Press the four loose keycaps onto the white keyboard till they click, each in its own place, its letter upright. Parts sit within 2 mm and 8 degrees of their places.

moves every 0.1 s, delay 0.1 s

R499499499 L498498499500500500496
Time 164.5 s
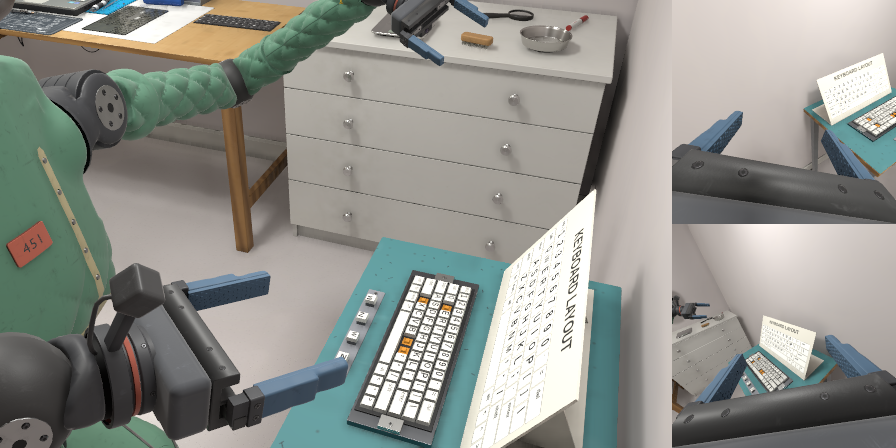C535 R489594350582519554555501416110e407700295 L553605544570530435429538441110e430663635

L496500495500499501500
L494502488501498502488
R498499499 L489505477503497504500
L484509464504495506490
L482511461504494507500
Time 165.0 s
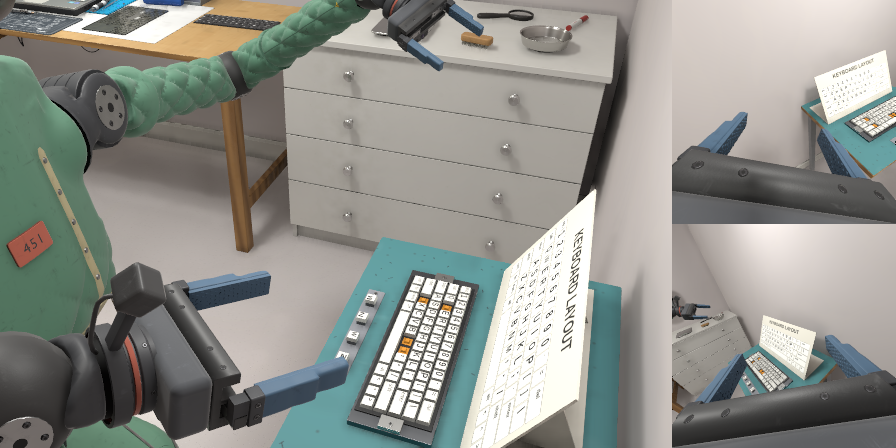C535 R489594350582519554555501416110e407700295 L550608535571536439429536439088e430654638

L484510466503495507500e506465505
L485509471503495506500e519493494
L485511470503495506491e536525479
L484513463503494507500e551545467
L482513457503494508491e556538462
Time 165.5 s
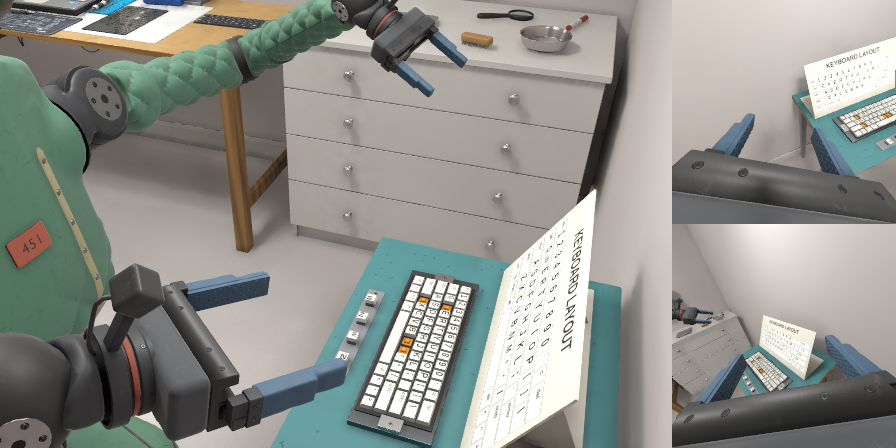C535 R489594350582519554555501416110e407700295 L543614519571547448431531434079e436649637

L480514454503493509500
L478515452503493510492
L477516450504492510500
L478517451504492510492
L479518452503492510500
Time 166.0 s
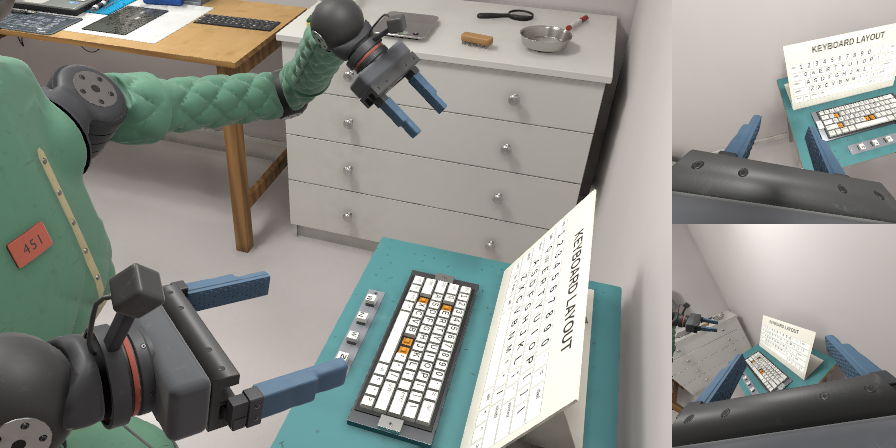C535 R489594350582519554555501416110e407700295 L533623495569561461436524427054e464661617

L479518452502493510493
L478518452502493511500e544501449
L477519451502493511493e539482459
L478520453502492510500e534467467
L479521453502492510495e533463467
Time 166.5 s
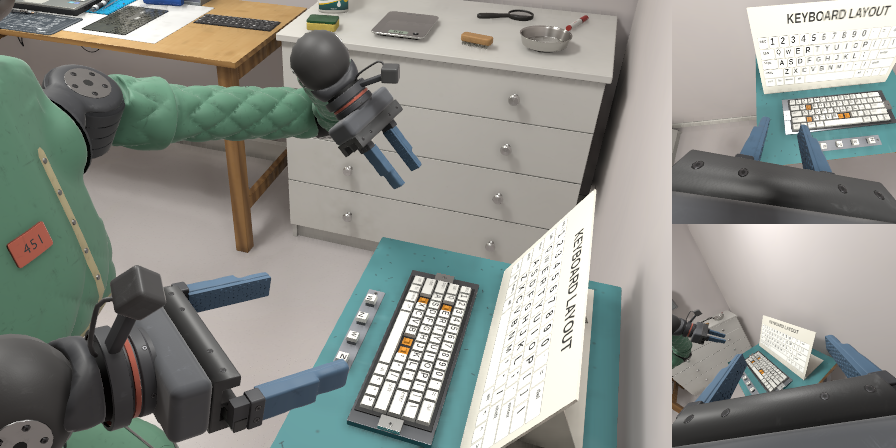C535 R489594350582519554555501416110e407699295 L521634467560576474444515418040e492657588

L479521452501493511500e531462465
L479521454501493511496e528463464
L479523455501493511500e525461463
L479524455500493511500e522462461
L479525455500493511500e521467460
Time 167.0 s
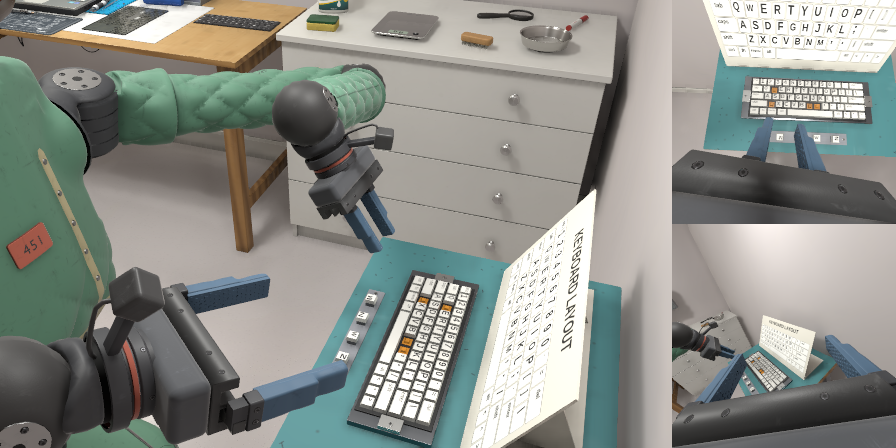C535 R489594349582519554555501416110e407699295 L512646444549586483453509412031e504640573

Re502503502 L479527456500493511500e519486454
L481529459500494510500e515510452
L482530461499494509497e512509455
L485532470499495507497e508502469
L490526479499497505500e505503480
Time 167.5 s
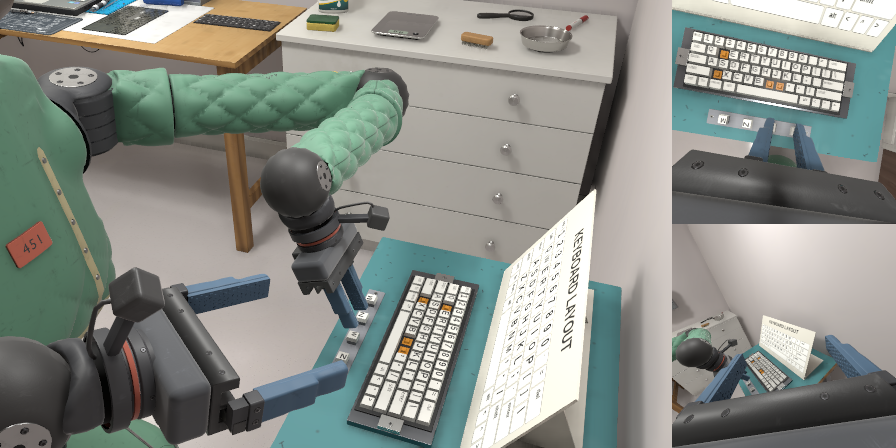C535 R489594350582519554555501416110e407700295 L501664420534593489464502407028e514632546

L494516490499499503500
L497510498
L499503500
L499502501
hold
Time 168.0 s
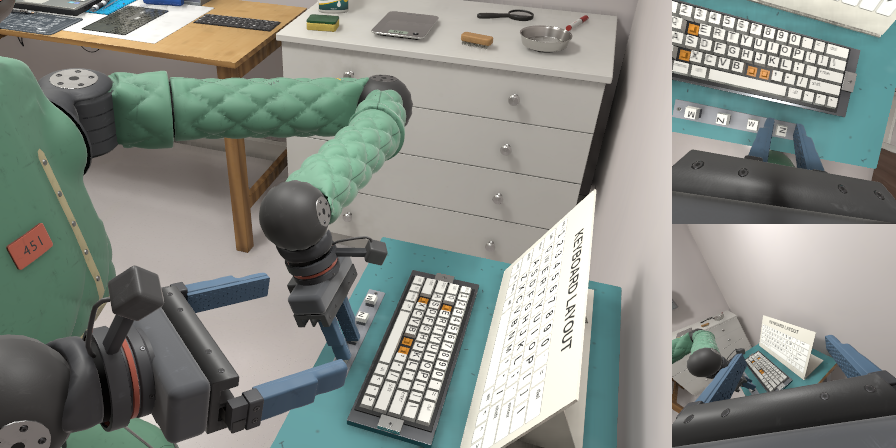C535 R489594350582519554555501416110e408699295 L500669417532594488465500406028e515635544

hold
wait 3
L499497502
hold
hold
hold
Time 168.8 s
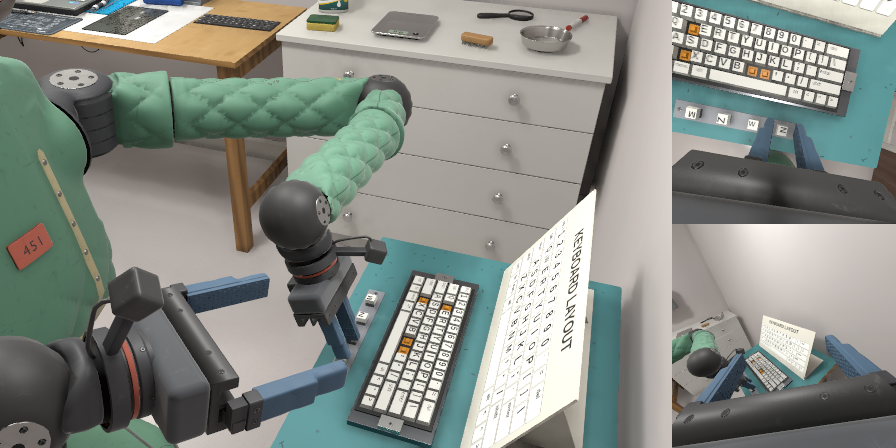C535 R489594350582519554555501416110e408699295 L500669418532594488465500406028e515635544

L499504501
L499510501500499500497
L500510501
L500506501
L500502501500500500497
L499500501
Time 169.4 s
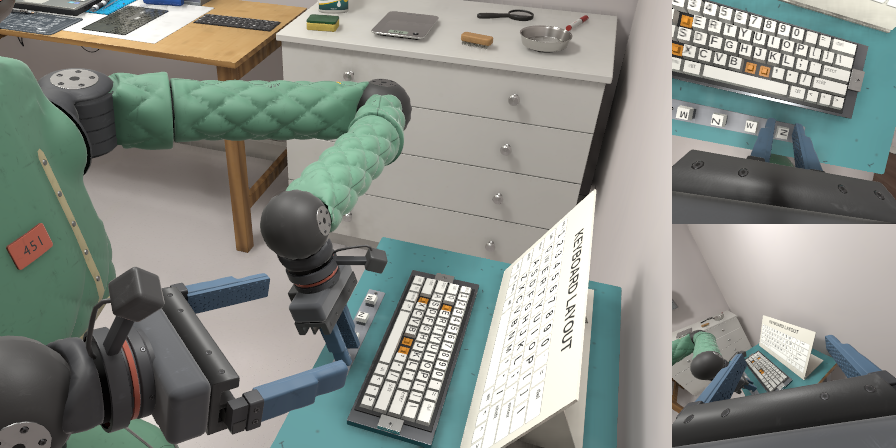C535 R489594349582519554555501416110e408699295 L500673418532594489466500406025e515637544

L499499501
L499499501500500500497
hold
L499499501500500500497
hold
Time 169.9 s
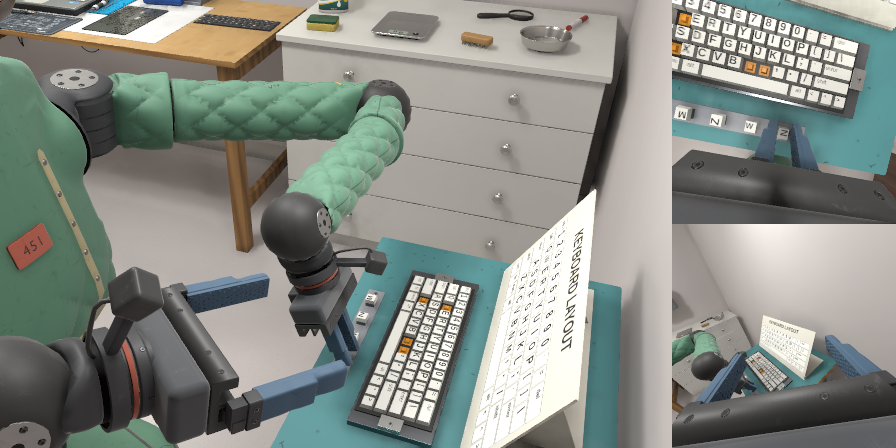C535 R489594349582519554555501416110e408699295 L500673418531594489466500406016e515637544

L499499501500500500497
hold
hold
L500498501500500500496
L500499501500500500509
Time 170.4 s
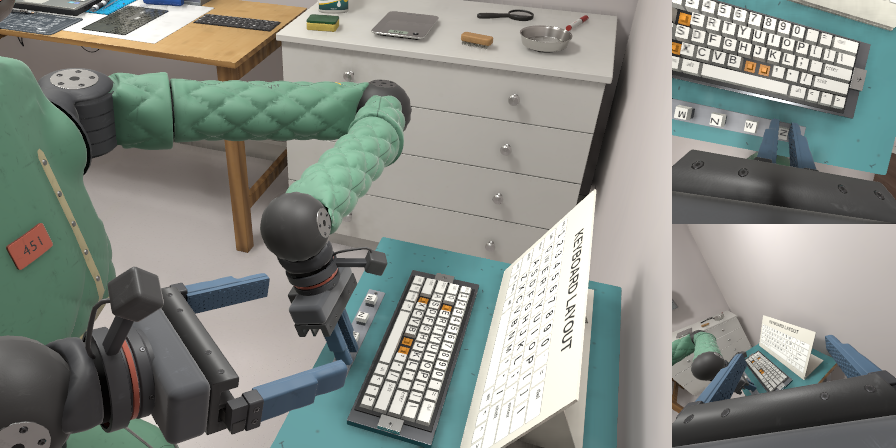C535 R489594349582519554555501416110e408699295 L500673418531594489466500406015e515637544

L499499501
hold
hold
hold
L499497501
L500495501
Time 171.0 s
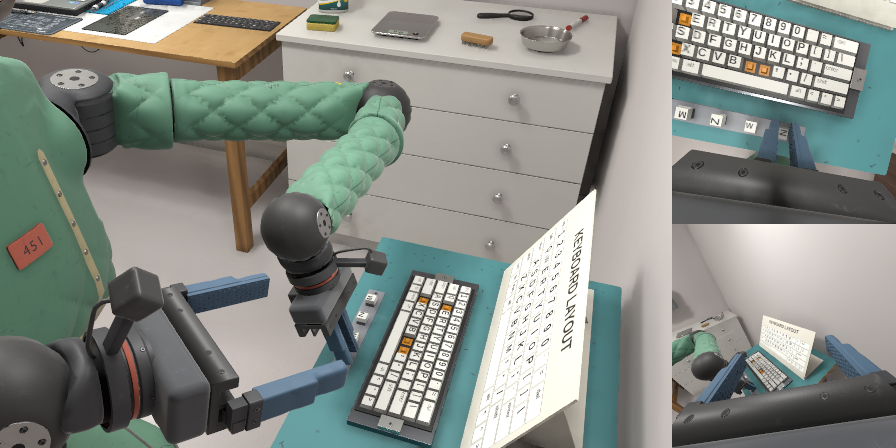C535 R489594349582519554555501416110e408699295 L500673418531594489466500406015e515637544

L502491502499496500500
L505488503499491500500
L509487505500481500500e503481496
L514488508500472499500e503467492
L516490509500467499500e502455492
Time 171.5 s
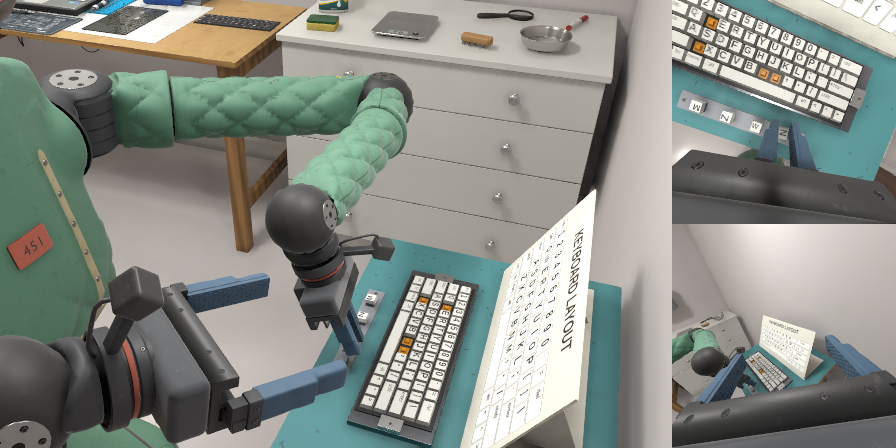C535 R489594350582519554555501416110e408699295 L503669419533594495485500401015e515633543

L518493510500463500500e501451493
L518495511500462500500e499451490
L518497511500463500500e498462490
L518497510500463500500e498466491
L517499510500462500500e499478489
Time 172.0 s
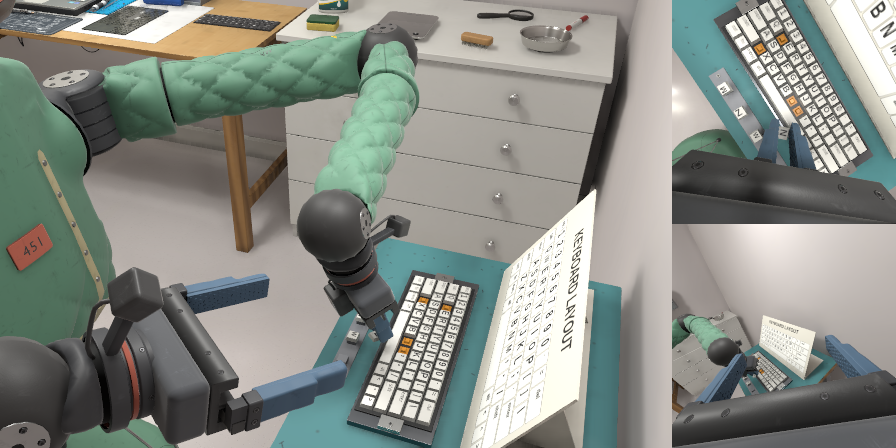C535 R489594349582519554555501416110e408699295 L513667424529594517549500413015e515609539

L516500509500463500500e499482490
L515502509500464500500e499485491
L513502507500471500500e500492494
L509503506499479500500e501502496
L504503504499488500500
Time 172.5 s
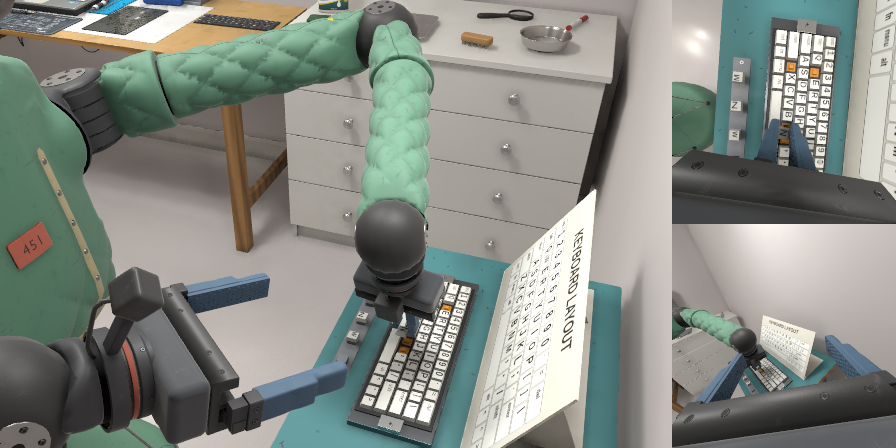C535 R489594349582519554555501416110e407699295 L521668428514594531590500457015e514598536

L502502503500493500500
L501501501
L500501501500499500500
hold
hold
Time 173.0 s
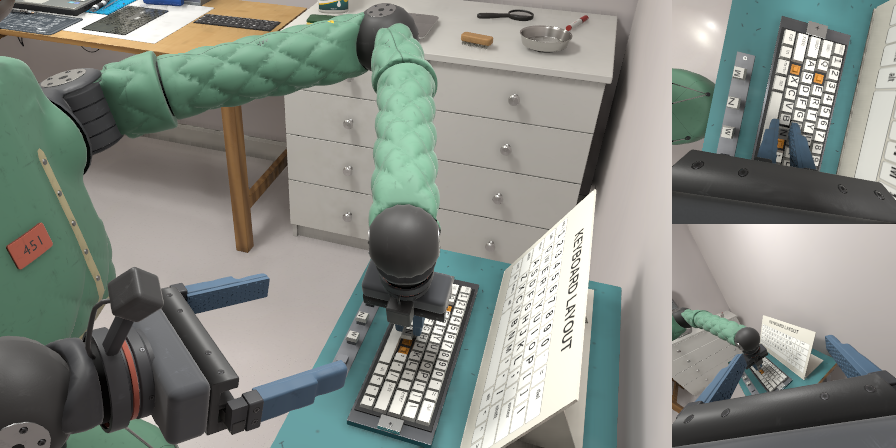C535 R489594349582519554555501416110e407699295 L522670428511594532594500466015e514599536

hold
L499501501500499500500
L499503500
L499503500500499500500
L499502501
hold
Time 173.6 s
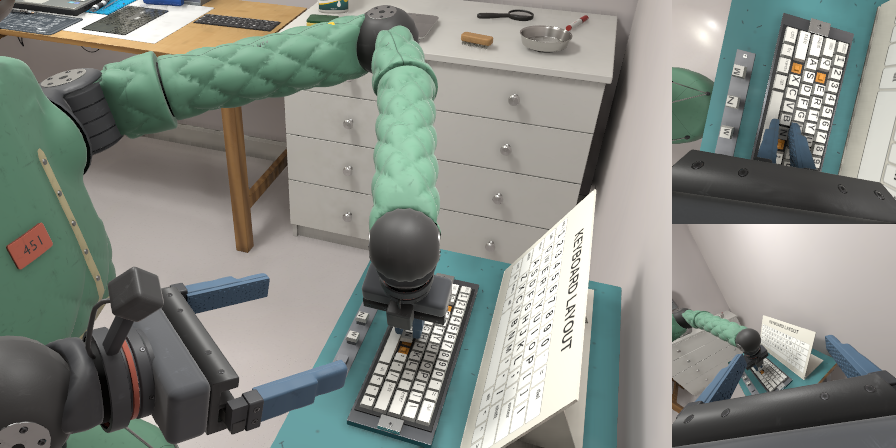C535 R489594349582519554555501416110e408699295 L522671428511594532594500467015e515600536

L499500501500500499510
L499499501500499499507
hold
hold
hold
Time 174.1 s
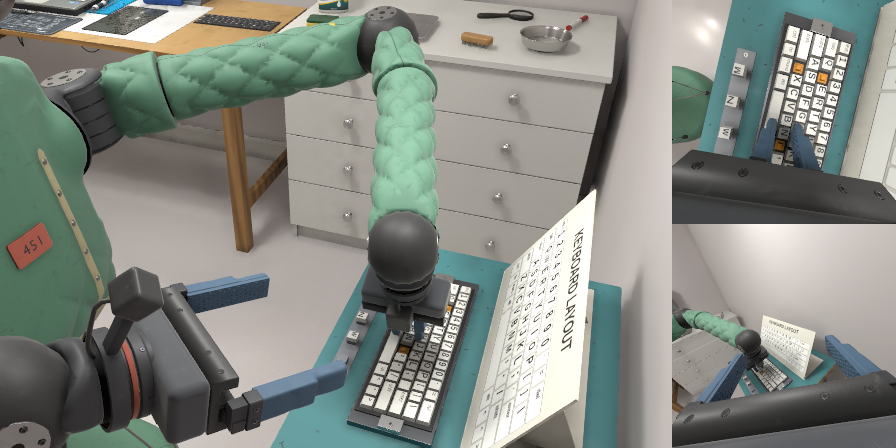C535 R489594349582519554555501416110e408699295 L522672428511594532595500468022e515600536

L499497501
L499496501
hold
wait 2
L500498501499500500478
hold
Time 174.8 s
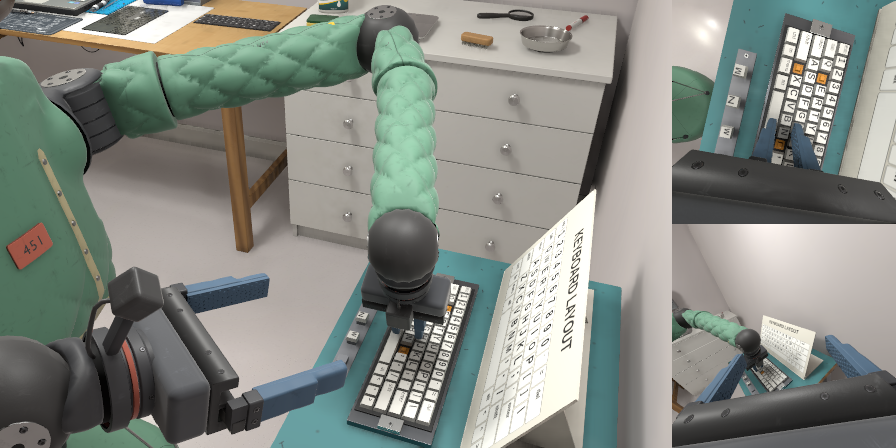C535 R489594349582519554555501416110e408699295 L522671428511594532595500468022e515600536

hold
hold
hold
L499499501
L499500501
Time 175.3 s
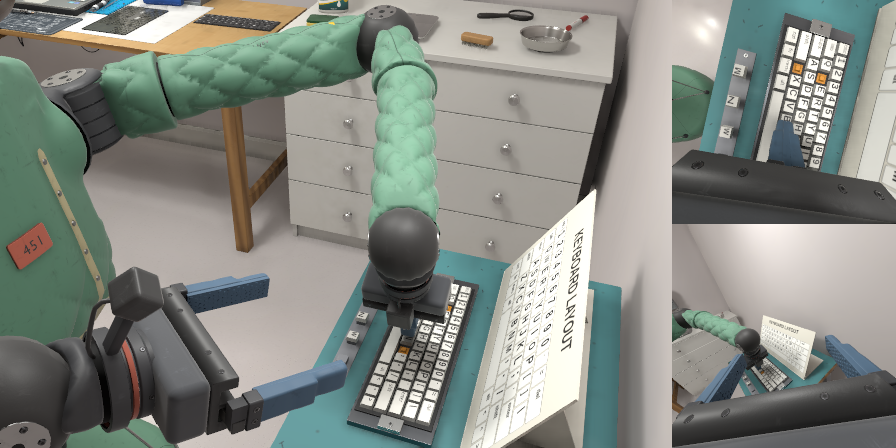C535 R489594349582519554555501416110e408699295 L522671428511594531595500468000e514600536

L499501501
L500503501
L500504501
L500505501
L500506501
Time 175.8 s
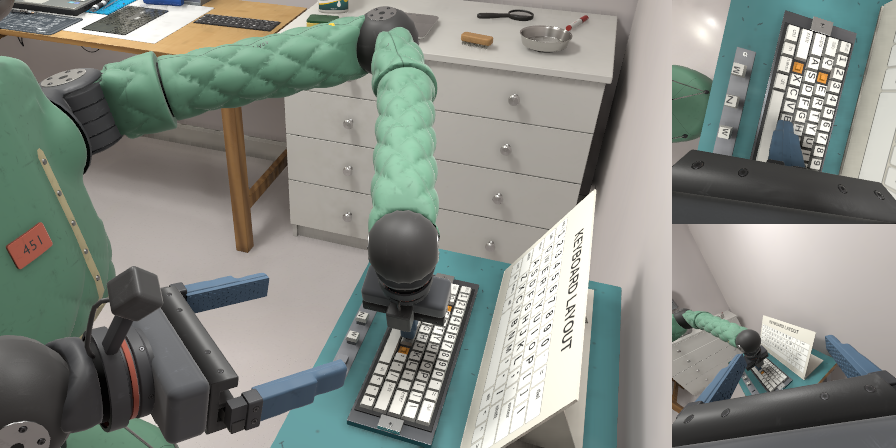C535 R489594350582519554555501416110e408699295 L522672428511594531595499468000e515601536

L500507501
hold
hold
L500501501
L499495501500501500510
L498492501500505500506
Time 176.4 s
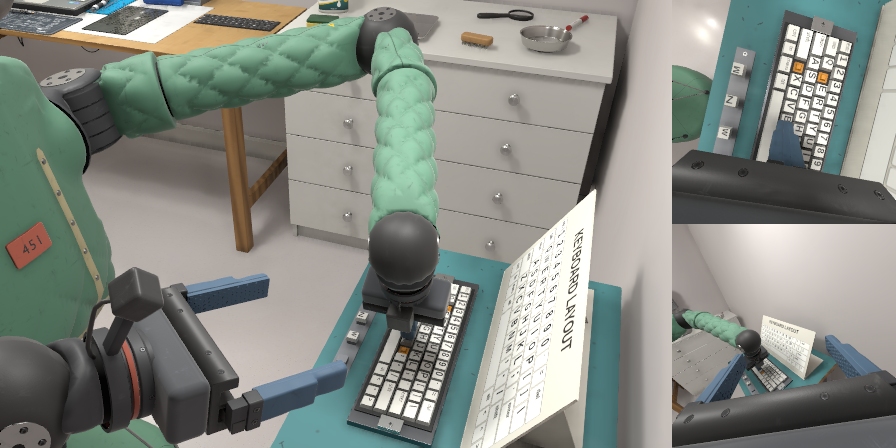C535 R489594349582519554555501416110e407700295 L522672428511594532595500468000e515601536

L495489501500511500509
L491490502500520500500
L488491502500528500514
L486494502499534500500e497496509
L486496501499536500506
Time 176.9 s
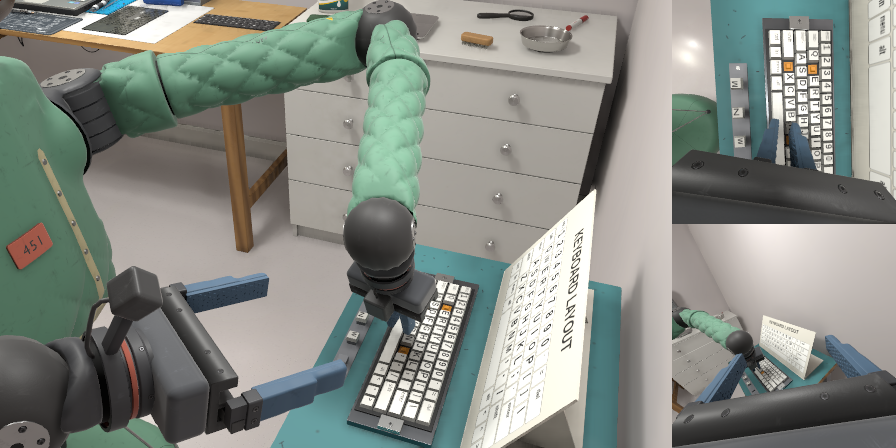C535 R489594350582519554555501416110e408699295 L518668428521594526578500438016e514598538

L485497500500537500500
L485497500500537500505
L484498500500538500500
L484499501500538500500e496503517
L484500501500537500500
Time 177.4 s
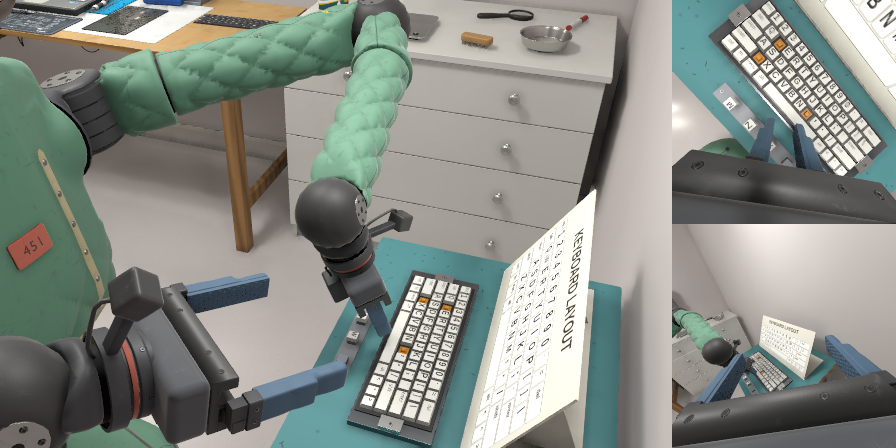C535 R489594350582519554555501416110e408699295 L510668428533594505514500401027e511597548

L484501500500535500500
L486502500500529500500
L490502500499521500503
L494501501499512501500
L496501501500507501500
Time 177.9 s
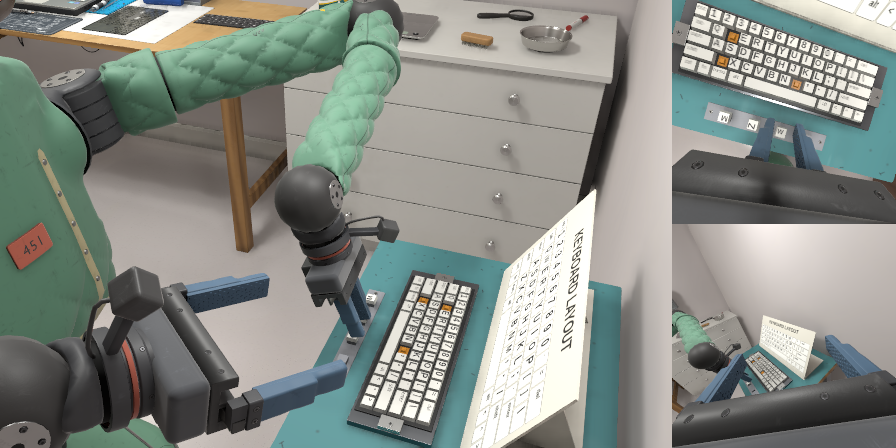C535 R489594350582519554555501416110e408699295 L504669428532594490469500405028e509600556

L498501501
L498501501500501500500
L499500501
hold
hold
hold
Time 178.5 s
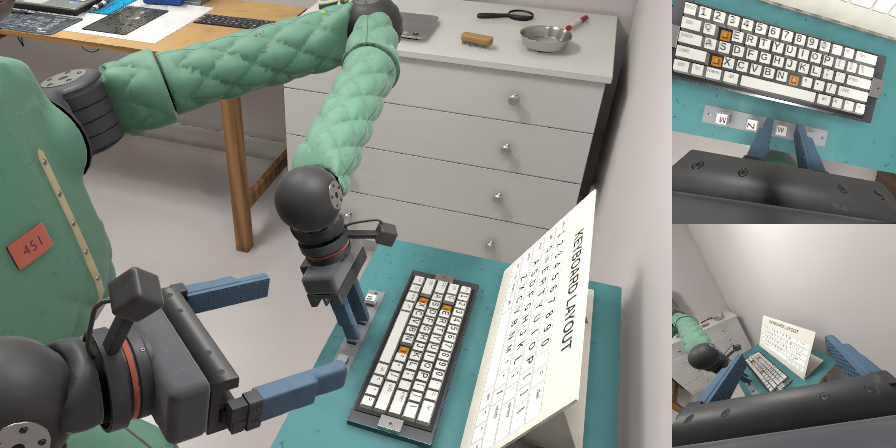C535 R489594350582519554555501416110e408699295 L504670428531594489466500406030e509601557

L499504501e501501497
L499508501500501500497e502506498
L499508501e502507498
L499506501
L499502501500500500497
L499500501
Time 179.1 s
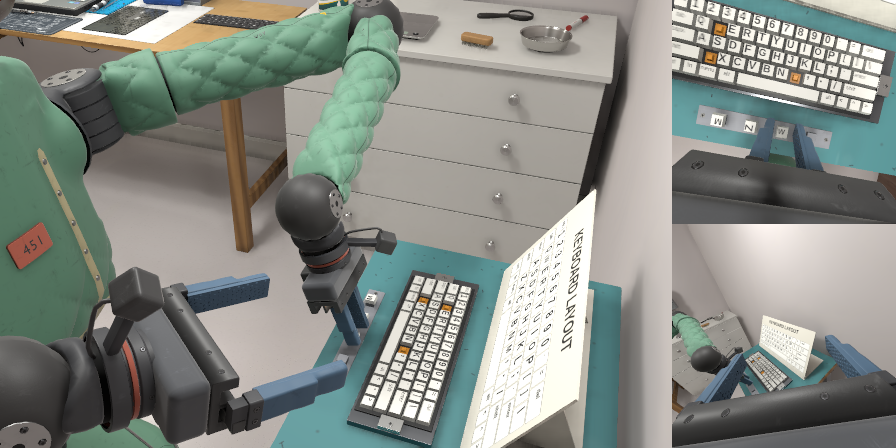C535 R489594350582519554555501416110e407699295 L504673428531594489465500406027e510602556

L500499501500500500497
hold
L499499501499500500497
hold
L499498501500500500497
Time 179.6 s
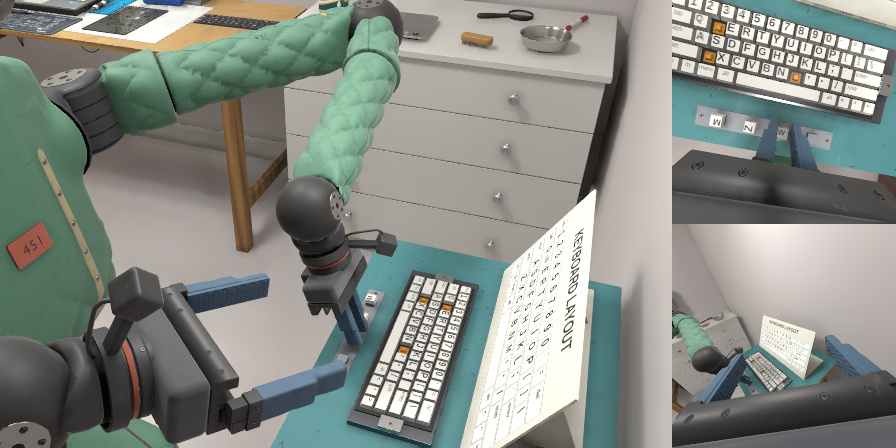C535 R489594349582519554555501416110e407699295 L504674428531594489465500406018e510602556

hold
hold
hold
L499498501
L500496501
L503491502
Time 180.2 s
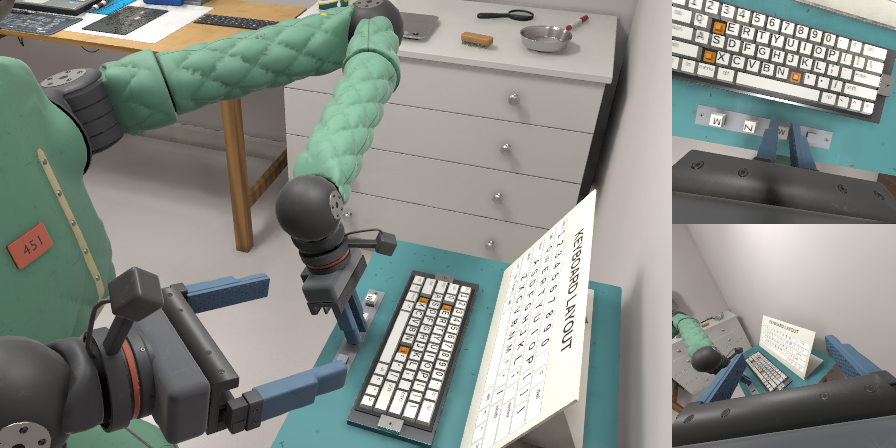C535 R489594350582519554555501416110e407699295 L504673428531595489465500406016e510602556

L509487505
L521486510
L533487516
L542491520e492503521
L547494521e492503522
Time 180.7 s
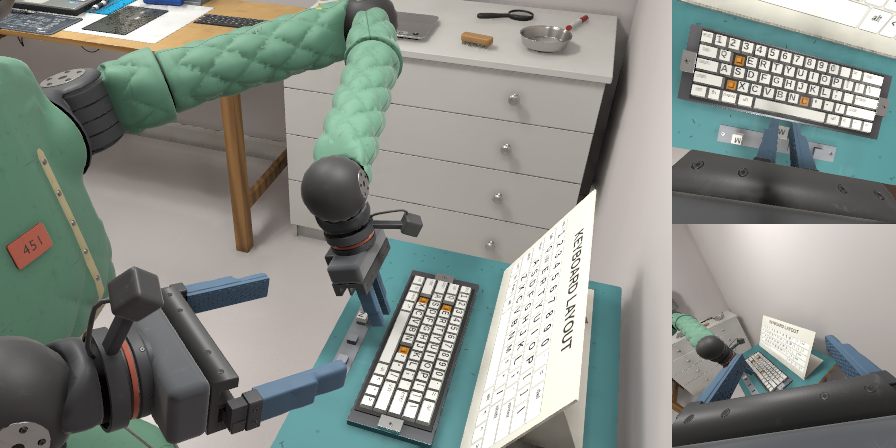C535 R489594350582519554555501416110e408699295 L517667433530595489465500406016e506601565

L548498521e493505518
L545501520500500499500
L536502516
L525503512
L514503507
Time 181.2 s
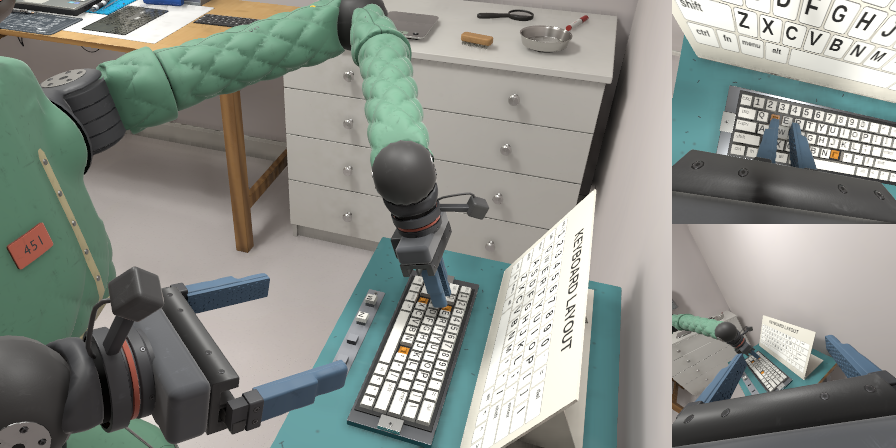C535 R489594350582519554555501416110e407700295 L537668442531594489465500406016e504603572

L508503505
hold
L501500501
hold
L499500501
hold
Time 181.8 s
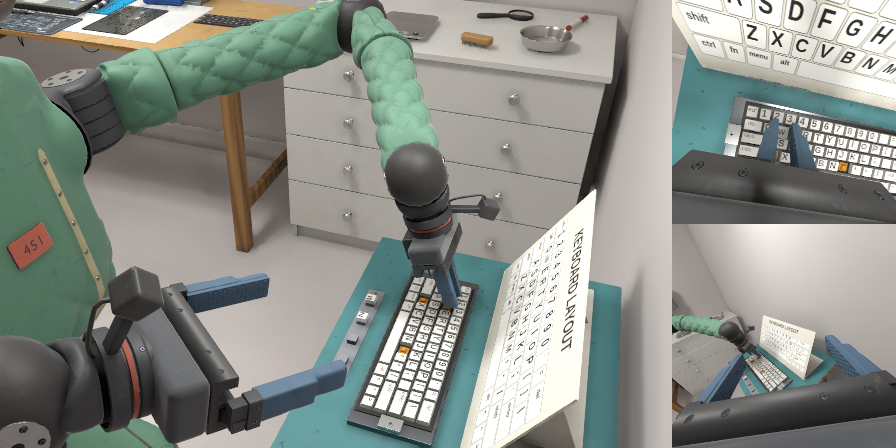C535 R489594350582519554555501416110e407700295 L540670443531594489465500406016e503605573

hold
L499501501
L499503501
L500503501
L500502501
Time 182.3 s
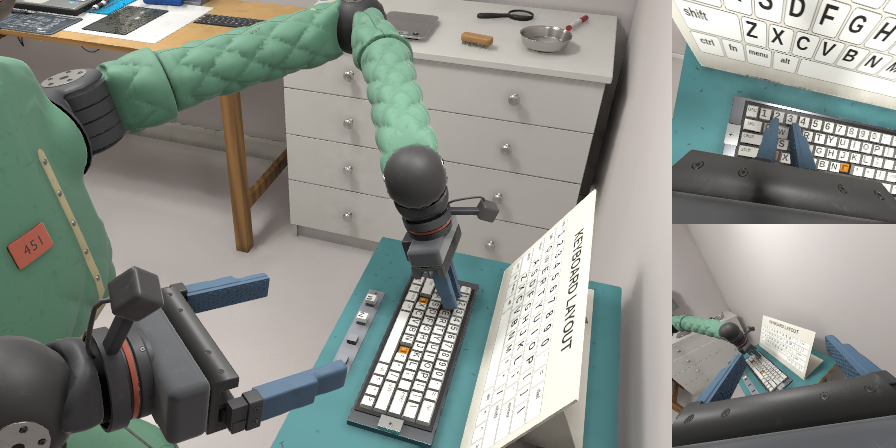C535 R489594350582519554555501416110e407700295 L540671443531594489465500406016e503605573

L499501501
L499500501500500500506
hold
L499499501
hold
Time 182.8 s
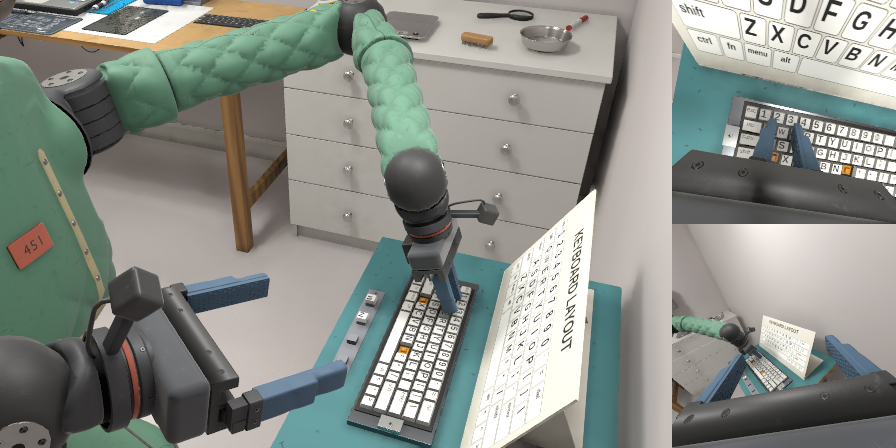C535 R489594349582519554555501416110e407700295 L540672443531594489465500406022e503606573

hold
L499497501
L499496501
hold
hold
L500498501
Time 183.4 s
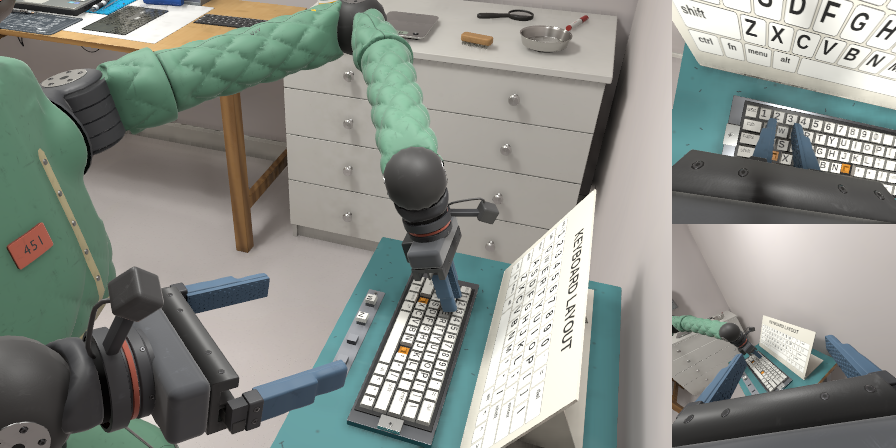C535 R489594350582519554555501416110e407700295 L540671443531594489465500406022e503605573

hold
L499498501500500500478
hold
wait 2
L500499501
L500501501
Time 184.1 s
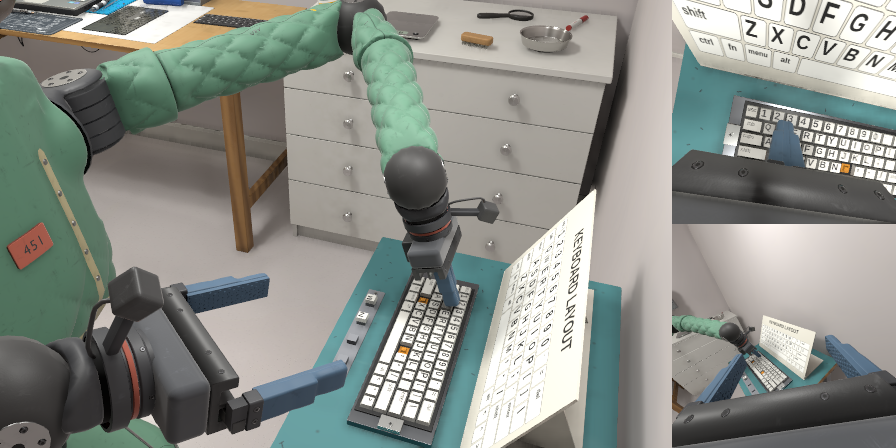C535 R489594350582519554555501416110e407700295 L540671443531594489465500406000e503605573

L500502501
L500504501
L500505500
L500506500
L500507501
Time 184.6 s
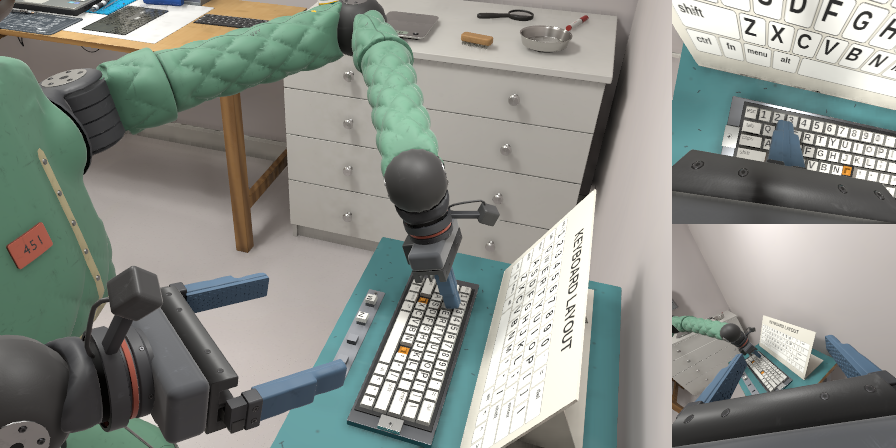C535 R489594350582519554555501416110e407700295 L540672443531594489465500406000e504606573

L500507501
hold
hold
L499500501
L498495501499500500510e500498499
L493491500499500500507
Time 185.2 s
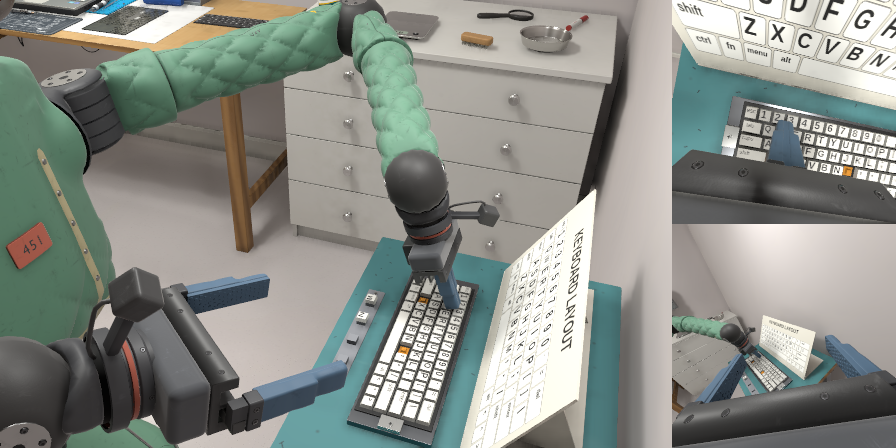C535 R489594349582519554555501416110e407700295 L540672443531594489465500406000e503606573

L484487499500500500516
L470488497
L457491494500500500516
L450495493e503494493
L449498493
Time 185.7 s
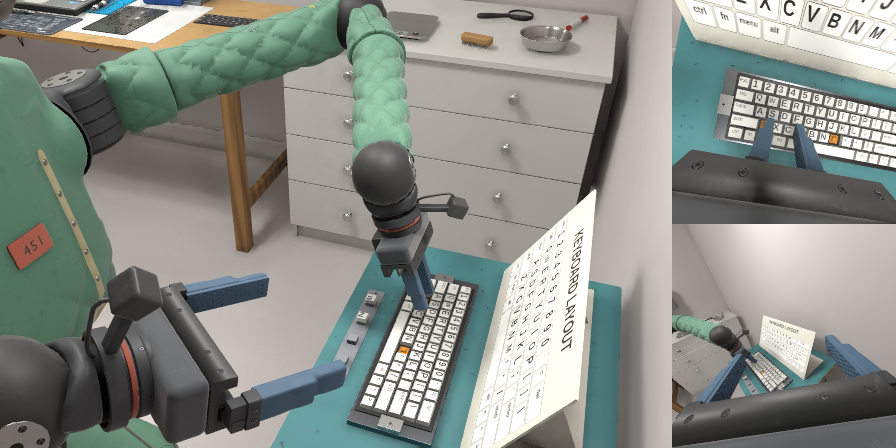C535 R489594349582519554555501416110e407700295 L524668440531594489465500406027e503602572

L454500494
L465502496
L479503498
L489503500
L494502500
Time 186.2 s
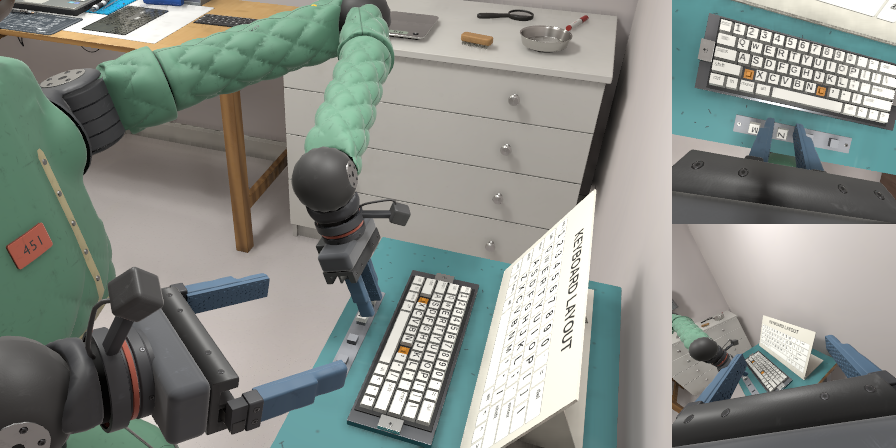C535 R489594349582519554555501416110e408699295 L508669438531594489465500406027e505601569

L497501501
hold
hold
hold
L499504500
L499508500500500500497
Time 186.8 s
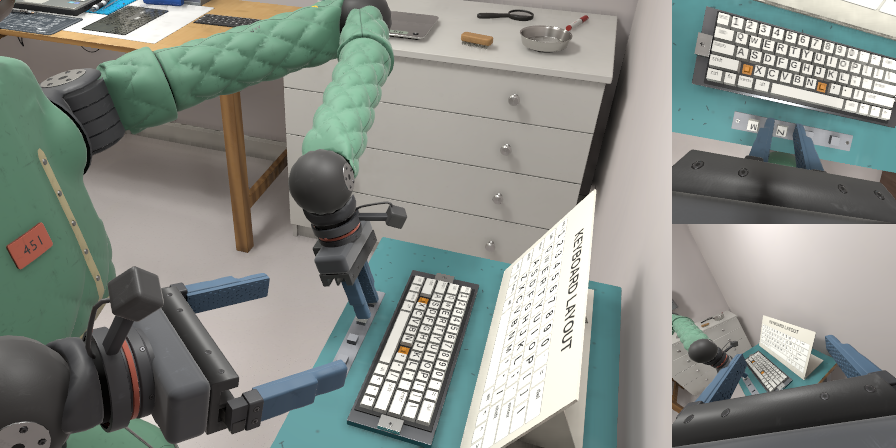C535 R489594350582519554555501416110e407699295 L508670438531594489465500406027e505602568

L499508501e502505497
L500505501500500500497e502504498
L499502501e501502498
L499501501
hold
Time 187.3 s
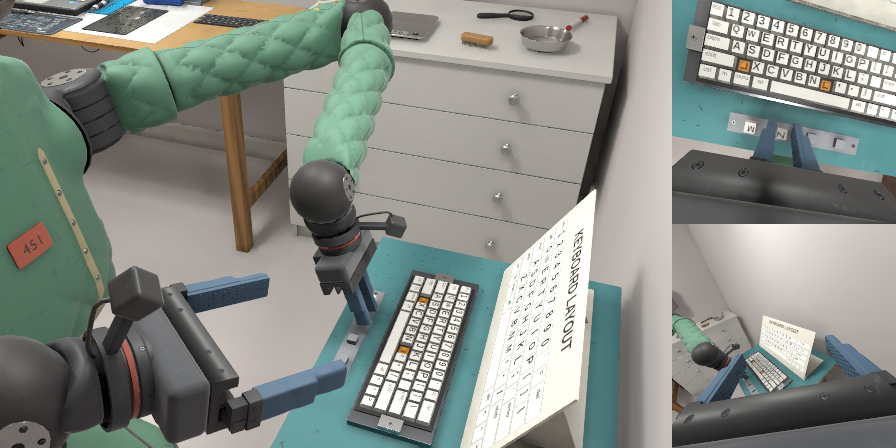C535 R489594350582519554555501416110e408700295 L507674438531595489465500406021e506603568

hold
L499499501499500500497
L499499501499500500496
hold
L500498501500500500497
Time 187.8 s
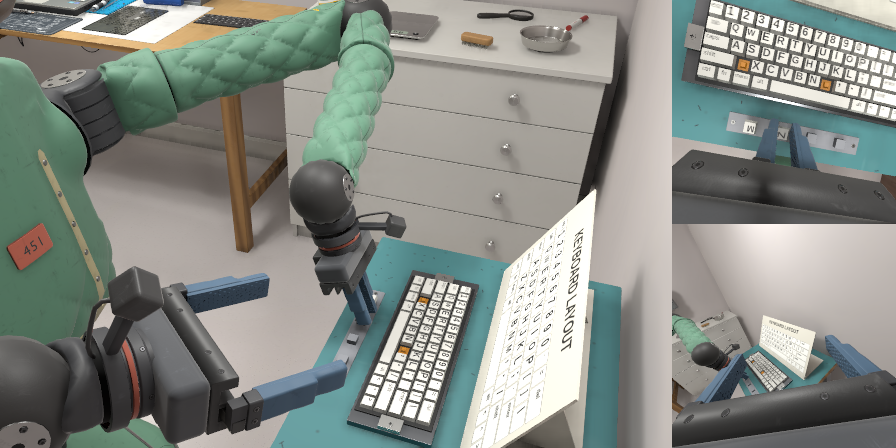C535 R489594350582519554555501416110e408700295 L507674438531594488465500406017e505603568

hold
L499499501
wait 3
L499497501
L500495501
L502491501500504500500
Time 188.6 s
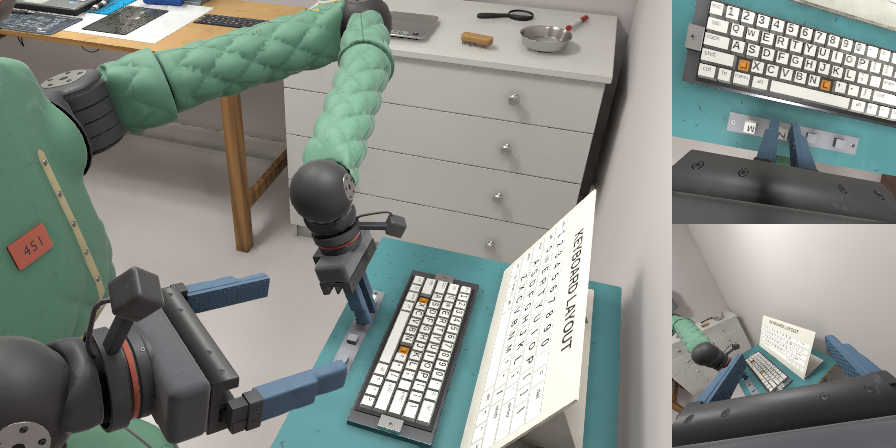C535 R489594350582519554555501416110e408700295 L508673438531594488465500406016e505603568

L504488502500509500500
L508487504500519500500
L513489505500528500500e491503521
L516492506500533500500e490505523
L517494507500536500500
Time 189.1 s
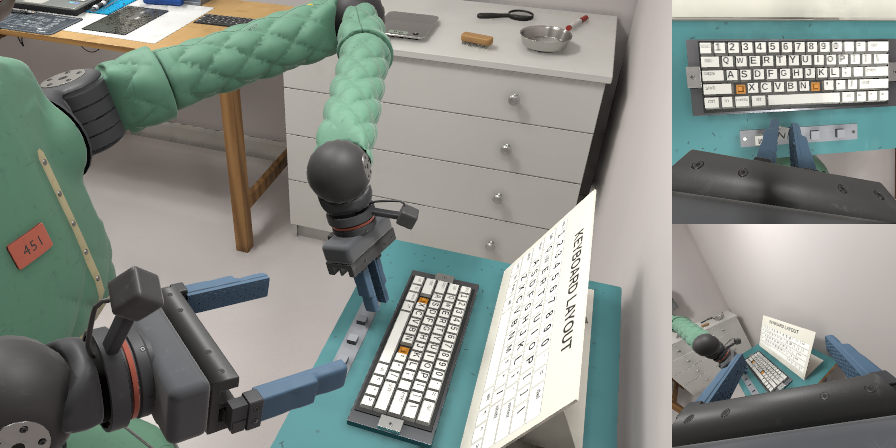C535 R489594350582519554555501416110e407699295 L513668440524595478432500426016e501603577

L516496507500537500500
L517497507499538500500
L517498507499538499500e496514510
L516499507500538499500e499512505
L516501508500538500500e501513502
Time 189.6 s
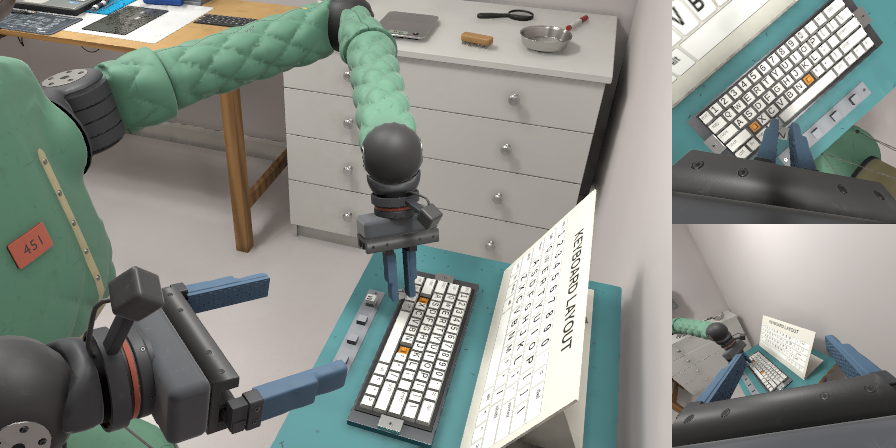C535 R489594350582519554555501416110e407700295 L521667442507594468402500478016e498608584

L515503508500536500500e503514498
L512503507500529500500e504511496
L508503505500521500500
L505502504500513500500
L503502502500507500500
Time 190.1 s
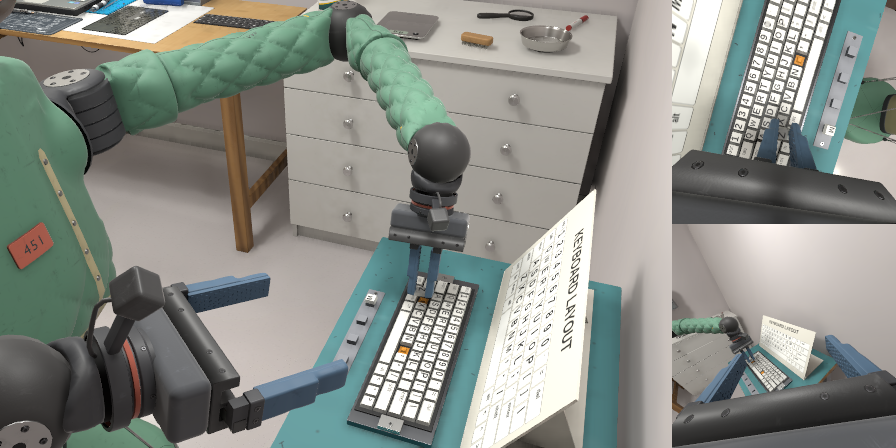C535 R489594350582519554555501416110e407700295 L528669446489594469405500531015e498613584

L501501501500503499500
L499501501
hold
L499499501500500500500
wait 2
L500501501500501500500
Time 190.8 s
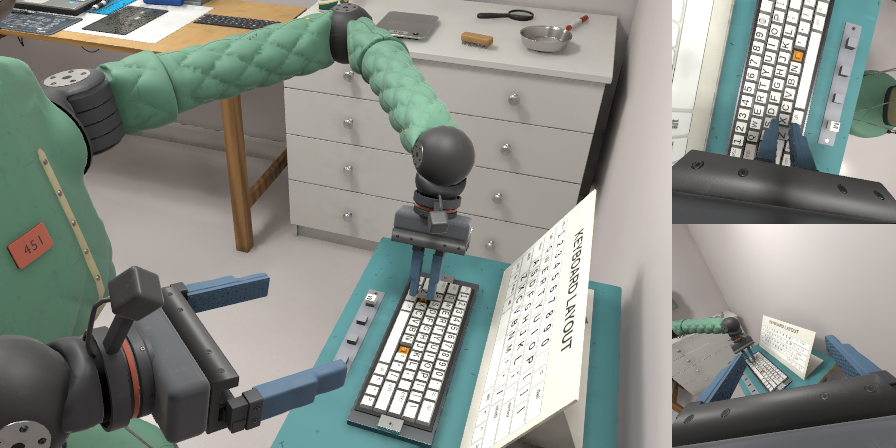C535 R489594350582519554555501416110e407700295 L528670446489595469406500534015e499614584

L500503501
L500504501
L500502501
hold
L499500501500500500506
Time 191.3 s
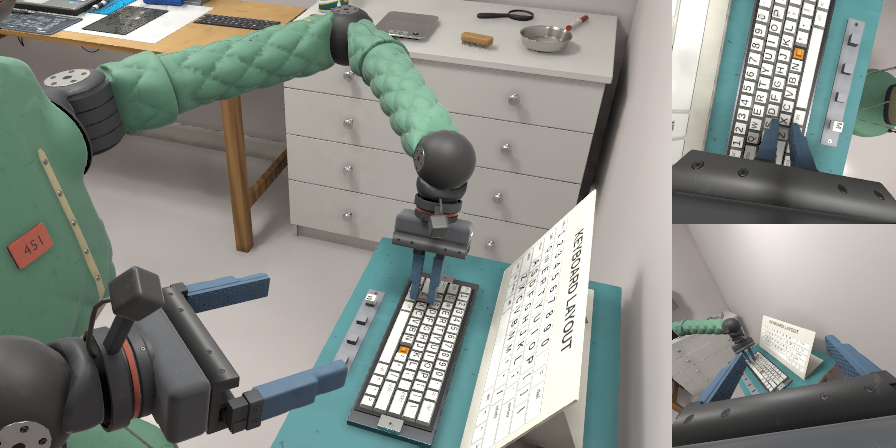C535 R489594350582519554555501416110e407700295 L529672446489595469406500535015e499615584

hold
L499499500
hold
hold
L499497501
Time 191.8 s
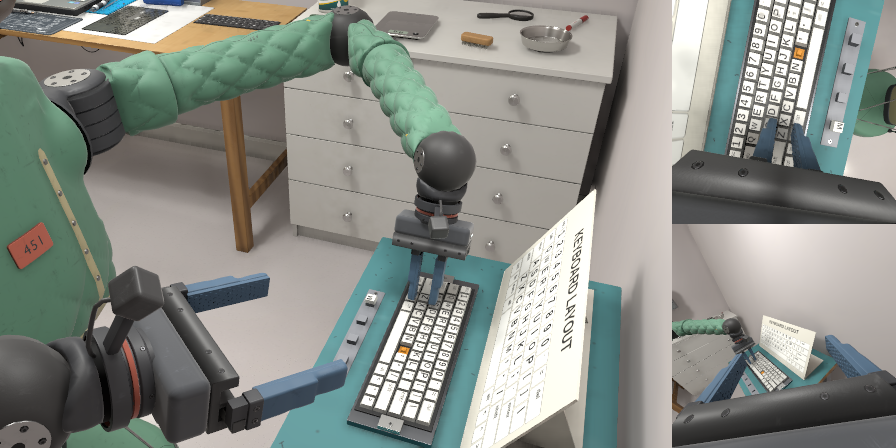C535 R489594350582519554555501416110e407700295 L529672446489595470406500535021e499615584

L499496501
hold
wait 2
L500498501500500500478
hold
hold
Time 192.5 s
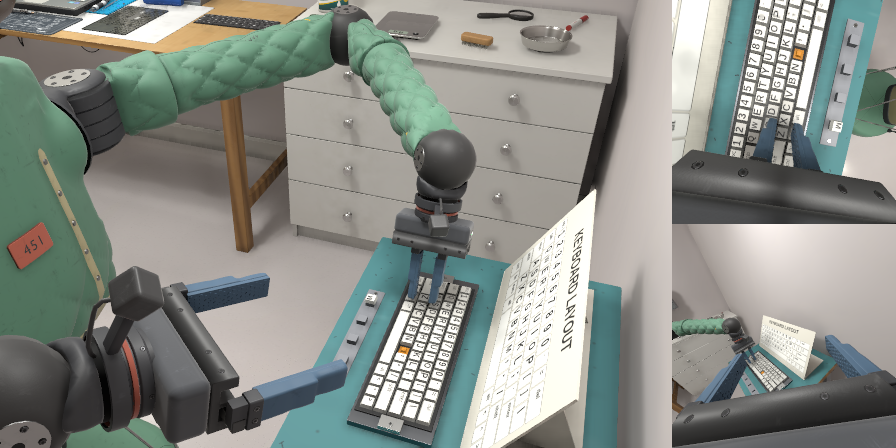C535 R489594350582519554555501416110e407700295 L529671446489595470406500535021e499615584

hold
hold
hold
hold
hold
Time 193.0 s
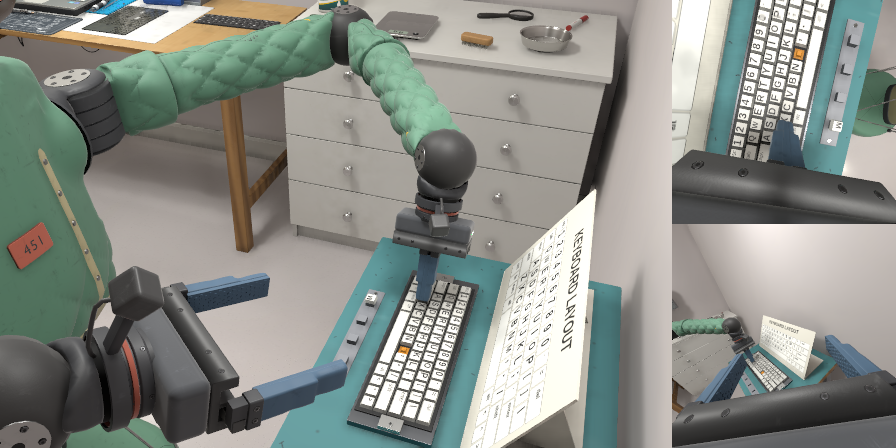C535 R489594350582519554555501416110e407700295 L529671446489595470406500535000e499615584

L499500501
L498501501
L498503501
L499504501
L499506501
L499508500
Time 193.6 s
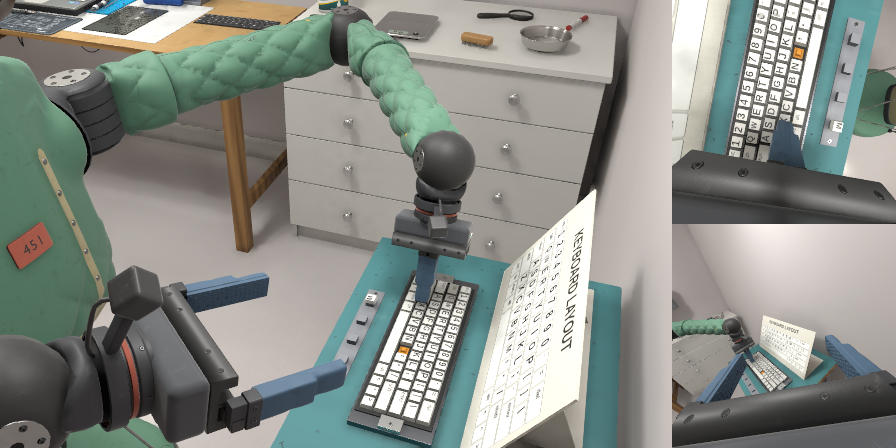C535 R489594350582519554555501416110e407700295 L529672446489595469406500535000e499615584

hold
L499507500
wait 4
L499502501
L499496501500499500510
L497493501500495500506
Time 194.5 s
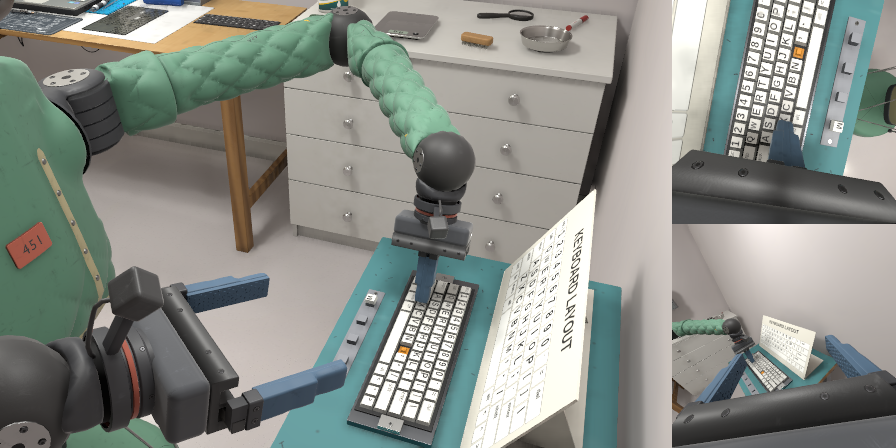C535 R489594350582519554555501416110e407700295 L529672446489595470406500535000e499615584

L495490501500490500509
L491490501500481500500e497492504
L488492501499472499513e495489506
L487494501499466499500
L486495501500464500507
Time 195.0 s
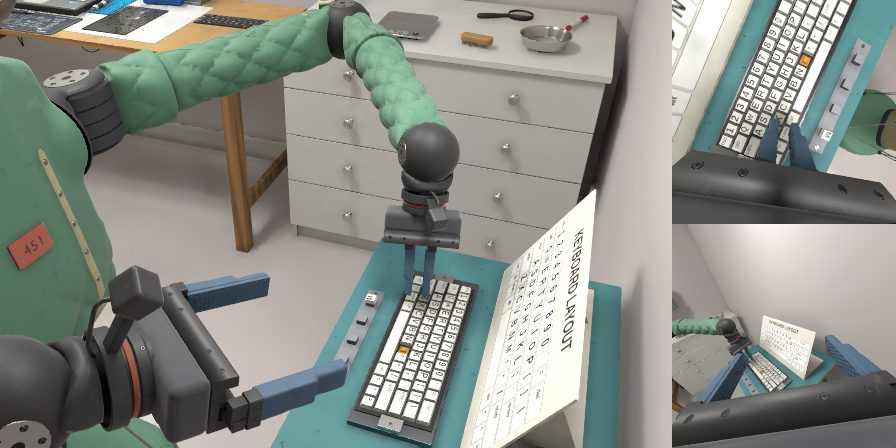C535 R489594350582519554555501416110e408699295 L526669446497595468400500508015e497611587

L485497502500463501500
L485498503500462500505e501490496
L485498503500462500500e503489494
L485498503500463500500e506492488
L485500503500463500500e508493486
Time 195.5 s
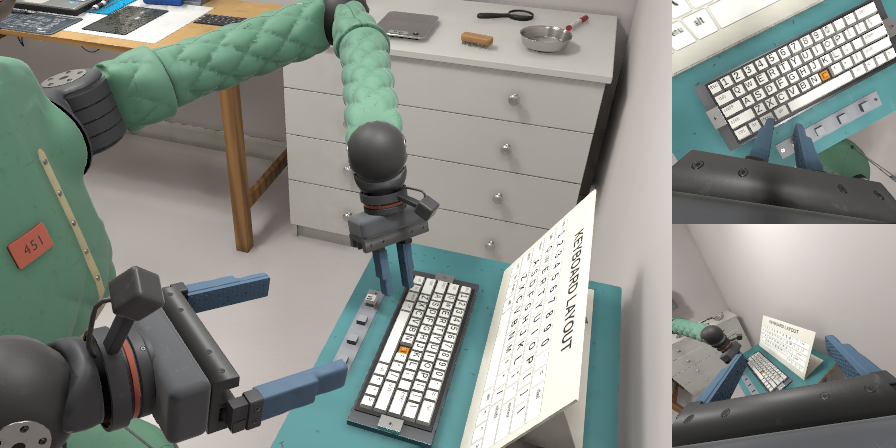C535 R489594350582519554555501416110e407699295 L518668447520594474421500439027e496605586

L486502503500465500500e509494483
L488502503500471500500
L490501503500479500503
L494501502500487500500
L497501502500493500500
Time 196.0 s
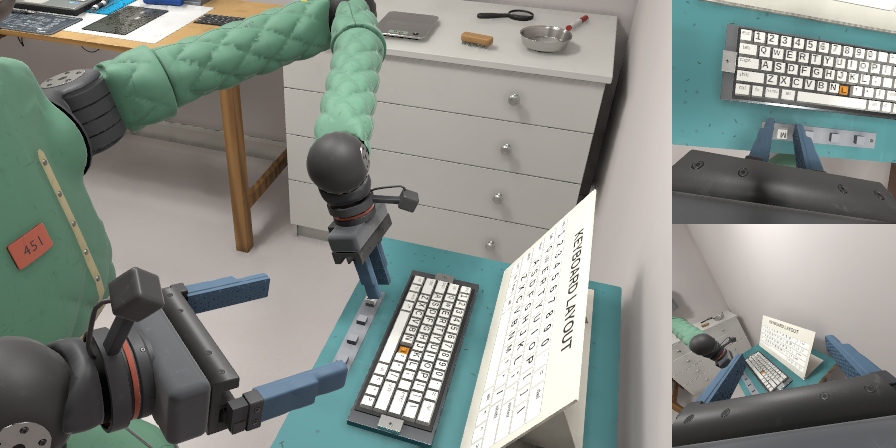C535 R489594349582519554555501416110e408700295 L512669448530594487459500409027e499602581

L498501501500496500500
L498500501
hold
hold
hold
L499504501
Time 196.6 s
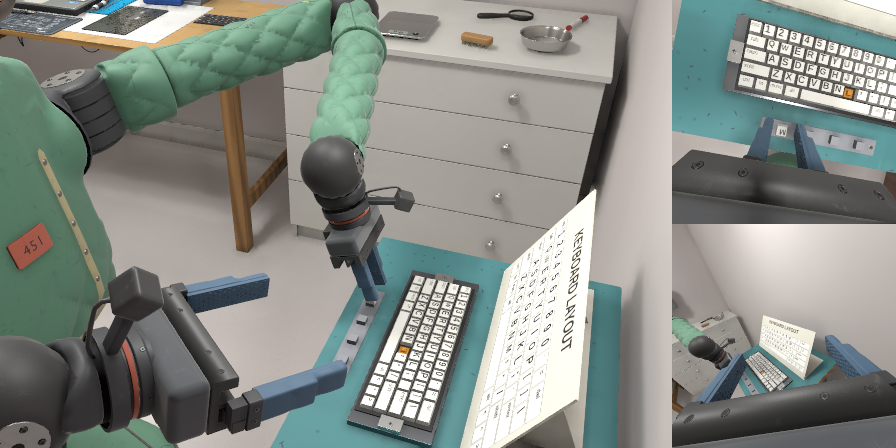C535 R489594349582519554555501416110e408700295 L511670448531594489466500406030e500603579

L499509501500500500497
L499510501500500500496
L500506501
L499503501500500500497
hold
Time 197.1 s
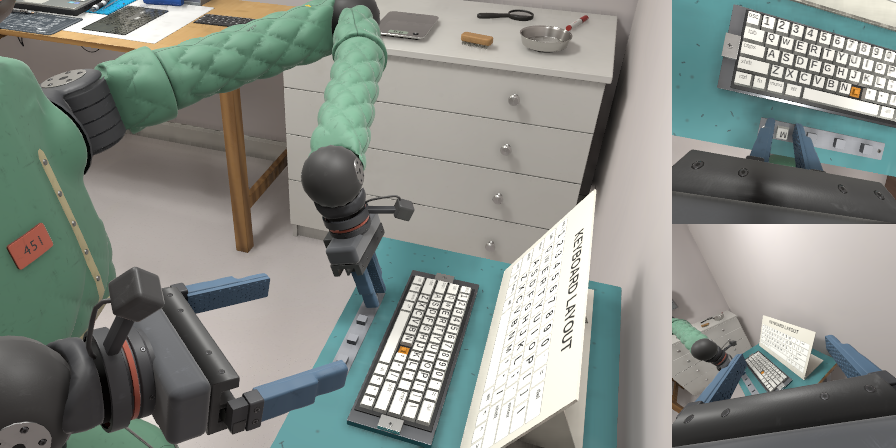C535 R489594350582519554555501416110e408700295 L511674448531595489466500406023e500605579

L499499501
L500498501500500500497
hold
L499499501499500500497
hold
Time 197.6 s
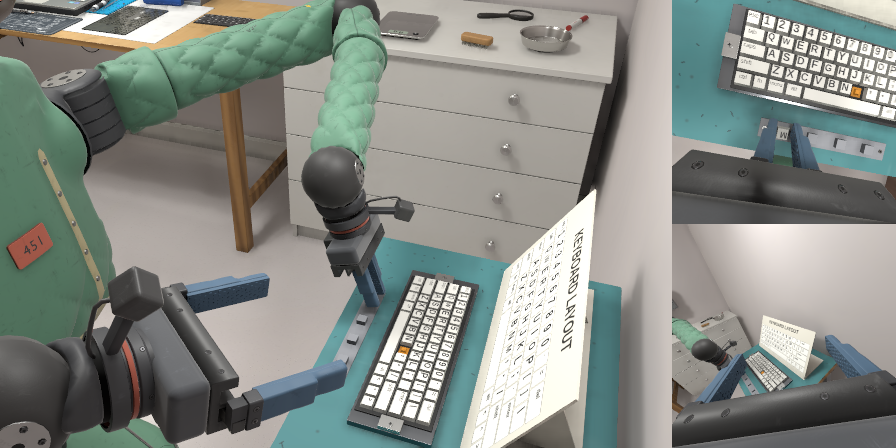C535 R489594349582519554555501416110e408700295 L511674448531595489466500406017e500605579

L499499501500500500497
hold
hold
hold
L499497501
L500495501500501500500
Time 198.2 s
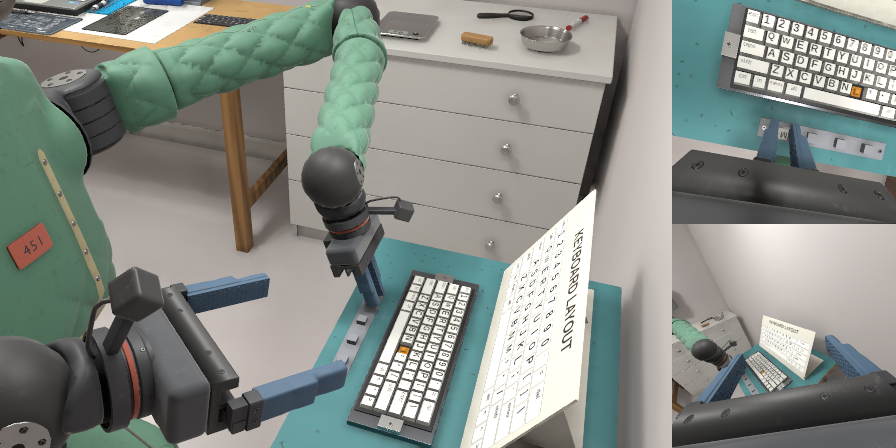C535 R489594349582519554555501416110e408700295 L511674448531595489466500406016e500605579

L500492499500505500500e500497499
L500490497500511500500e499497500
L501490493500521500500e498499504
L502491490499530500500e497503505
L502492487499536500500e498504505
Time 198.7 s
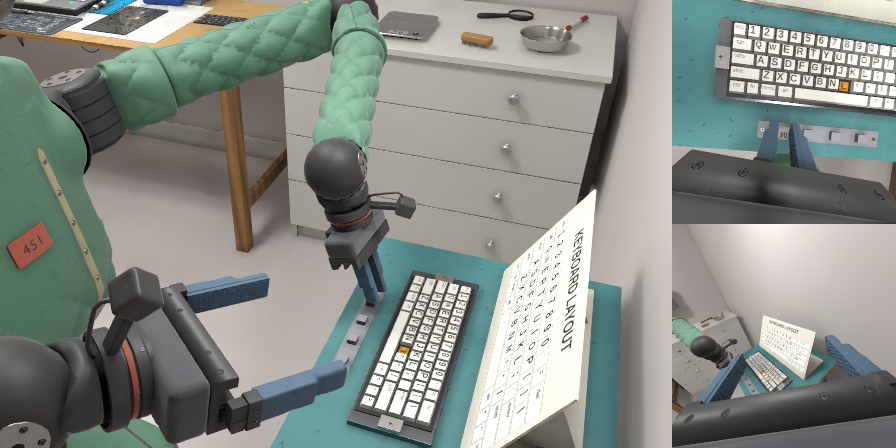C535 R489594350582519554555501416110e407700295 L511670447528595484451500413016e499603580

L502493487500538500500
L502495487500539500500
L501495487499539500500
L501497488499539500500e505510494
L501496488500540500500e508509488
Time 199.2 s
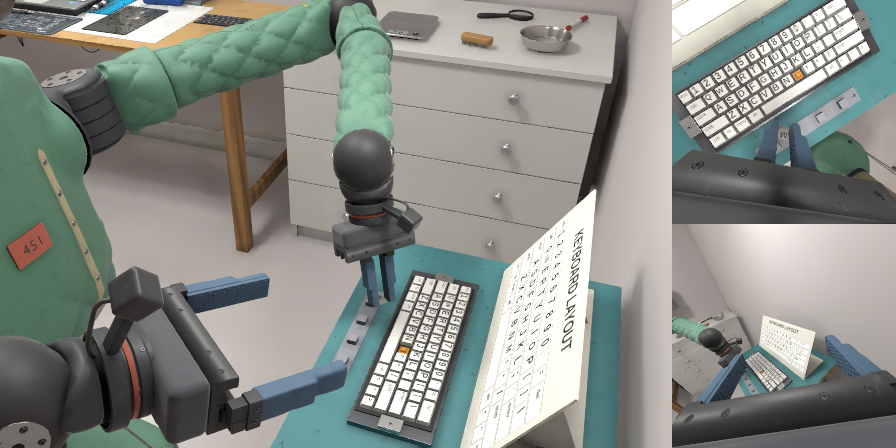C535 R489594349582519554555501416110e407700295 L513668439512595470407500464016e499606582

L501497488500540500500e510512485
L500498489500540500500e511513483
L501498490499540500500e511512481
L501499490499539500500
L501499490500539500500
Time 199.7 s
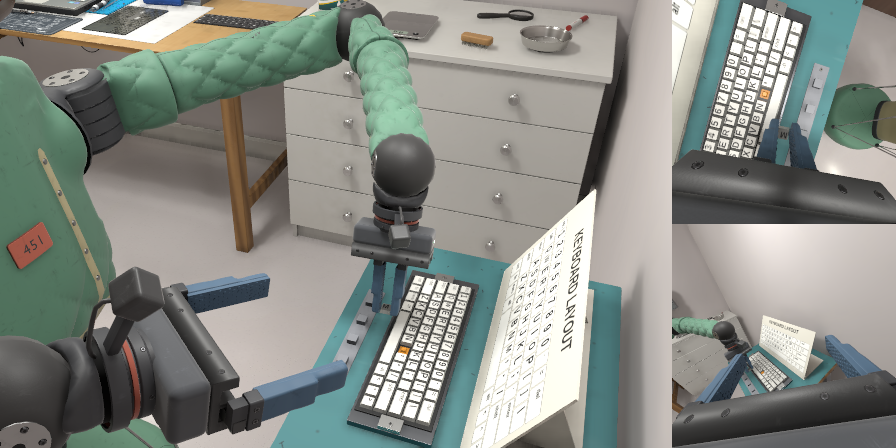C535 R489594350582519554555501416110e408700295 L514667433486594470409500541016e504611573

L501498490500540500500
L502500491500540500500e514508469
L502500491500540499500
L502500492500539499500
L502501492500540500500
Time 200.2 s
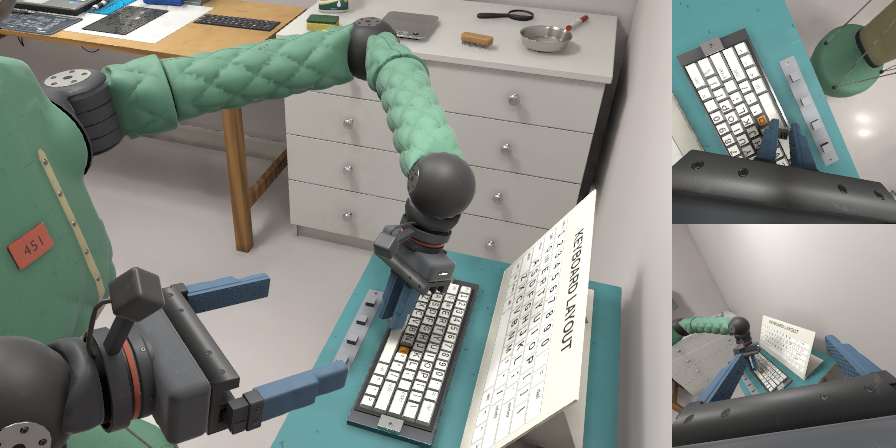C535 R489594349582519554555501416110e407700295 L515667427471595486458500591016e511615558

L504501492500540500500
L504502492500539500500e510503464
L503503494500532500500
L502502496500524500500
L501501498500516499500
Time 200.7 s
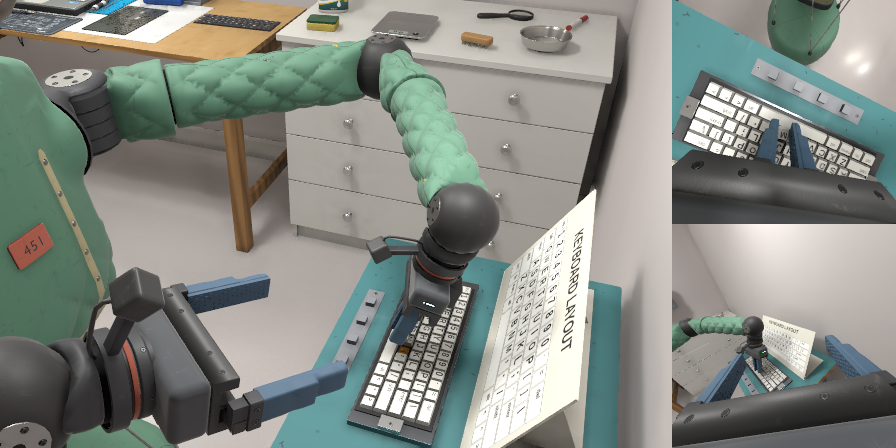C535 R489594349582519554555501416110e408699295 L517669423468594507522500598016e515616543

L501501499500508499500
L500501500500504499500
L500501501500502500500
hold
hold
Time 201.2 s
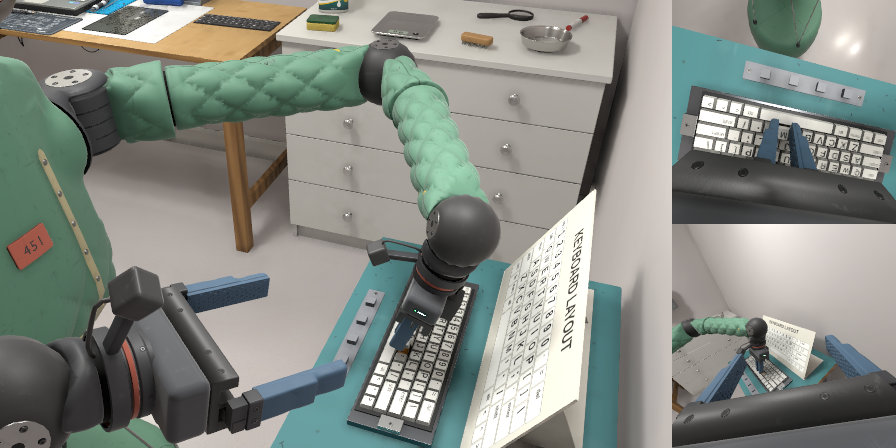C535 R489594350582519554555501416110e408699295 L518670422469595511534500594016e516617541

hold
L499501501
L499503501
L499503501
L499502501
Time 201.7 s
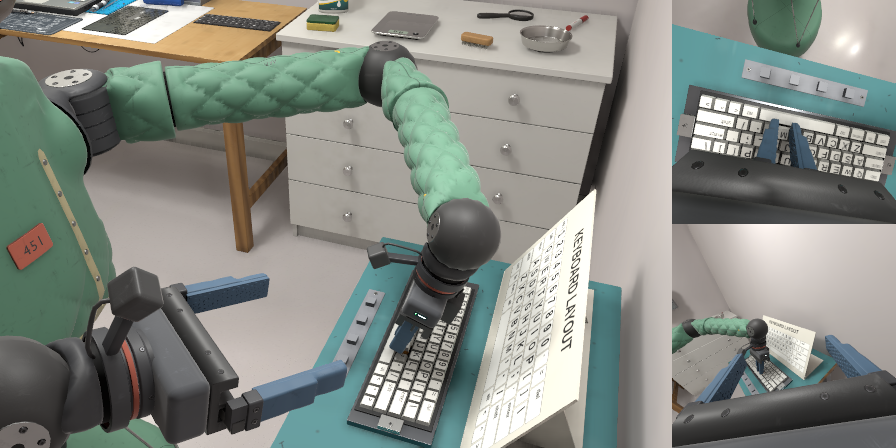C535 R489594349582519554555501416110e408699295 L518671422469595511534500594016e516617541

hold
L499499501500500500506
hold
hold
L500499501
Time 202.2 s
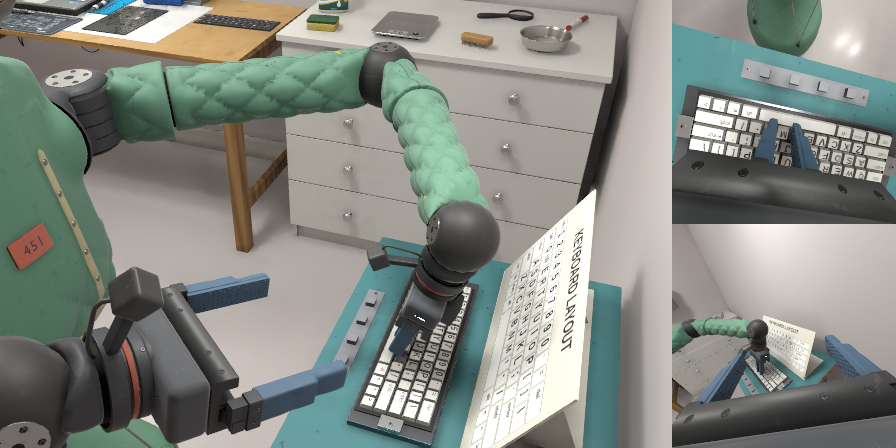C535 R489594349582519554555501416110e408699295 L518672422469595511534500594022e516618541

hold
L499497501
L499496501
hold
hold
hold
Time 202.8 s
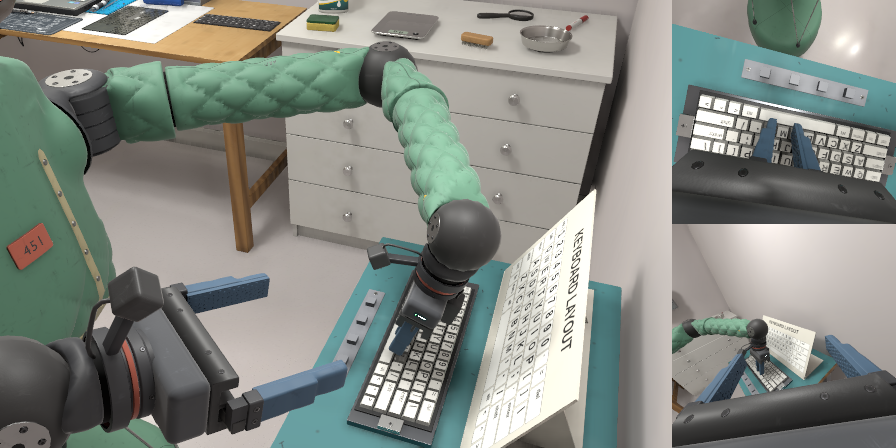C535 R489594349582519554555501416110e408699295 L518671422469595511534500594022e516618541

L499498501500500500478
hold
hold
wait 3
L499500501
L499501501
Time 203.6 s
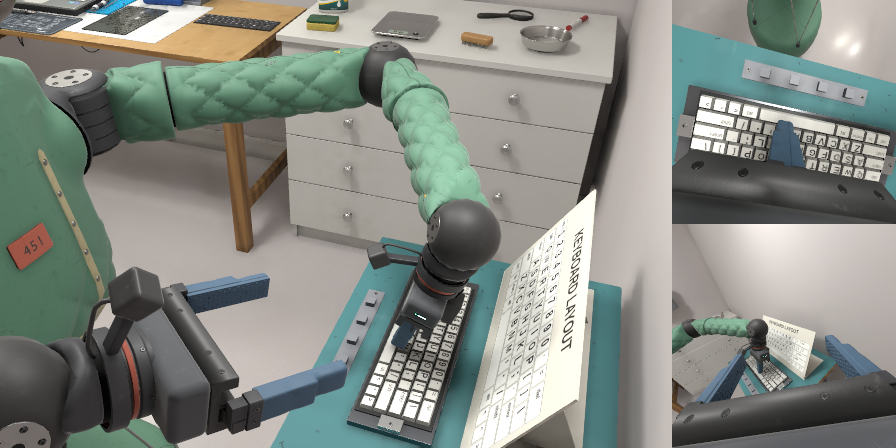C535 R489594349582519554555501416110e408699295 L518671422469594511534500594000e516618541

L499503501
L499504501
L499506501
L499507502
L499508502
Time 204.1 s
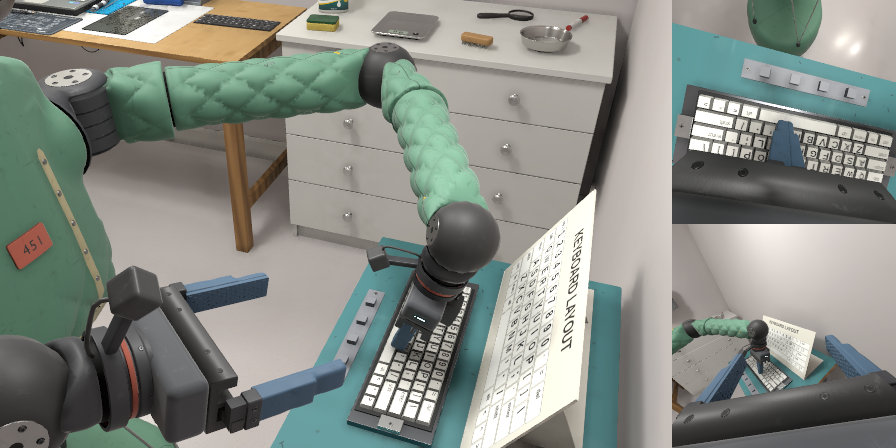C535 R489594350582519554555501416110e408699295 L518672422469595511534500594000e516618541

hold
hold
L499501501
L499495501500500500510
L498488502499500499508
L495480504498500496535
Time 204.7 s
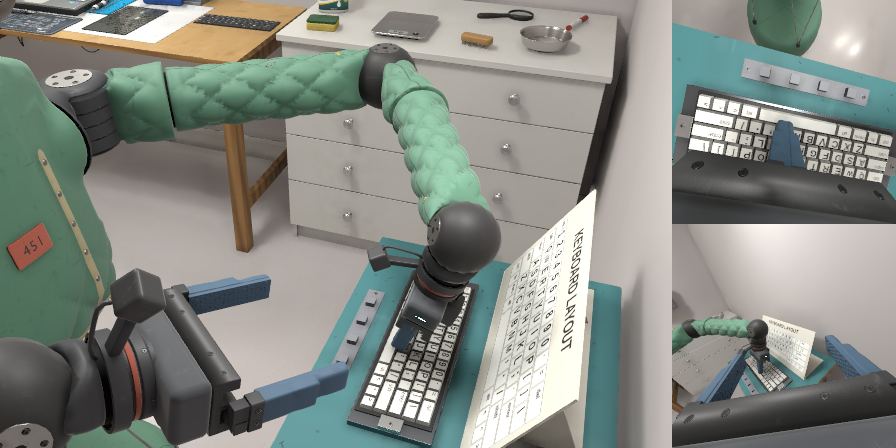C535 R490594349582519554555501416110e408699295 L518671422470595511534500594010e516618541

L489474507496500492500e496483513
L484471510494500487540
L482474513492499484540
L481477514491499483540
L481480514491499483536
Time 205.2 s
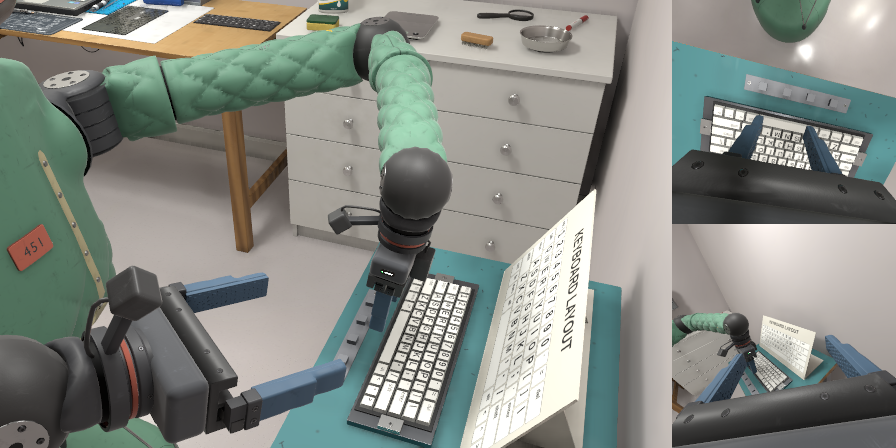C535 R489594349582519554555501416110e408699295 L511659427489599501533502594067e513609550

L481481513492500483532
L481482513492500483500
L482483513491499483500
L484484511492499486500
L487487509495500490500
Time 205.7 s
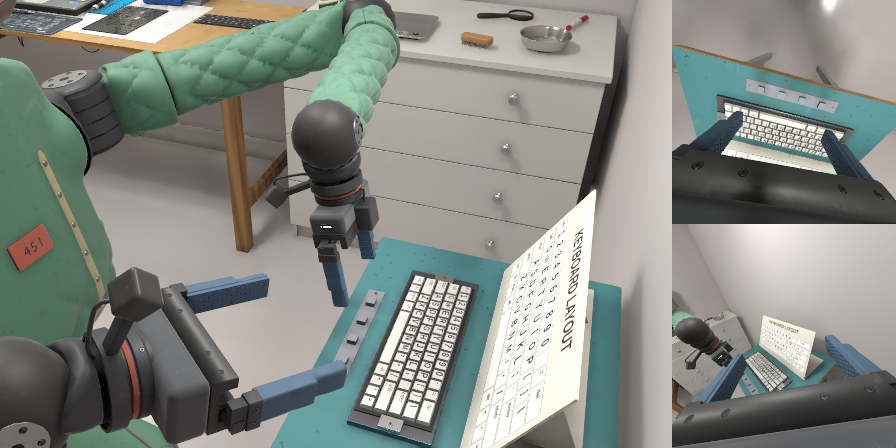C535 R489594350582519554555501416110e408700295 L501649433523596485534507594109e506602566

L492490506497500493500
L496492503498500496500
L498494502
hold
L499498502
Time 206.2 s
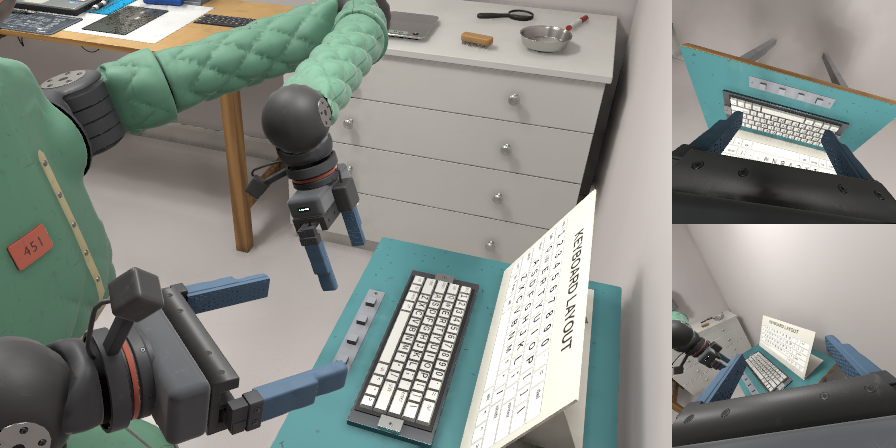C535 R489594349582519554555501416110e408700295 L499646435529594482534508594109e505601568

hold
hold
hold
hold
hold
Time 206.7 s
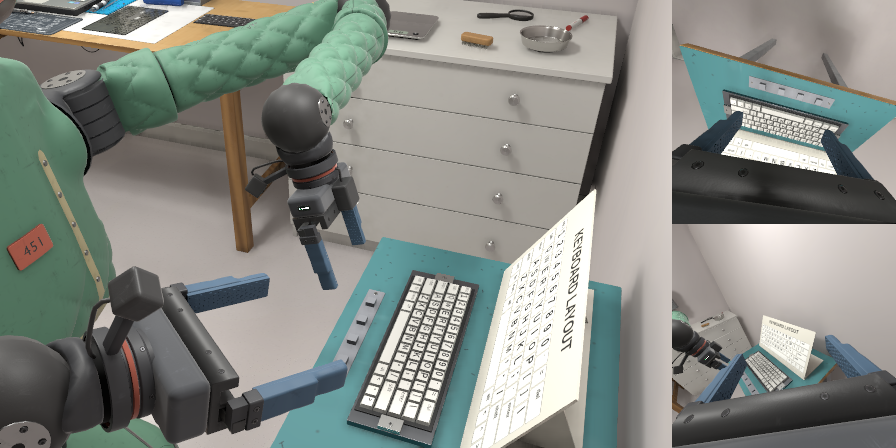C535 R489594350582519554555501416110e408700295 L499646435529594482534507594109e505600568

hold
hold
hold
hold
hold
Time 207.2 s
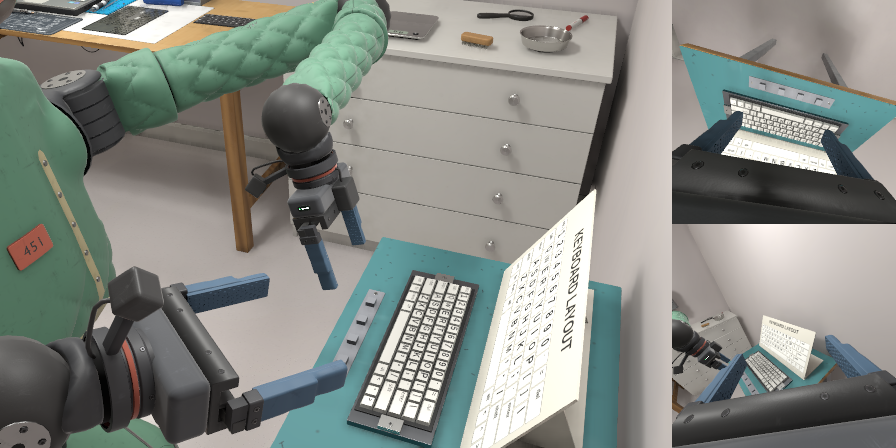C535 R489594350582519554555501416110e408700295 L499646435529594482534507594109e505600568

done
